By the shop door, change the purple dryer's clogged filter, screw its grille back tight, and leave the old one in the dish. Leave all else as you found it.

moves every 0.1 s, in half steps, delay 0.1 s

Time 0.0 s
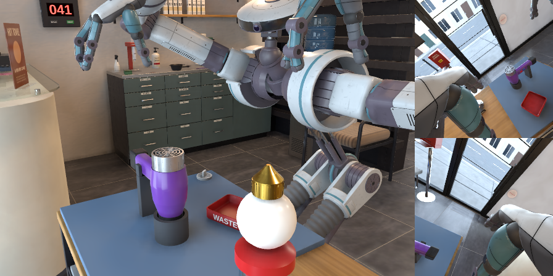C518 R445520460501600500409501458119t521486652i530630654m506630655e438492579 L546512393500600500591500542119t521514652i530370654m506370654e646542392

hold
Ri499500500m500498500
Ri497500500m500476498
Ri494500500m501446482
Ri493500499m502433454
Rm502452448
Rm502479463
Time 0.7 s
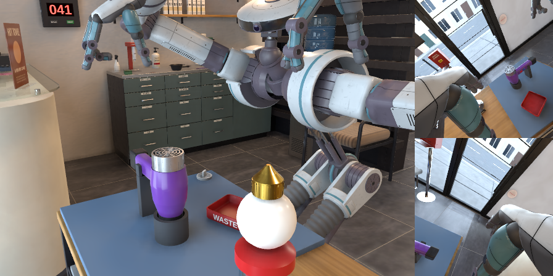C518 R445520460501600500409501458089t521486652i523627654m507565623e438492579 L546512393500600500591500542119t521514652i530370654m506370654e646542392

hold
Rm500498492
Rm500500494
L484508502500508500500t500497501i500503501m500504500
L461518505500520500500t500493501i500507501m500507500
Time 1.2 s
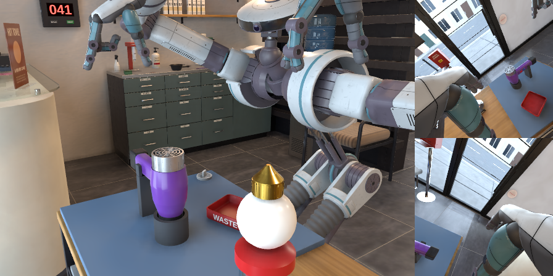C518 R445520460501600500409501458083t521486652i522625654m508554594e438492579 L546512393500600500591500541119t521513652i530370654m506370654e646542392

L433530509500534500500t500490501i500510501m500510500
L413540512500544500500t500489500i500510500m500511500
L400548515500552500500t500490500i500510500m500511500
L394550517500554500500t500490500i500510500m500511500
L393550516501556502500t500494500i500504500m500505500
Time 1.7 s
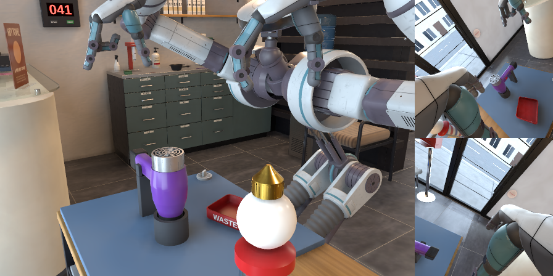C518 R445520460501600501409501458083t521486652i522625654m508555593e438492579 L525522397501600500600499505092t522498653i530386655m506386654e639540389

L393550516500556503500t500494500i500503500m500505500
L393550516500556503500t500499500i500499500m500501500
L393550516501556502500t500493500i500504500m500503500
L396548516500554500500t500499500i500501500
L398548516498552501500t500499500i500499500m500501500e396500478
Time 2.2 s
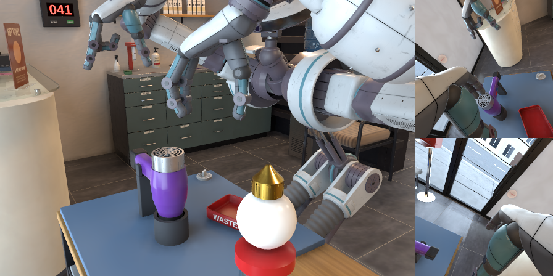C518 R445520460501600501409501458083t521486652i522625654m508555593e438492579 L497535401501600500589500455079t522490653i530391655m506392654e618538382

L414540514498544501500i500501500e403506487
L435532511500532500500
L461516505501520502500
L484506502
hold
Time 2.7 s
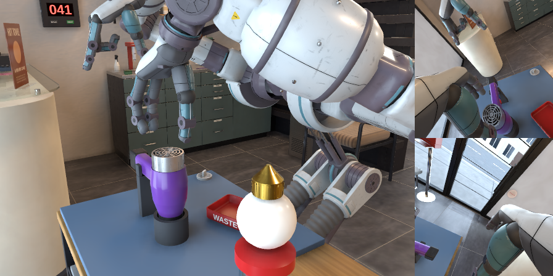C518 R445520460501600501409501458083t521486652i522625654m508555593e438492579 L479544404500600500571500429078t522491653i530392655m506392654e596538378

hold
L502500499500506500500
L502510499499532498500e483488498
L502520499499562498500e459490499
L502524499500578500500e443486499
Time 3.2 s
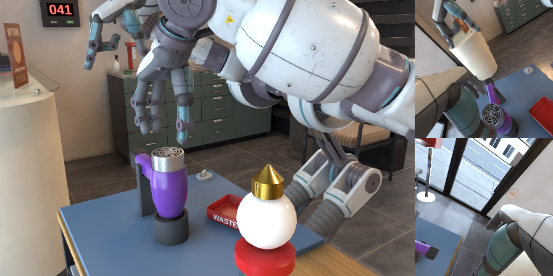C518 R445520460501600500409501458083t521486652i522625654m508555593e438492579 L479545404500600500559500419078t522491653i530393655m506392654e594537378

L502526499502584499500e437484501
L503526498499586498500e431480503
L502528499498586497500t500498500m500502500e428480506
Re500500500 L500530500498586497500t500495500i500504500m500505500e435466511
L498530501499582498500t500492500i500507500m500508500e444450513
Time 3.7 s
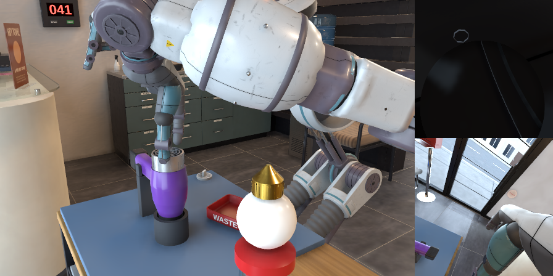C518 R445520460501600501409501458083t521486652i522625654m508555593e438492579 L480552403499600500485500401077t522490653i530393655m506393654e578533379

L501526502499570498500t500490500i500510500m500510500e460446514
L500520500498560497500t500489500i500511500m500511500e469426519
L502516499498544497500t500490500i500511500m500511500e476430519
L501504502499522498500t499502500i500507500m500502500e489458511
L501502502t499496499i500502499
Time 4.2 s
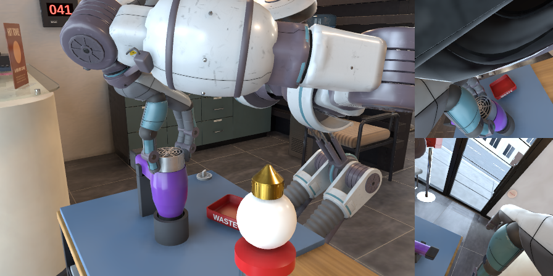C518 R445520460501600500409501458083t521486652i522625654m508555593e438492579 L480558403500600500436500423053t523481654i530407655m506407655e568518383

Lt499484497i500506498m500501498
Lt500473495i500511497m500506498
Li500513497
Lt500474495i500517497m500509498
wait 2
L500500503500480500500
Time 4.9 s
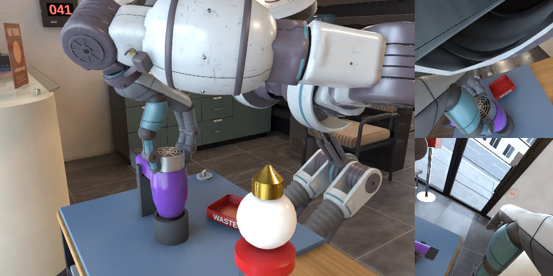C518 R445520460501600500409501458083t521486652i522625654m508555593e438492579 L480558403500600500436500423051t523479653i530408654m506408654e568516383

L500500503500456500500
L500502503500422500500
L498502501501396502500
L498502501502384503500
L498502501502382503500e615530491
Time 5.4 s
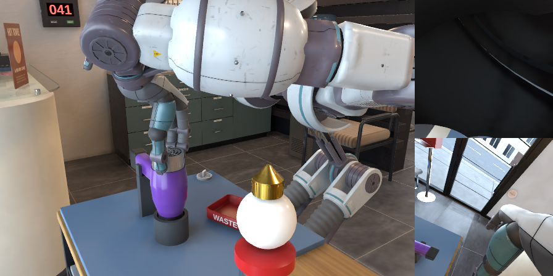C518 R445520460501600500409501458083t521486652i522625654m508555593e438492579 L480558404501600499483499402051t521479653i530408654m506408654e580518382

L497502500500386503500t503473495
L497502500500392503500
L497502500501402504500t503474495i499515497
L499502498501410504500t503475496
L499502498501414504500e558528505
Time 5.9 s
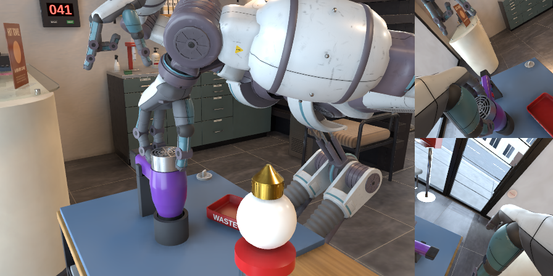C518 R445520460501600500409501458083t521486652i522625654m508555593e438492580 L479558404502600500574499432051t521479653i530408654m506407654e606524381

L499502498500416503500
L499502498500418503500
L499502498500418503500t502476496i500514498m500508499
L500502497498418501500
L499502496498416501500e484484500
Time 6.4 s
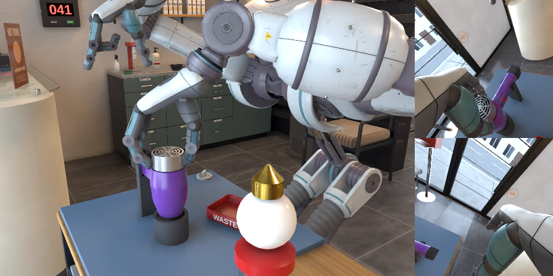C518 R445520460501600500409501458083t521486652i522625654m508555593e438492579 L479558404501600501600499503051t522479653i530408654m506407654e615527382

L499502496498414501500t501478496
L500502497498410501500
L500502497499408498500t500480496i499514497m501508498
L500502497499402498500e417430507
L500502497499396498500i499513498
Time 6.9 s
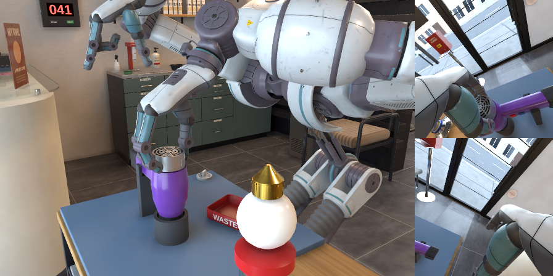C518 R445520460501600501409501458083t521486652i522625654m508555593e438492579 L479558403499600501567499575051t523479653i530407655m506407654e606517383

L500502497499392498500m500507498e390428518
L502502499499390496500t501478496i499513498e387420528
L502502499499398496500t500488498i500507499m500504499e400408541
L502500499499418496500t500499500i500501500m500501500e423404551
L503500500499444496500t500501500i500499500m500499500e452420546
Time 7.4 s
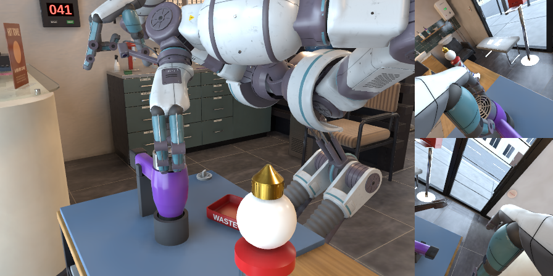C518 R445520460501600501409501458083t521486652i522625654m508555593e438491579 L479558403498600501477499597052t523480653i530408655m506408654e581497388

L503500500500474497500
Lt500499500i500499500m500498500
Lt500501500i500499500
L500500497499512498500t500504500i500495500m500495500e508486507
L500500500499534498500t499506500i500492500m500492500e529464518
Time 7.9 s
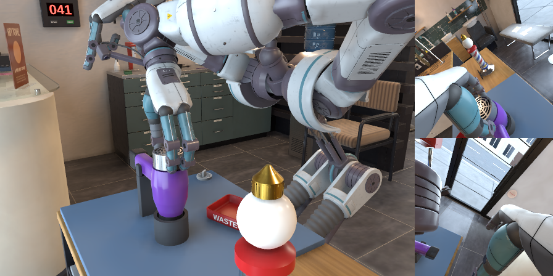C518 R445520460501600500409501458083t521486652i522625654m508555593e438492579 L479558403500600500453500588056t523482653i530406655m506406654e575487394

L500500503500562500500t498505500e558470513
L500498503501592502500
L501500502501608502500t499499500
L502502499500612503500
L498502501500608503500
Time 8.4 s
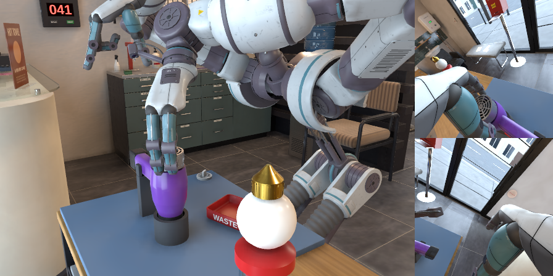C518 R445520460501600500409501458083t521486652i522625654m508555593e438492580 L479558403501600500514499599070t521488653i530398655m506398654e592487393

L498500504500600503500
L498498504501594502500
L500498503501590502500e562594479
L500500500502584503500
L500502497502582503500e531568488
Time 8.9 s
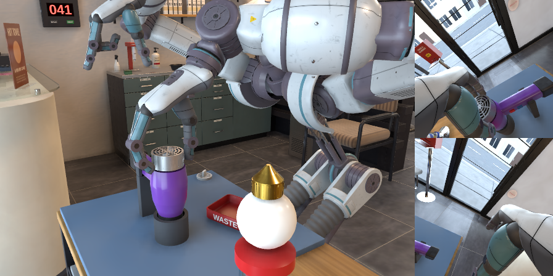C518 R445520460501600500409501458083t521486652i522625654m508555593e438492579 L479558404502600499587499550068t521487653i530398655m506398654e613510386

L500500497501580502500
L500498500501580502500
L500498503501578502500
L500500500503578500500
L502500499502580499500e462490494
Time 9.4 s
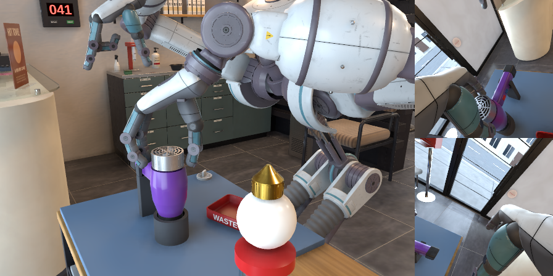C518 R445520460501600500409501458083t521486652i522625654m508555593e438492579 L479558404500600499598500479068t521487653i530398655m506398654e616520384

L500498497502582499500
L502500499502588499500
L500498500502594499500
L500498500502600499500e405470499
L500498500500610497500
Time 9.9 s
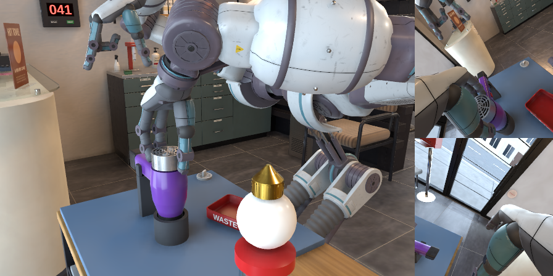C518 R445520460501600501409501458083t521486652i522625654m508555593e438492579 L480558404500600499554500416068t521487653i530398655m506398654e602515383

L500500500500614497500
L497500500500614497500
L500500500499606498500t500497500i500503500m500503500
L500498500498586497500t500493500i500506500m500506500
L500498500498558497500t500490500i500509500m500509500
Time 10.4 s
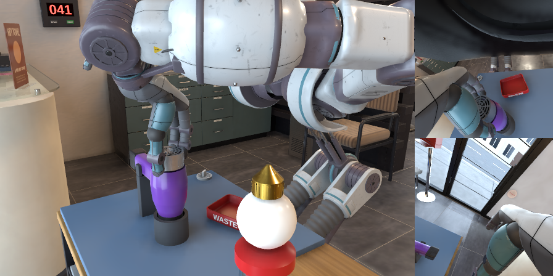C518 R445520460501600501409501458083t521486652i522625654m508555593e438492579 L480558404499600500459500409068t521486653i530399655m506398654e575508385

L500498500500528497500t500495500i500501500m500506500
Lt500496500i500502500m500499500
L500500500499502498500t500489498i500506499m500500499
L501500502499492498500t501479496i500513498m500504499
L500500503500470500500t501477496i499514498m500506499
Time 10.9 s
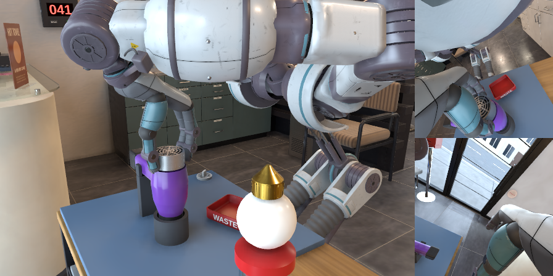C518 R445520460501600501409501458083t521486652i522625654m508555593e438492579 L480558403500600500436500423054t522479653i530405655m506404654e569506386

L500498503500442500500t501475495i499518497m500510499
L500500503498412501500t501475495
L500500503500390503500t501474495
L500500503502382503500t501475495i499516497m501507498
L498500501502386503500t501476495i499515497
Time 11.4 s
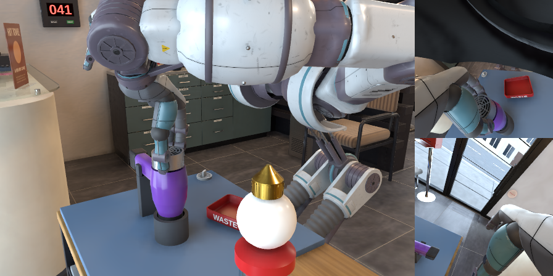C518 R445520460501600500409501458083t521486652i522625654m508555593e438492579 L480558404501600499492499400051t522478653i530407654m505407654e583508384

L498500501500394503500t501477496i499514498m500506499
L498500501500400503500t501478496i500513498m500506499
L498500501501408504500
L497500500501414504500t501479496
L497500500500418503500i499512498m501505499
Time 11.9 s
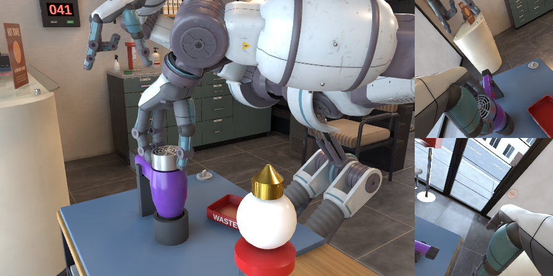C518 R445520460501600500409501458083t521486652i522625654m508555593e438492579 L480557404501600500577499437051t521478653i530407655m505407654e608515383

L497500500498422501500
L497500500498422501500
L497500500498422501500e514494504
L499500498498422501500
L499500498498420501500
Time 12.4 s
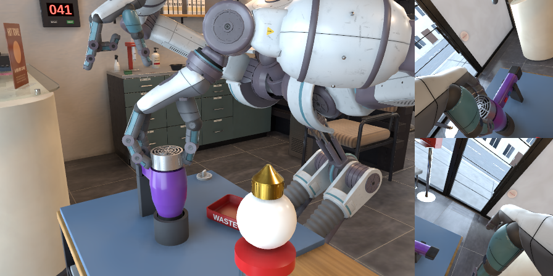C518 R445520460501600500409501458083t521486652i522625654m508555593e438492579 L479557404501600501600499505051t521478653i530407655m506406654e617516385

L499500498498418501500
L500500500499416498500
L499498498499412498500
L500498497499406498500t503479497m500506499e423404528
L502498499500400500500
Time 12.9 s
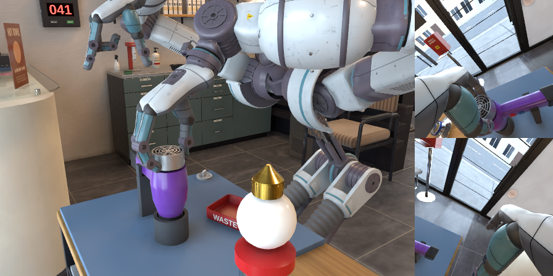C518 R445520460501600501409501458083t521486652i522625654m508555593e438492579 L479557403500600501568500573051t521478653i530407655m506406654e609500389

L502498499500394500500
L500498497500388497500
L502498499499392496500t501488498i499508499m500503499
L500498500499414496500t500498500i500501500m500501500
L500498500500442497500t500501500i500499500m500499500
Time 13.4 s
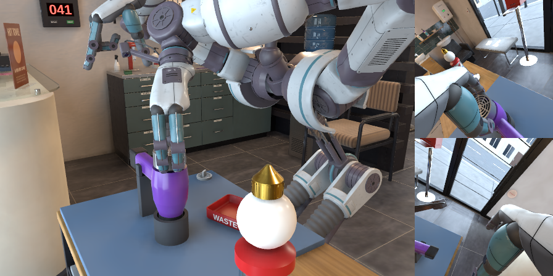C518 R445520460501600501409501458083t521486652i522625654m508555593e438492579 L479557403499600500478500598051t523478654i530407655m506406654e583477400

L502500499502472499500
Li500499500m500498500
Lt500500499i500499500
L501500502499500498500t500503500i500496500m500496500
L500500500t499506500i500493500m500493500
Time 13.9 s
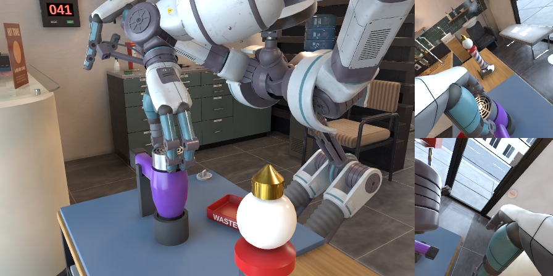C518 R445520460501600500409501458083t521486652i522625654m508555593e438492579 L479557403500600500453500588056t523482654i530405655m505405655e575474403

L500500500500500500500t498506500i500493500
Lt499503500
Rt500502501i499498501 L500500500500504500500t499500500e505508493
Rt500505501i499494500 L500500500500524500500
Rt500508501i500491500 L500500500500550500500
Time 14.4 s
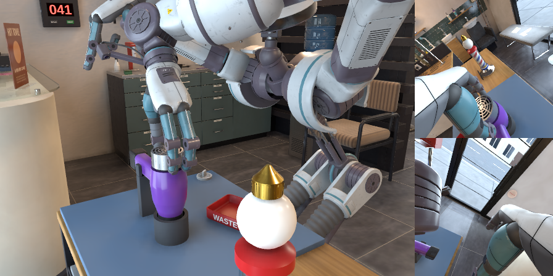C518 R445520460501600500409501458083t521486652i522625654m508555593e438492579 L479557403500600500454500589069t522487654i530398655m505398655e575474403

Rt500511501i500490500 L500500500500578500500
Rt500512501i500490500 L500500503501598502500
Ri500490500 L500500503501608502500
Rt500505499i500490497 L501502502501610502500e616604450
Rt500506499i501490491 L498502501501604502500
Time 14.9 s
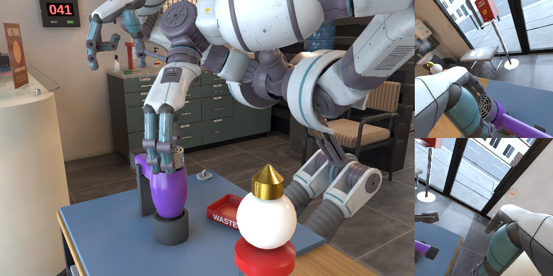C518 R445520460501600500409501458060t522502654i521609655m508555593e438492579 L479557403501600500524500597069t521487654i530398655m505398655e595485394

Rt500508500i502490486 L498502501500598503500
Rt500508498i503491484 L498502501500590503500
Rt500510492i502491490 L500500500502584503500
Rt502511485i502491495 L500500500504582502500
Rt502511482i501490499 L500502500503580500500e519556488
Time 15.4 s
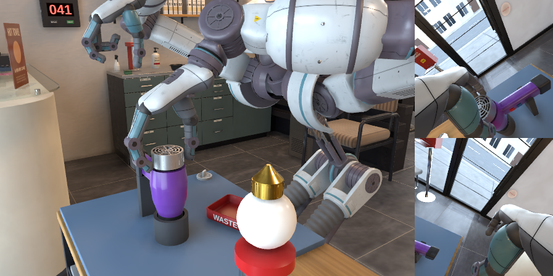C518 R445520460501600500409501458039t522513651i525592636m508555593e438492579 L479557404501600499590500543069t521487654i530398655m505398655e615509386

Rt501509487i501490500 L500502500501578502500
Rt500509494i500495500 L500502500501578502500
Rt500509498i500496500 L500500500503578500500
Ri500498500 L500498500502578499500
Rt500506500 L502500499502580499500
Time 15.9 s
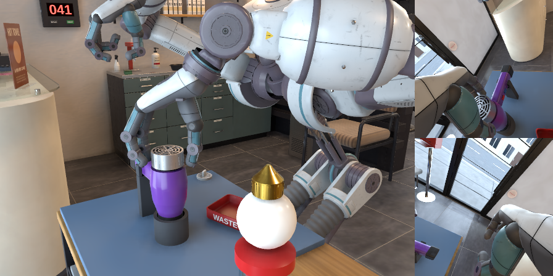C518 R445520460501600500409501458017t524530634i526580636m508555593e438492579 L479557404500600499596500472069t521487654i530398655m505398655e616517384

Rt500502500 L502500499502584499500
Rt500503500 L500500500502588499500
Rt500503500 L500500500502596499500e411474497
Rt500500499i500498499 L500500500500604497500
Rt501502499i501496499m500500498 L499500498500610497500
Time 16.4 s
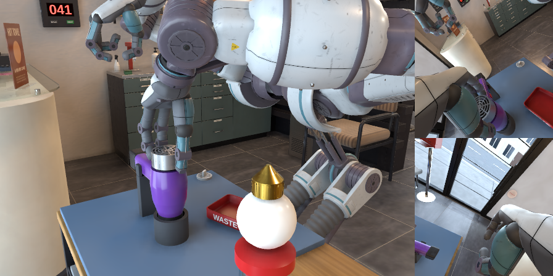C518 R445520460501600501409501458010t524536633i526579636m508555593e438492579 L480557404499600499547500412069t521487654i530398655m505398655e600512383

Rt500502500i500500499m500500501 L499500498499610496500
Rt500501500i500499500m500499500 L500500500499610496500
Rt500501501i500502501m500500501 L500498500499606496500t500498500i500501500m500502500
L498498501499588496500t500495500i500505500m500505500
Ri500501500 L498500501498564497500t500492500i500508500m500509500
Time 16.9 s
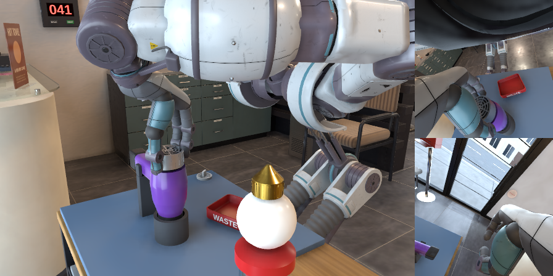C518 R445520460501600501409501458007t524538633i526577635m508554593e438492579 L480557403498600500452500413068t521486654i530398655m505398655e574505386

L500500500498534497500t500490500i500511500m500510500
Lt500501500i500505500m500505500
Li500505500m500501500
L500500500499496498500t500491499i499505499m500503499
L500500500500478500500t501479497i499511498m501506498
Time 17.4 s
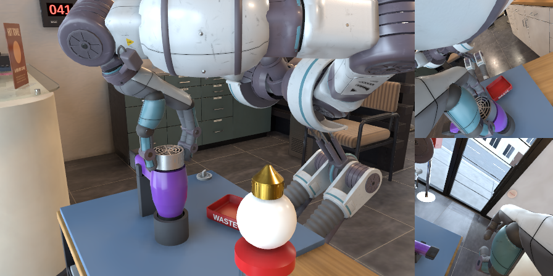C518 R445520460501600500409501458007t524538634i526578635m508554593e438492579 L480557403500600500428500431056t521483654i530407655m505407655e567504388

L500500500500454500500t502471495i499515497m501508498
L501500502501426502500t502473495
L501500502501404502500t502473494i500518496m500510497e578522482
L500500503501392502500t502474495i500517496m500510498
L500500503501390502500
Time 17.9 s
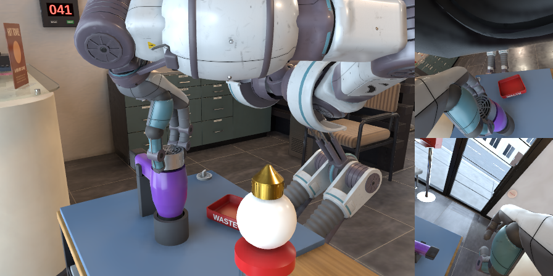C518 R445520460501600500409501458007t524538634i526578635m508554593e438492579 L480557404501600499471499404051t521479653i530409655m506408654e577506385

L498500501501390504500
L498502501501392504500t503476496i499515497m500509498
L500500500501400504500t502477496i499514497
L499502498501408504500m501508498
L497502500500414503500t502478496m501508498
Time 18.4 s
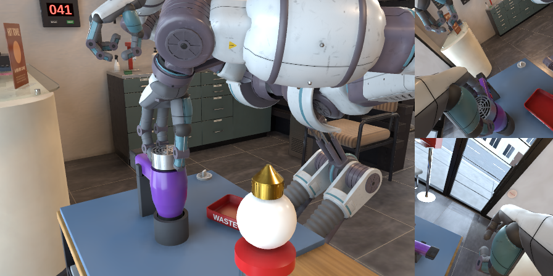C518 R445520460501600500409501458007t524538634i526578635m508554593e438492579 L479557404501600500564499423051t521480653i530409654m505408654e604512384

L498500501501418502500
L500500500500422503500t502479496i499513497e542518505
L499500498500422503500
L500500500498422501500
L500500500498422501500t502477496i500514497
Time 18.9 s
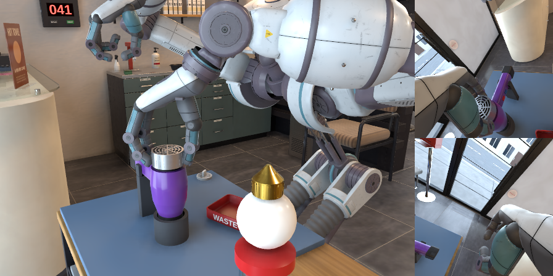C518 R445520460501600500409501458007t524538634i526578635m508554593e438492579 L479557404501600501599499488051t522480653i530409654m506408654e617516385

L500500500498422501500
L499500498498420501500e477450510
L500500497497418500500
L502500499499412498500
L502500499499406498500
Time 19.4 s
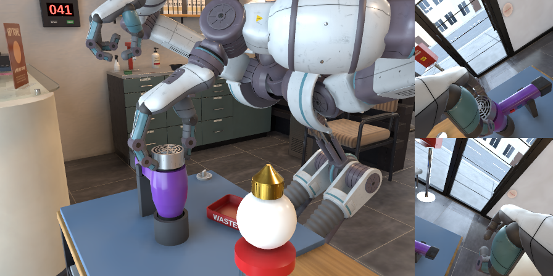C518 R445520460501600501409501458007t524538634i526578635m508554593e438492579 L479557403500600501582500558051t522480653i531409654m506408654e614505388

L500500497499400498500e406394539
L502498499498394497500
L502498499498390497500
L502498499498392497500
L502498499499410496500
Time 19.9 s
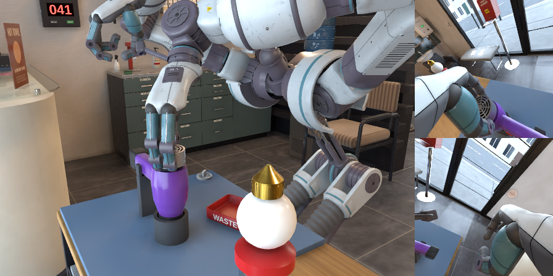C518 R445520460501600501409501458007t524538634i526578635m508554593e438492579 L479557403499600501502499600051t522480653i531409654m506409654e590479398

L502498499500434497500e431474526
L502494499500464497500
L503490500
L503484500499498498500
L500482500
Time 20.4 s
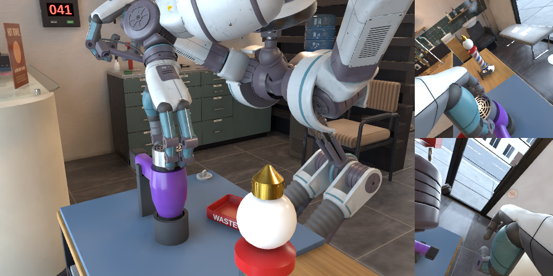C518 R445520460501600501409501458007t524538634i526578635m508554593e438492579 L479556403500600500453499588051t522480653i531409654m506408654e575472404

L500486500
hold
hold
hold
L500488500
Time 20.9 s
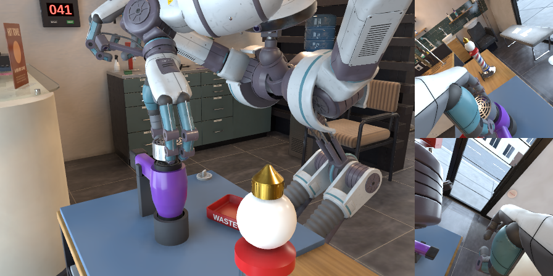C518 R445520460501600500409501458007t524538634i526578635m508554593e438492579 L479553403500600500453500588051t522480653i531409654m506408654e576471405

L503474498500504500500
L522458483500520500500
R503500498 L546448464500540500500
R515508480 L566444448501558502500e640558458
R526516462500500503500 L576448438501570502500e658592449
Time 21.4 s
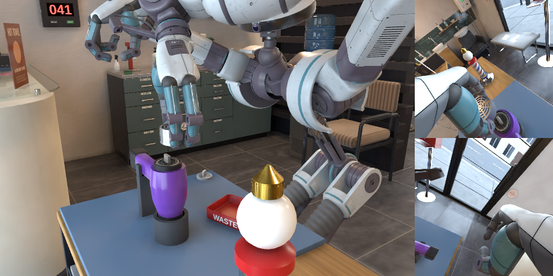C518 R445520460501600500409501458007t524538634i526578635m508554593e438492579 L485543398500600500472500596051t522480653i531409654m506408654e587472403

R534526446 L578458434500572500500e654616450
R537530437498502504500 L573468437500568500500
R538534435 L569476443500566500500
R536534436498500504500 L566482445500564500500
R537532437498500504500e520500438 L565486446499562498500
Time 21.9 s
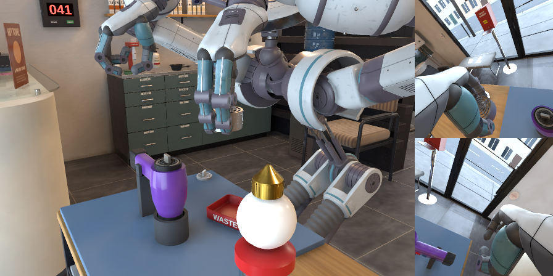C518 R455528444498600499409498459007t524538634i526578635m508554593e441492565 L505533381500600500535500594051t522480653i531409654m506408654e624503391

R539532436498500504500e523500436 L566492445499562498500
R542532434498500504500e525504432 L568496441500566500500
R543536428498502504500e529508426 L568500441500568500500
R548540422498502504500e534510420 L562500446499560498500
R553544415497500505500e540512415 L552500456499548498500
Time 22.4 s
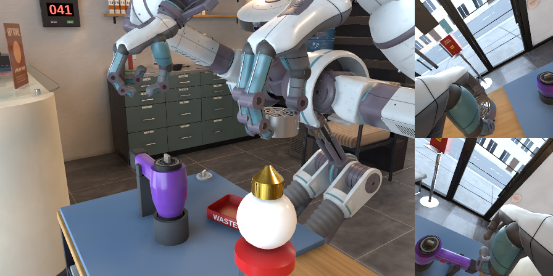C518 R465537426495600498409494460007t524538634i526578635m508554593e447493547 L524531366499600500581501558051t522480653i531409654m506408654e633548386

R553542415497500505500e546514413 L531498475499530498500
R551540419495500504500e545518418 L513500490
R541534432e539514436
R530526451497500502500e531512452
R517514474 L500500503
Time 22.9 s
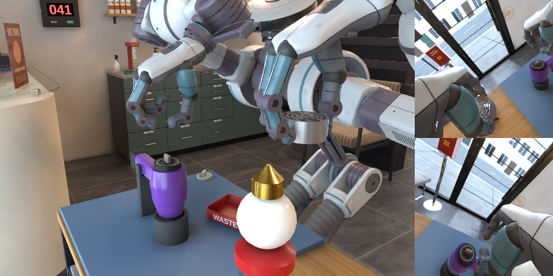C518 R478547405491600497409491460007t524538634i526578635m508554593e459497525 L529531361500600500591500542051t522480653i531409654m506408654e632557386

hold
hold
R498498501
R500502500
R497520500500502500500
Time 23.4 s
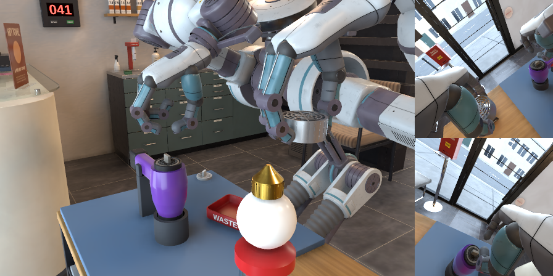C518 R479548403491599496409490460007t524538634i526578635m508554593e461498522 L529531361500600500590500543051t522480653i531409654m506408654e632557386

R494542499500504500500
R494550499
R496544501500502500500t500501499i500499500
R498530501t500505499i500496500e498508497
R500520500t500505500i500495500
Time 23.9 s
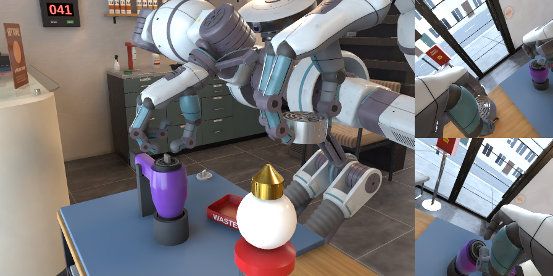C518 R478558403491599496408490462007t524539633i526578635m508554593e459503521 L529531361500600500590500543051t522480653i531409654m506408654e632557386

R501512502i501495500
R500506500t500503500i501495500
Rt500503500i501495500
Rt500503500i500495500
Rt500498500i500495500
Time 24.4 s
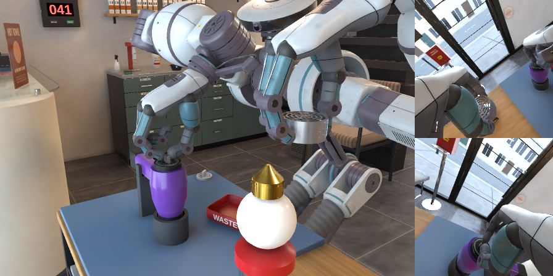C518 R478560403491599496408490462000t524545633i528570635m508554593e459504521 L529531361500600500590500543051t522480653i531409654m506408654e632557386

Rt500500499i500500499
Rt500503498i500499498m500500498
Rt501506497i501497497m500499496
Ri501496498
R501494502t501505498i501495498m500500496
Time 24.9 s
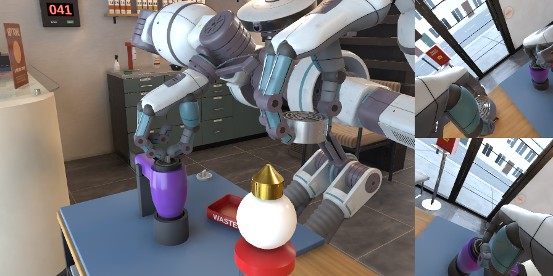C518 R478560403490599496408490462000t524546632i528568634m508554590e459504521 L529531361500600500590500543051t522480653i531409654m506408654e632557386

R501486502m500500496
R500476500m500500496
R500466500t500506498m500500496
R500466500m500500496
R500472500
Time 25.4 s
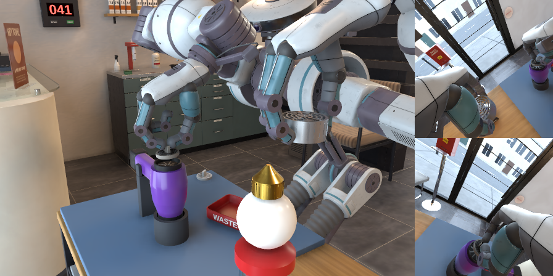C518 R478554403491599496408490462000t524546633i528567635m509554584e460502521 L529531361500600500590500543051t522480653i531409654m506408654e632557386

R500482500i501494498m500500496
hold
hold
Rm500502499
hold
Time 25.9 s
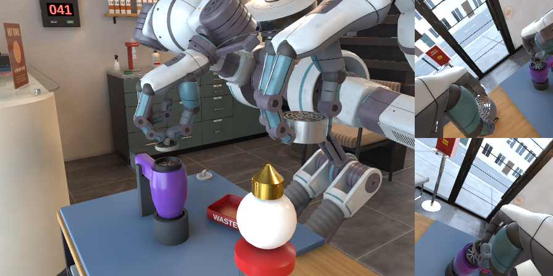C518 R478551403491599496408490462000t524546633i528567636m509554580e460500521 L529531361500600500590500543051t522480653i531409654m506408654e632557386

R517494509500504500500e510486497
R542486521500510497500e516480495
R568490535502516496500e520482490
R586502544502522496500t502506497i501494496e530474484
R587536543502522496500e536468484
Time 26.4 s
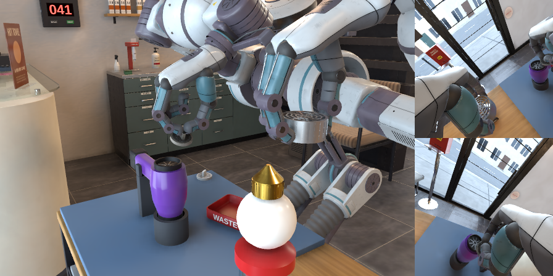C518 R489550409492600497405492470000t524546633i528567636m509556579e463497521 L529531361500600500590500543051t522480653i531409654m506408654e632557386

R575572537502518496500e527490479
R560596531502516496500e513522472
R548606526503514495500
R540608522503512495500e497568464
R540602519502510496500
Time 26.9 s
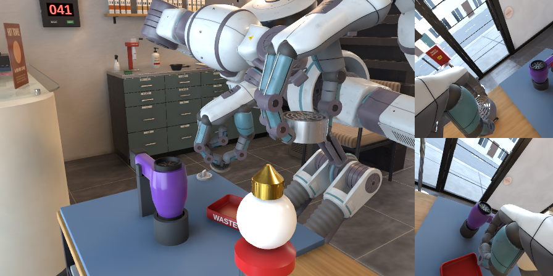C518 R506571418495600499401495485000t525546633i528567636m509556579e468498514 L529531361500600500590500543051t522480653i531409654m506408654e632557386

R535584518502508499500
R527560515502506499500
R513534507
R504514502
Rt500504499i501497499
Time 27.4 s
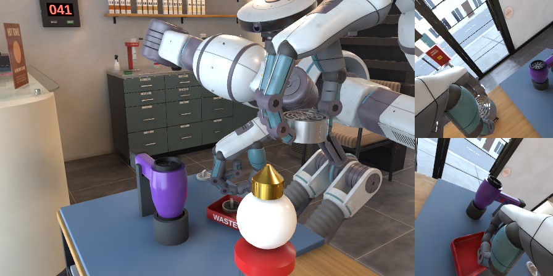C518 R513588421496600500400496491000t525548632i528564634m509556579e468511508 L530531361500600500590500543051t522480653i531409654m506408654e632557386

hold
L500500500
R501500502t500504498i500496498
R495498519500506500500t500502499i500499499m500499502
R487498541501514502500t500495500i499506500m500499507
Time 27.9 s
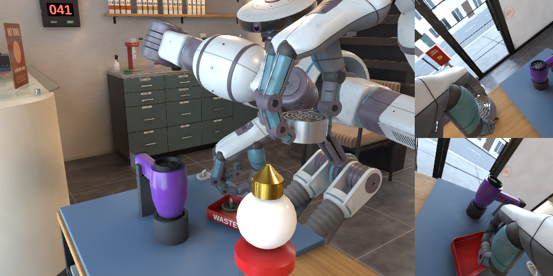C518 R513588422497600500400497491000t525549632i529565634m509556579e468511508 L529531361500600500590500543051t522480653i531409654m506408654e632557386

R476496567501522502500t500490502i498512501m500497510e477490526
R471496586502528503500t500490502i498512501m500499510e467490536
R467496600502532503500t500493501m500500507e462492543
R466496606502532503500m500501504e460494547 Lt503477496m500509498
R466496606504534505500e463490547
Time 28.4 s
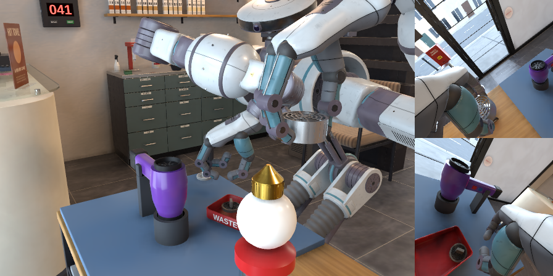C518 R506587443495600501401495515007t524539634i526578635m509554592e461510516 L529531361500600500590500543051t522480653i531409654m506408654e632557386

R466496606504534505500e466484550
R465496601504534505500e470476552
R467496597504532505500e474474551
R474496579502526503500e482478542
R480498559504518502500e486482534
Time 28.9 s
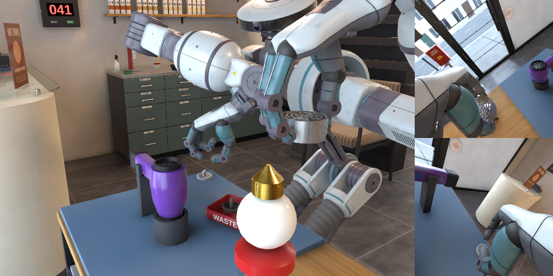C518 R497586470491600503410491542008t524538633i526578635m509554593e451505530 L529531361500600500590500543051t523480653i531409654m505409654e632557386

R490498533503512500500
R497500512
Lt500477496i499514498
hold
R500502500
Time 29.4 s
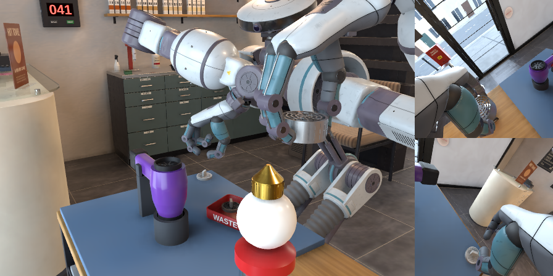C518 R496586476491599505413490549008t524538633i526578635m509554593e449503535 L529531361500600500590500543051t523480653i530409655m505409654e632557386

R500520500
R500544500
R500554500e510500484 Lt501479497i499513498m501508498
R499546498t500503500i500499500e529460485
R500530500t500507500i501495500e531452488
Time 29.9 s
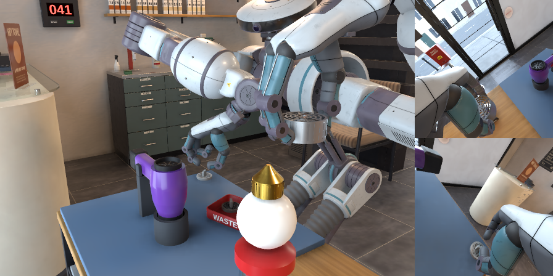C518 R495595476491599505413490548008t524538633i526578635m509554593e450505533 L529531361500600500590500543051t522480653i530409655m505409654e632557386

R503518500e524464491 Lt501480497i500512498
R500508500i501495500 Lm500507498
Rt499502500i500495500 Lt501481497
Rt500502500i500495500 Li499511498
Rt500503500i500495500
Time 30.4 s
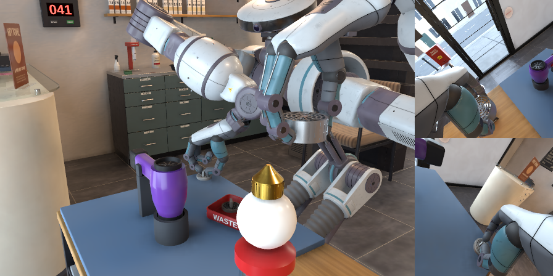C518 R495598476491599505413490549000t524545634i527571636m509554593e455497531 L529531361500600500590500543051t522480653i530409655m505409654e632557386

R500500500t500504500i501495500
Rt500500499i500499499
Rt501502498i501497498m500500498
Rt501505496i501495496m500499496
hold
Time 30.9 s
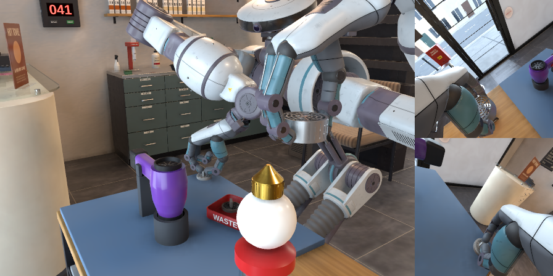C518 R495598476491599505413490549000t524546633i528568635m509554592e455497531 L529531361500600500590500543051t522480653i530409655m505409654e632557386

R500494500t501506497i501495497m500500496e498502501
R501486502m500500496e491512505
R501476502m500500496e482524509
R500468500m500500496e477534510
R499466498e480528510
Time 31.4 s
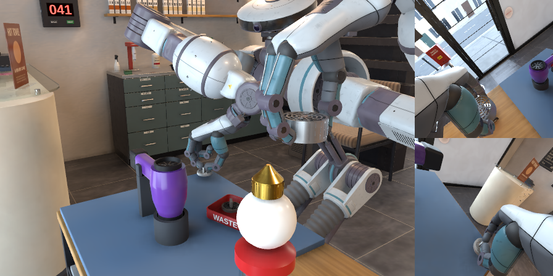C518 R496594476491599505413490548000t525546633i528568635m509554585e453500532 L529531361500600500590500543051t522480653i530409655m505409654e632557386

R500472500m500500496e486520508 Lt500481497m501507498
R500484500e494508505
Rm500501497e498502501
hold
R500500500
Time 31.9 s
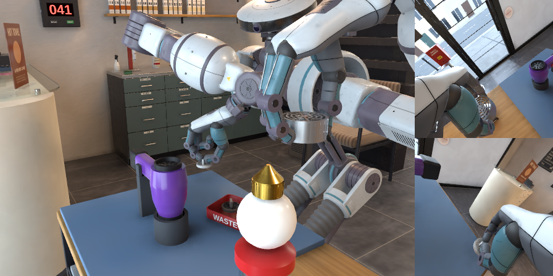C518 R496589476491599505413490548000t525546633i528568635m509555580e449504534 L529531361500600500590500543051t522480653i530409655m505409654e632557386

R499498498m500501499
R498488484500498500500
R492474463500496500500
R489458440500494500500
R483446424500492500500
R480438414500492500500e533468477
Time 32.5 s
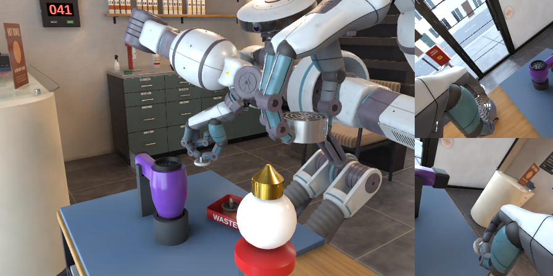C518 R494584468491599505412490546000t525546633i528568635m509556579e451502532 L529531361500600500590500543051t522480653i530409655m505409654e632557386

R481436411498490501500e537462476
R481434408498490501500e537468473
R481434408498490501500e539474469
R481436408498490501500e539478469
R480436406498490501500e542480467
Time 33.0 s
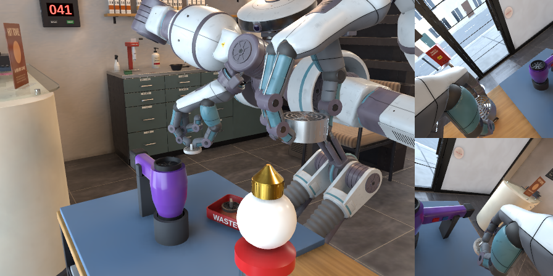C518 R489567445491599505408490539000t525546633i528568635m509556579e461494525 L529531361500600500590500543051t522480653i530409655m505409654e632557386

R481436408498490501500e546482464
R481434408497490502500e546486464
R480436406496490501500e549488462
R477442406497490500500e553492458
R479468412498490501500e551504455
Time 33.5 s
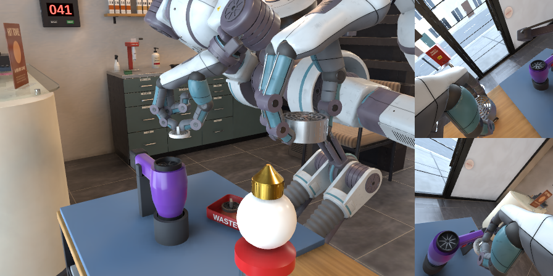C518 R483550420491599504405490531000t525546633i528568635m509556579e473490515 L529531361500600500590500543051t522480653i530409655m505409654e632557386

R484500421497492502500
R489530447497494502500
R494546479
R498536497
hold
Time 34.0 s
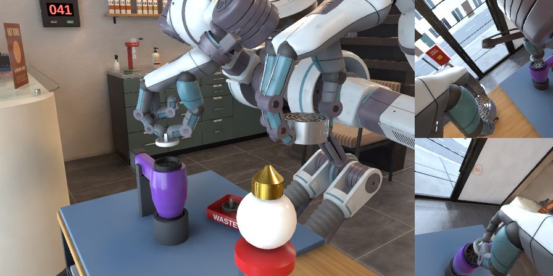C518 R479551403490599504404490526000t525546633i528568635m509556579e481495505 L529531361500600500590500543051t522480653i530409655m505409654e632557386

hold
hold
hold
hold
R500518500
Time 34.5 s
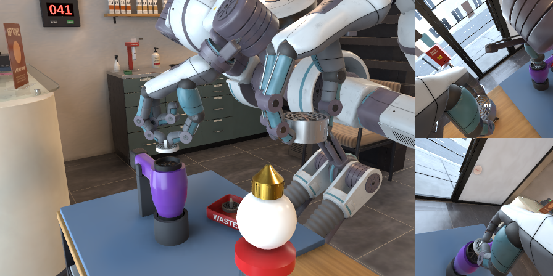C518 R479553404490599503404489525000t525546633i528568635m509556579e481496505 L530531361500600500590500543051t522480653i530409655m505409654e632557386

R500534500e496510498
R502534499
R502520499
R501512502
R498510501t500504498i500496498e489518499
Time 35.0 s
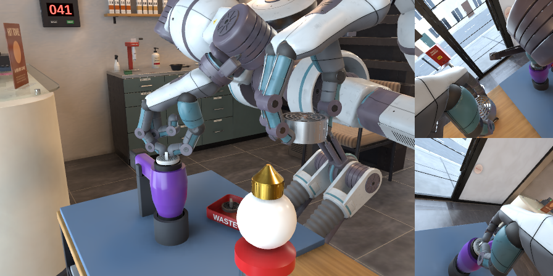C518 R479559403490599503404489525000t525546633i528568635m509556579e480498505 L529531361500600500590500543051t522480653i530409655m505409654e632557386

R498510501t500501499i500499499e490518497
R499510498t500499500i500501500e494512499
R502506499
Rt500499500i500501500
Rt500499500i500501500
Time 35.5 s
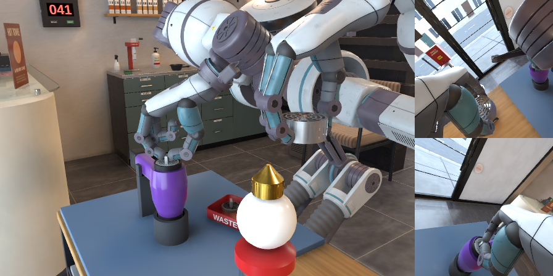C518 R479561404490599503404490526000t524545633i528569635m509556579e478501504 L529531361500600500590500543051t522480653i530409655m505409654e632557386

Rt500496500i500503500
Rt500492501i499509500m500499504
Rm500499508
Rt500497500m500498509
Rm500500508
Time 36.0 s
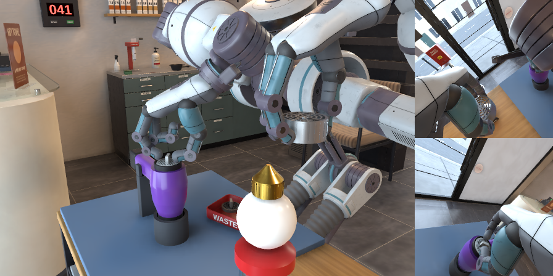C518 R479561404490599503404490525008t524538633i527578635m509554585e478501504 L529531361500600500590500543051t522480653i530409655m505409654e632557386

Rm500500506
hold
R500498500
R500494500
R500486500m500500501
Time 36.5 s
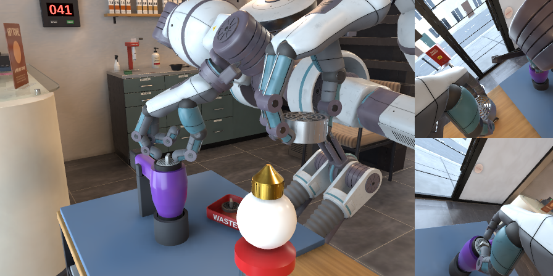C518 R479561404490599503404490525007t524538633i527578635m509554592e478501504 L529531361500600500590500543051t522480653i530409655m505409654e632557386

R500476500
R499466506t500497500i499502500
R499452528500492500500t500494500i499506500
R499442554500482497500t500491501i499509500e459452561
R497446586501474494500t500491502i499508500e435446592
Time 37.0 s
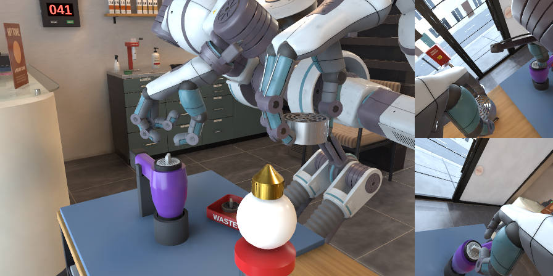C518 R480552407490599502403490521013t524534633i526582635m509554593e477497507 L530531361500600500590500543051t522480653i530409655m505409654e632557386

R497456609502468493500t500495500 L497498505500498500500
R499472621502464493500 L481498518500484500500
R498484624502462493500e415484628 L461498531499466498500
R498494624502462493500e422492630 L443500547499448498500
R497496622502464493500e428504628 L432500559500436500500
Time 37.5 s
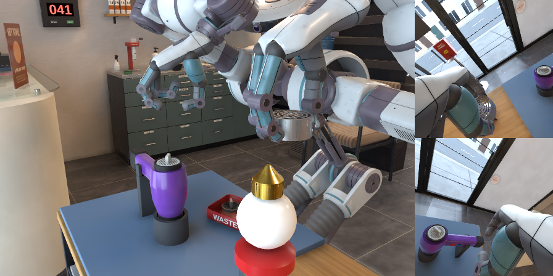C518 R480544436494600500401494490023t524528633i525589635m509554593e457487536 L524531365500600500582500558051t521480653i530409655m505409654e632553386

R497500609502466493500e439512617 L430502560500434500500
R497502596502470493500e449516609 L433508558500436500500
R499502582502474493500e460518595 L435514554500438503500e457334523
R499502567502480496500 L434518552500438503500e433342528
R498502552502484496500 L432524553501436502500e406346533
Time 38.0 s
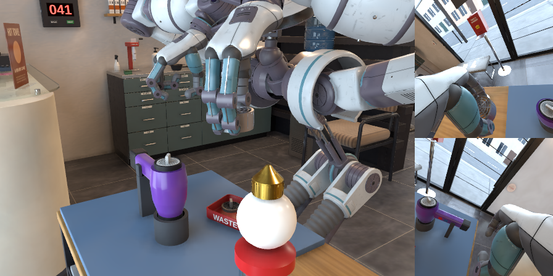C518 R480543463498600499407498463023t524528633i525589635m509554593e442489567 L506533381500600500535500593051t521480653i530409655m505409654e629512390

R498502530502490496500 L431532557500434500500e382358537
R499500511 L426540558500432500500
L428546554500434500500
L434546552498438501500
L445538543498448501500
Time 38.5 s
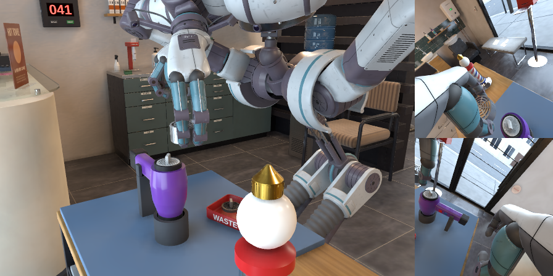C518 R479543468500600500409500458023t524528633i525589635m509554593e439491575 L487544397501600500476500597051t521480653i530409655m505409654e597477400

L459526535501460502500
L478514520501478502500
R502500499
hold
hold
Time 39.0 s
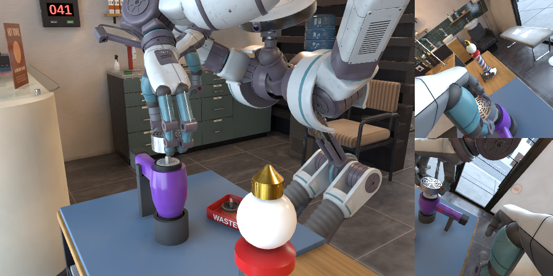C518 R479543468500600500409500458023t524528633i525589635m509554593e439492575 L479549403500600500453500588051t521480653i530409655m505409654e576469406

L498514497
L495528497
L498532497
L500526497
L502518499
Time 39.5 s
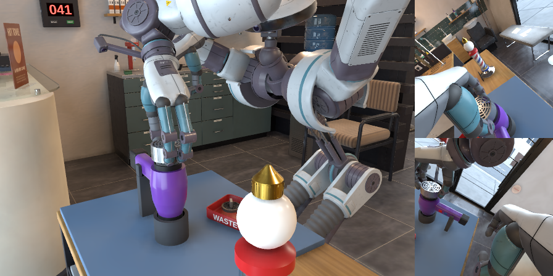C518 R479544468500600500409500458023t524528633i525589635m509554593e439492575 L479555402500600500453500588051t521480653i530409655m505409654e575471405

L501514502500504500500
L500508503500524500500
L498506501500550500500
L500502500500580500500i500512497m500507498e580542462
L501502502501604502500
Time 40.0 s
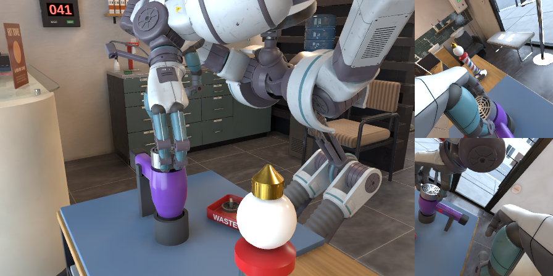C518 R479544468500600500409500458023t524528633i525589635m509554593e439492575 L478557403500600500477500597051t521480653i530409655m505409654e579473403

L501502502501612502500
L500502503501610502500t501478496i500513497
L500502503501602502500t501477496
L500502503500596503500i500514497m500507498
L502504503500590503500
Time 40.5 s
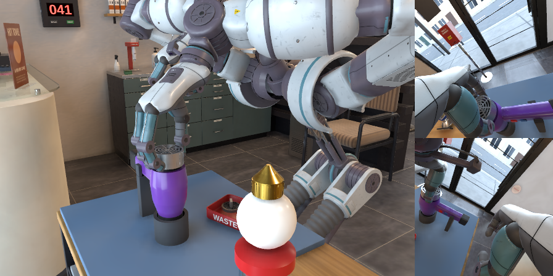C518 R480543468500600500409500458023t524528633i525589635m509554593e439492575 L478557403501600500567499574051t522480653i531409654m505409654e606494391

L501502502501584502500m501508498e550592476
L501504502503580500500
L500504500503580500500
L501504502501580502500
L503504500501578502500
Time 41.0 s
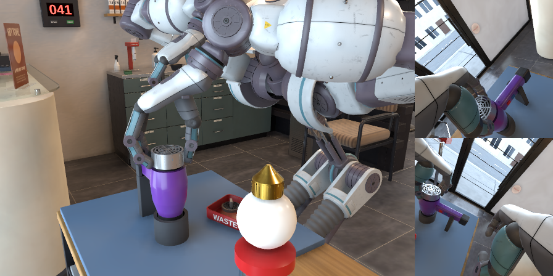C518 R480543468500600500409500458023t524528633i525589635m509554593e439492575 L479557404501600499600500507051t521480653i531409654m505409654e617513386

L502504499503578500500
L502504499502580499500
L502504499502580499500
L502504499502584499500
L502504499500590497500t503477496m500508498e427480494
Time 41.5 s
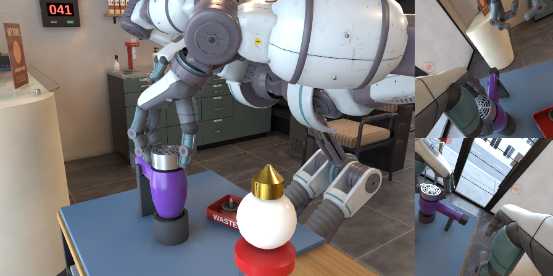C518 R479543468500600500409500458023t524528633i525589635m509554593e439492575 L479557404499600499579500439051t521480653i531409654m506409654e611514384

L503502498500596497500
L503502498500604497500
L502502499500614497500
L502502499499618496500
L500502497499616496500t502481497i499511498m500506498
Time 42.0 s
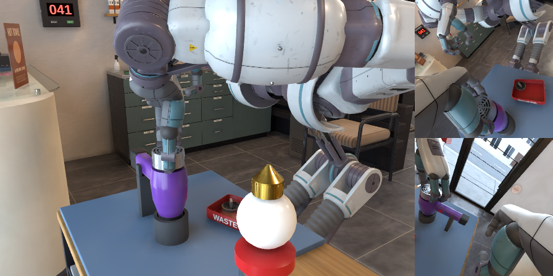C518 R480543468500600500409500458023t524528633i525589635m509554593e439492575 L480557404498600500496500400051t522480653i531409654m505409654e589508384

L500502497499596496500t501493499i500504499m500502499
L500500500498572497500t500501500i500499500m500499500
L503500500498540497500
Li500499500m500499500
L502500499499502498500t500499500i500499500m500499500
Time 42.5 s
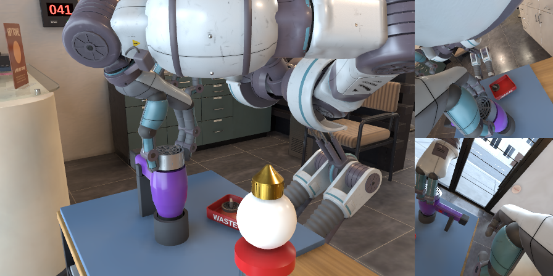C518 R479543468500600500409500458023t524528633i525589635m509554593e439492575 L480557404500600500436500423055t521483653i531408654m505408654e570504387

L500500500500498500500t500502500i500497500m500497500
L498500501500478500500t500505500i500493500m500492500
L498500501500454500500t500507500i500492500m501491500
L500500500500422500500t500504500i499494500
L500500500500398500500t501500500i499497500
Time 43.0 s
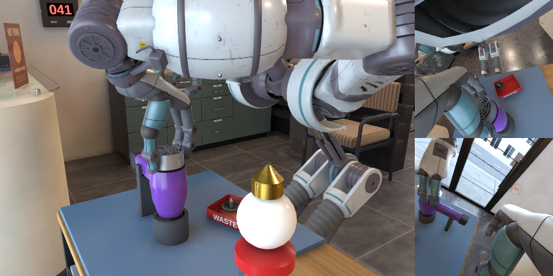C518 R479544468500600500409500458023t524528633i525589635m509554593e439492575 L480557404500600499455499411068t521488653i531400654m505399654e572504387

L501500502501384502500t500498500
L500498503502382503500m500500501
L498498501502390503500
L498498501501398504500
L497500502501404504500e591540499
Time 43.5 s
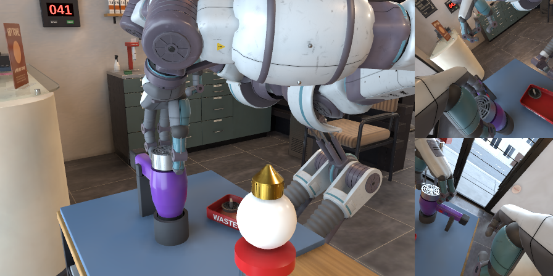C518 R480543468500600500409500458023t524528633i525589635m509554593e439492575 L480557404502600499553498415068t521487653i530398654m506398655e598509384

L497498502501412504500
L498500501501418504500
L498498501501420504500
L498498501500420503500
L498498501500422503500
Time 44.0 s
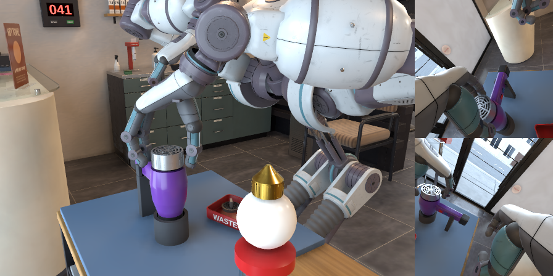C518 R480543468500600500409500458023t524528633i525589635m509554593e439492575 L479557404501600501597499478068t521487653i530398654m506398655e615515385

L498498501498422501500
L500498500498422501500e497466510
L498498501498422501500
L500500500498418501500
L499498498497414500500
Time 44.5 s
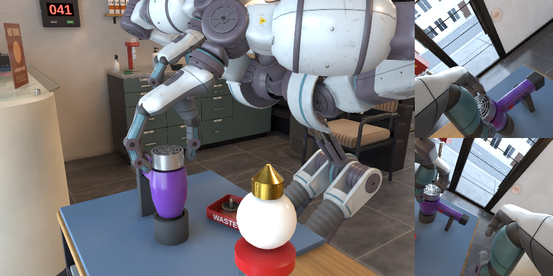C518 R480544468500600500409500458023t524528633i525589635m509554593e439492575 L479557404500600501588499548068t521487653i530398654m506398655e616508387

L499498498497410500500e431404529
L499498498499402498500
L500498497499396498500
L500498497499390498500
L500498500498386497500t500499500i500501500m500501500
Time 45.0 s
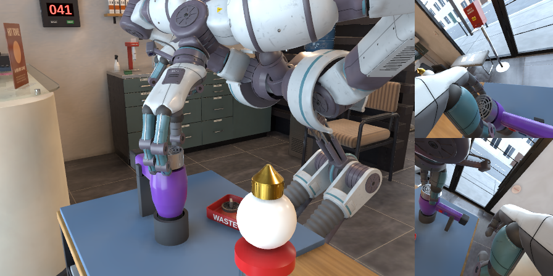C518 R480543468500600500409500458023t524528633i525589635m509554593e439492575 L479557403499600502519499598068t521487653i530398654m506398655e598484396

L500498500498402497500t500495500i500505500m500505500
L500498500498426497500t500492500i500508500m500508500
L502500499499456498500t500490500i500510500m500511500
Lt500501500i500505500m500506500
Lt501499500i500501500m500501500
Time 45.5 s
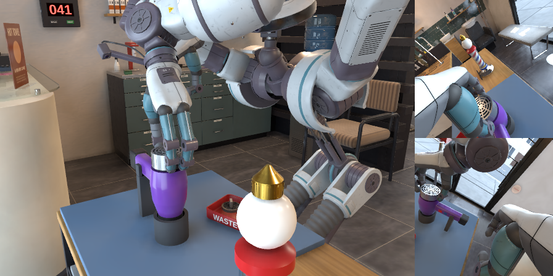C518 R479544468500600500409500458023t524528633i525589635m509554593e439492575 L479557403499600500453499588054t521481653i530406655m506407655e575470406

L500500500499502498500t501488499i500506499m500501499
L500500500499520498500t502477496i500512498m500505498
L498500501500544500500t502473495i499515497m500507498e541518481
L500500500500574500500
L500500500500600500500t502474495i499519497m501510498
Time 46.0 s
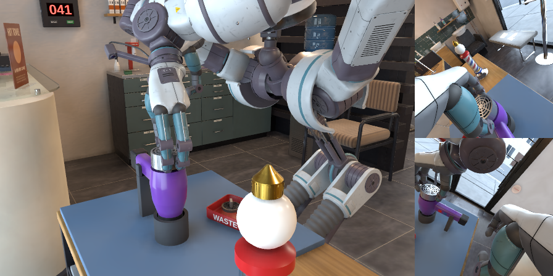C518 R479544468500600500409500458023t524528633i525589635m509554593e439492575 L479557403500600500474500596051t521479653i530407654m505408654e579471404

L501500502501610502500t502475495i500518497m501509498
L500502503501610502500
L500502503501604502500t502476496i500517497e607614449
L498502504501598502500t502478496i499516497m500508498
L498502504501592502500t502479496i499515497
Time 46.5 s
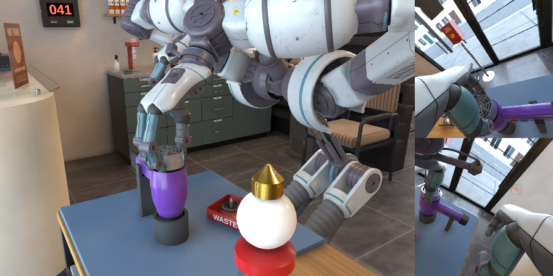C518 R480543468500600500409500458023t524528633i525589635m509554593e439492575 L479557403501600499564500576051t521479653i530407655m506409654e606491392

L500502503501586502500m500507498
L500502503504580502500t502480497i500514498
L500502503503578500500
L500502503503578500500
L500504503502578499500t504480497i499513498
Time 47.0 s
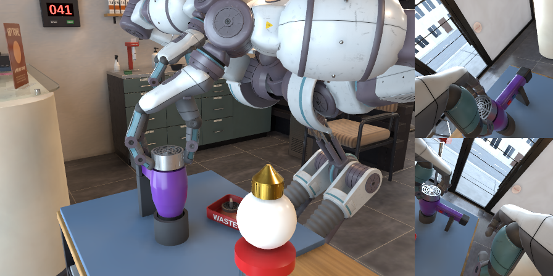C518 R480543468500600500409500458023t524528633i525589635m509554593e439492575 L479557403500600499599500517051t520479653i530407655m505409654e618512386

L501504502500578500500t504481497m501506499e480516490
L501504502500578500500
L501504502502580499500i500512498
L501504502500582497500
L503504500500588497500
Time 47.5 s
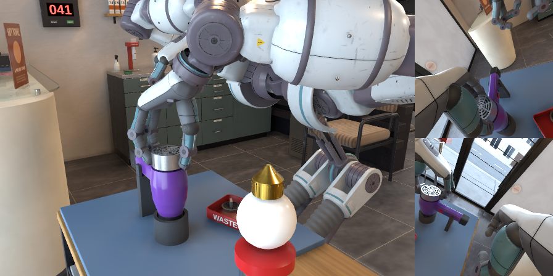C518 R480543468500600500409500458023t524528633i525589635m509554593e439492575 L479557404499600500581501441051t520480653i530407655m506409655e612515384

L503504500500594497500
L502504499499604496500
L502504499499612496500e381472504
L500502500498616497500
L502502499496616495500t502484498i499511498m500505499
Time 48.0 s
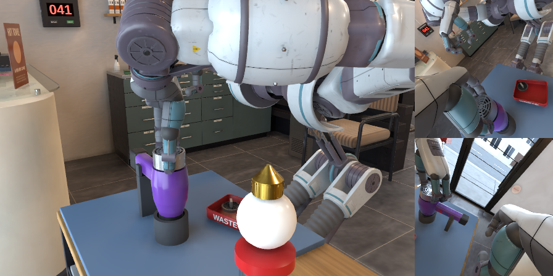C518 R479544468500600500409500458023t524528633i525589635m509554593e439492575 L480557404498600501501501400051t521480653i530407655m506409655e590508384

L502502499496602495500t501493499i500505499m500502499
L502502499496578495500t500501500i501500500m501500500
L502502499496546495500i500499500m500499500
L502500499498518497500m500499500
Lt501500500i500499500m500498500
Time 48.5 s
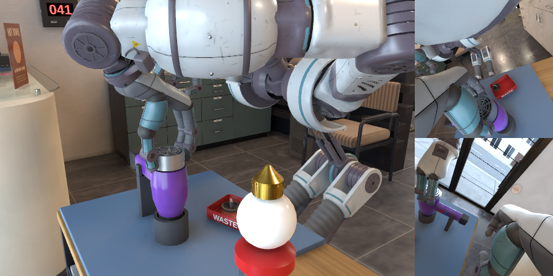C518 R479543468500600500409500458023t524528633i525589635m509554593e439492575 L480558404499600501436500423055t521482653i530406655m506408655e570504387

L502500499499500498500t500501500i500498500m500498500
Lt501505500i500494500m500493500
L500500500t501507500i500492500m500490500
Lt501505500m500493500
Lt500501500
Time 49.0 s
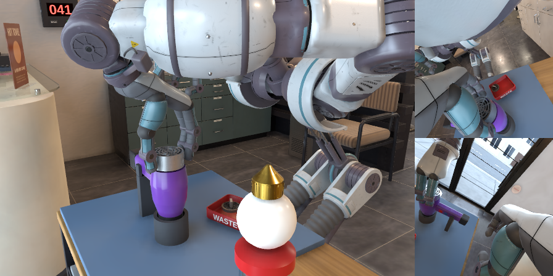C518 R479543468500600500409500458023t524528633i525589635m509554593e439492575 L480558404500600500436500423068t521487653i530399655m506399655e569503387

L500500500500492500500t500498500
L500500500500472500500t500498500
L500500500500444500500
L501500502500414500500
L501502502501392502500
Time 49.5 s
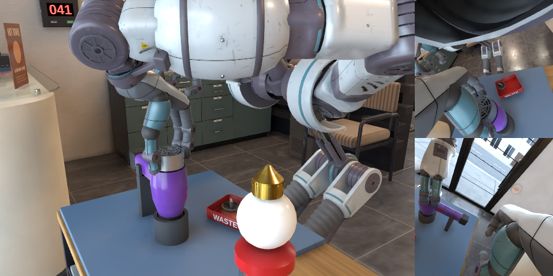C518 R479544468500600500409500458023t524528633i525589635m509554593e439492575 L480558404501600499460500408068t522486653i530398655m506398655e573504387

L500500500501384504500
L500500500502384503500
L498500501502392503500
L498500501502400503500
L498500501501408504500
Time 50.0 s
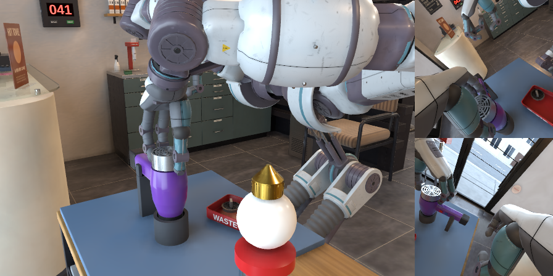C518 R480543468500600500409500458023t524528633i525589635m509554593e439492575 L479558404502600499557499418068t522486653i530397655m506398655e599510384

L498500501501414504500
L500498503500418503500
L500498503500422503500e542516505
L497498502500424503500
L497502500500424503500
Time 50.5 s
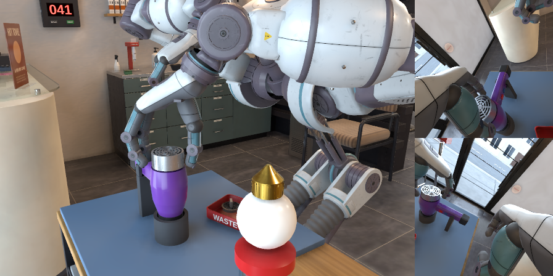C518 R480543468500600500409500458023t524528633i525589635m509554593e439492575 L479558404501600500598499481068t522486653i530397655m506398655e616514385

L499500498498424501500
L500498500498422501500
L500498500498420501500
L500500500497418500500e464426518
L499500498499414498500
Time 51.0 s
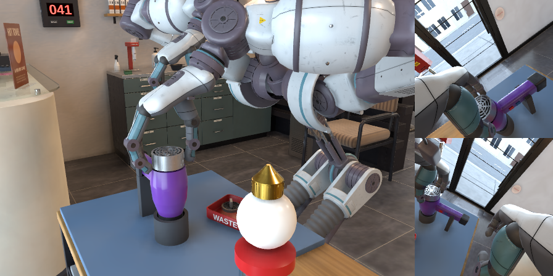C518 R480543468500600500409500458023t524528633i525589635m509554593e439492575 L479558403500600501586500551068t522486653i530397655m506398655e616506388

L499500498499408498500
L500500497499400498500
L502498499497394500500
L502498499498390497500
L502498499498388497500t500498500i500502500m500502500
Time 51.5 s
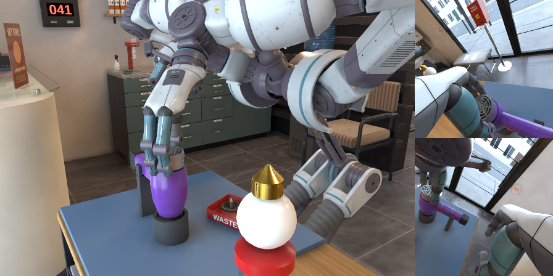C518 R480543468500600500409500458023t524528633i525589635m509554593e439492575 L479558403499600501514499599068t522486653i530397655m506398655e597481397

L499498498498406497500t500495500i500505500m500506500
L500500500498432497500t500491500i500508500m500509500e425474528
L502500499499464496500t500489500i500510500m500510500
L503500498500486497500t499500500i500511500m500506500
Lt500503500i500501500m500506500
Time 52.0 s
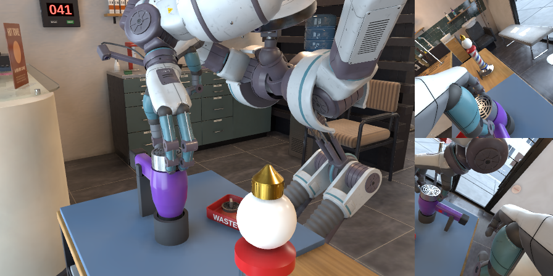C518 R479544468500600500409500458023t524528633i525589635m509554593e439492575 L479558403500600500453500588054t521481653i530406655m506407655e575469407

L502500499500504500500t501491499i499504499m500502499
L498500501500524500500t502478497i499509498m500504498
L498500501500550500500t502470495i499515497m500506498
L500500500500580500500t502473495m501508498
L501502502500602500500t502473494i500518496m501510497
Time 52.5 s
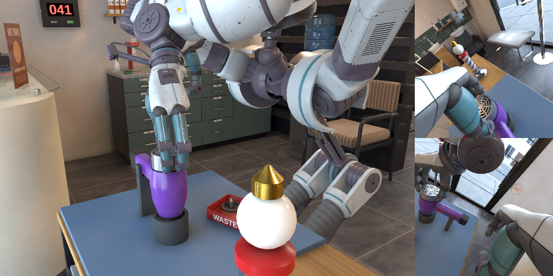C518 R479544468500600500409500458023t524528633i525589635m509554593e439492575 L479558403500600500476500597051t521479653i530407655m505409654e579470405

L501502502498610501500
L500502503500610503500
L500502503501602502500e606616447
L500502503501594502500
L500502503501590502500
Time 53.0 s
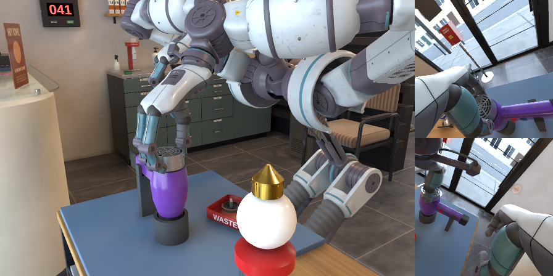C518 R480543468500600500409500458023t524528633i525589635m509554593e439492575 L479558403501600499566500575051t521479653i531407655m506409654e606491393

L500502503501584502500
L500502503503580500500
L500502503503578500500
L500502503501578502500
L500502503501576502500
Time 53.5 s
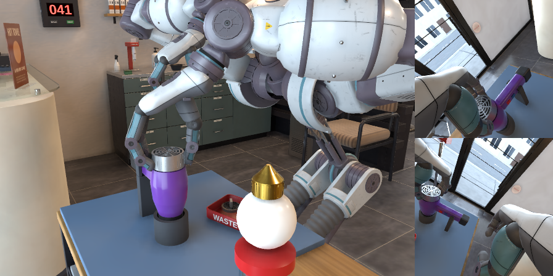C518 R480543468500600500409500458023t524528633i525589635m509554593e439492575 L479558403501600499599499516051t520479653i530408654m506409654e618511387

L501502502502576499500e480516490
L500502500502578499500
L500502500502578499500
L500502500500582500500
L501502502499590498500
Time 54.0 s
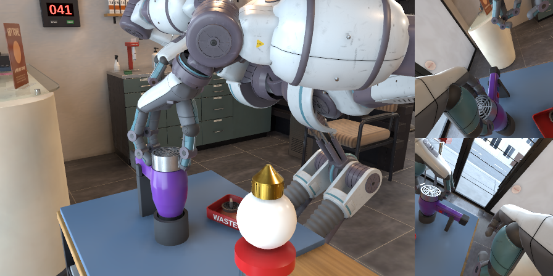C518 R480543468500600500409500458023t524528633i525589635m509554593e439492575 L479558404500600500581500441051t520479653i531408654m506409654e612514384

L503502500500596497500t504473495
L502502499500604497500
L502502499498610497500
L502502499498614497500
L502502499499608496500
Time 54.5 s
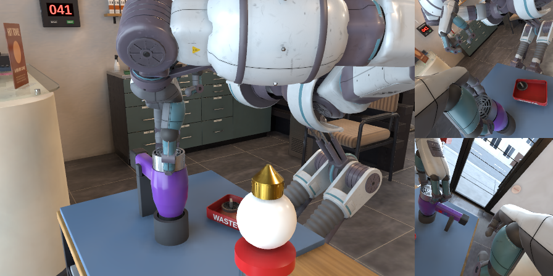C518 R479544468500600500409500458023t524528633i525589635m509554593e439492575 L480558404498600500500500400051t521479653i531408654m506409654e590507384

L502502499499582496500
L502500499496552495500
L504500499498526497500
L504500499498510497500t495472495
Lm501506499
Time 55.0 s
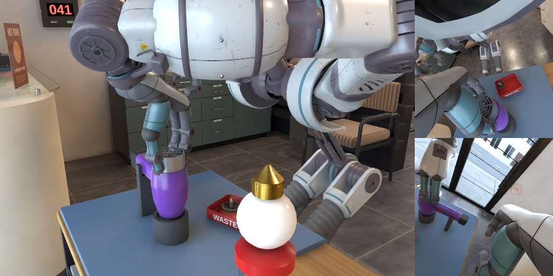C518 R479544468500600500409500458023t524528633i525589635m509554593e439492575 L479558404499600501450500413050t528480653i529408654m505411654e573503387

Lt492472495
Lt495480497i500512498m501505499
Lt498494499i500504499m500501499
Lt501500500i500499500m500500499
Lt500501500m500499500
Li500499500m500499500
Lt500501500m500499500
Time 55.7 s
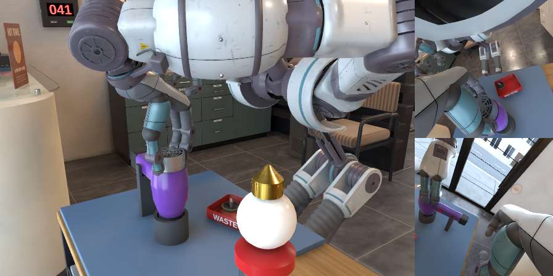C518 R479544468500600500409500458023t524528633i525589635m509554593e439492575 L480558404499600500450500414054t528482653i529406654m505410654e572503387

Lt500503500i500497500m500497500
Lt498505500i500494500m501491500
Lt496503500m501490500
Lt495500500i501497500m501494500
L500496500t496499500i501498500
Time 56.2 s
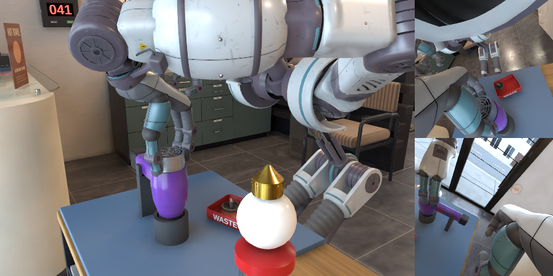C518 R480543468500600500409500458023t524528633i525589635m509554593e439492575 L480558404500600500449500414065t526486654i529401654m505401654e572503387

L500482500t497502500i500496500m500496500
L502462499t498506500i500492500m500493500
L502442496500496500500t499509500i500490500m500490500
L504430492500488500500t499511500i500489500m500489500
L511428479500466500500t500509500i500492500m500492500
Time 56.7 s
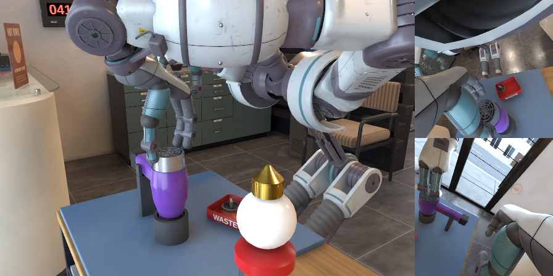C518 R479544468500600500409500458023t524528633i525589635m509554593e439492575 L480551403500600500450500414078t522491654i530393654m506393654e572500388

L519434462500446500500i500495500m500495500
L523446451500432500500
L524456453501432502500
L520466461501442502500
L513474472500456500500
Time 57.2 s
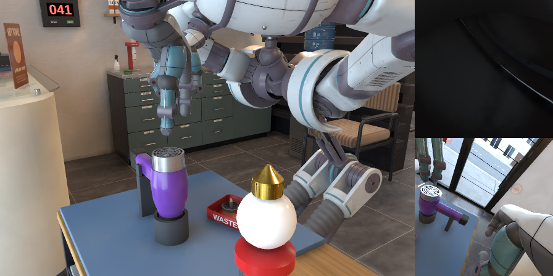C518 R480544468500600500409500458023t524528633i525589635m509554593e439492575 L484534394500600500496500400095t521500654i530384654m506384654e585499388

L506486485500476500500
hold
hold
hold
hold
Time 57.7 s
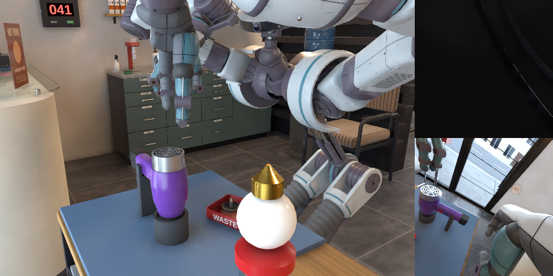C518 R479544468500600500409500458023t524528633i525589635m509554593e439492575 L486531390500600500516500401095t521500654i530384654m506384654e591500387

hold
hold
hold
hold
hold
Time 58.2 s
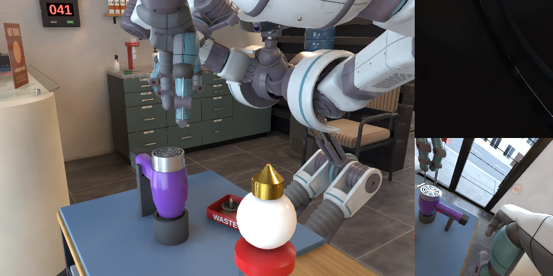C518 R480543468500600500409500458023t524528633i525589635m509554593e439492575 L486531390500600500516500401095t521500654i530384654m506384654e591500387

hold
hold
hold
hold
hold
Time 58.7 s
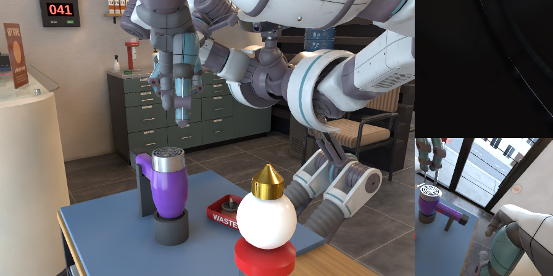C518 R479543468500600500409500458023t524528633i525589635m509554593e439492575 L486531390500600500516500401095t521500654i530384654m506384654e591500387

done
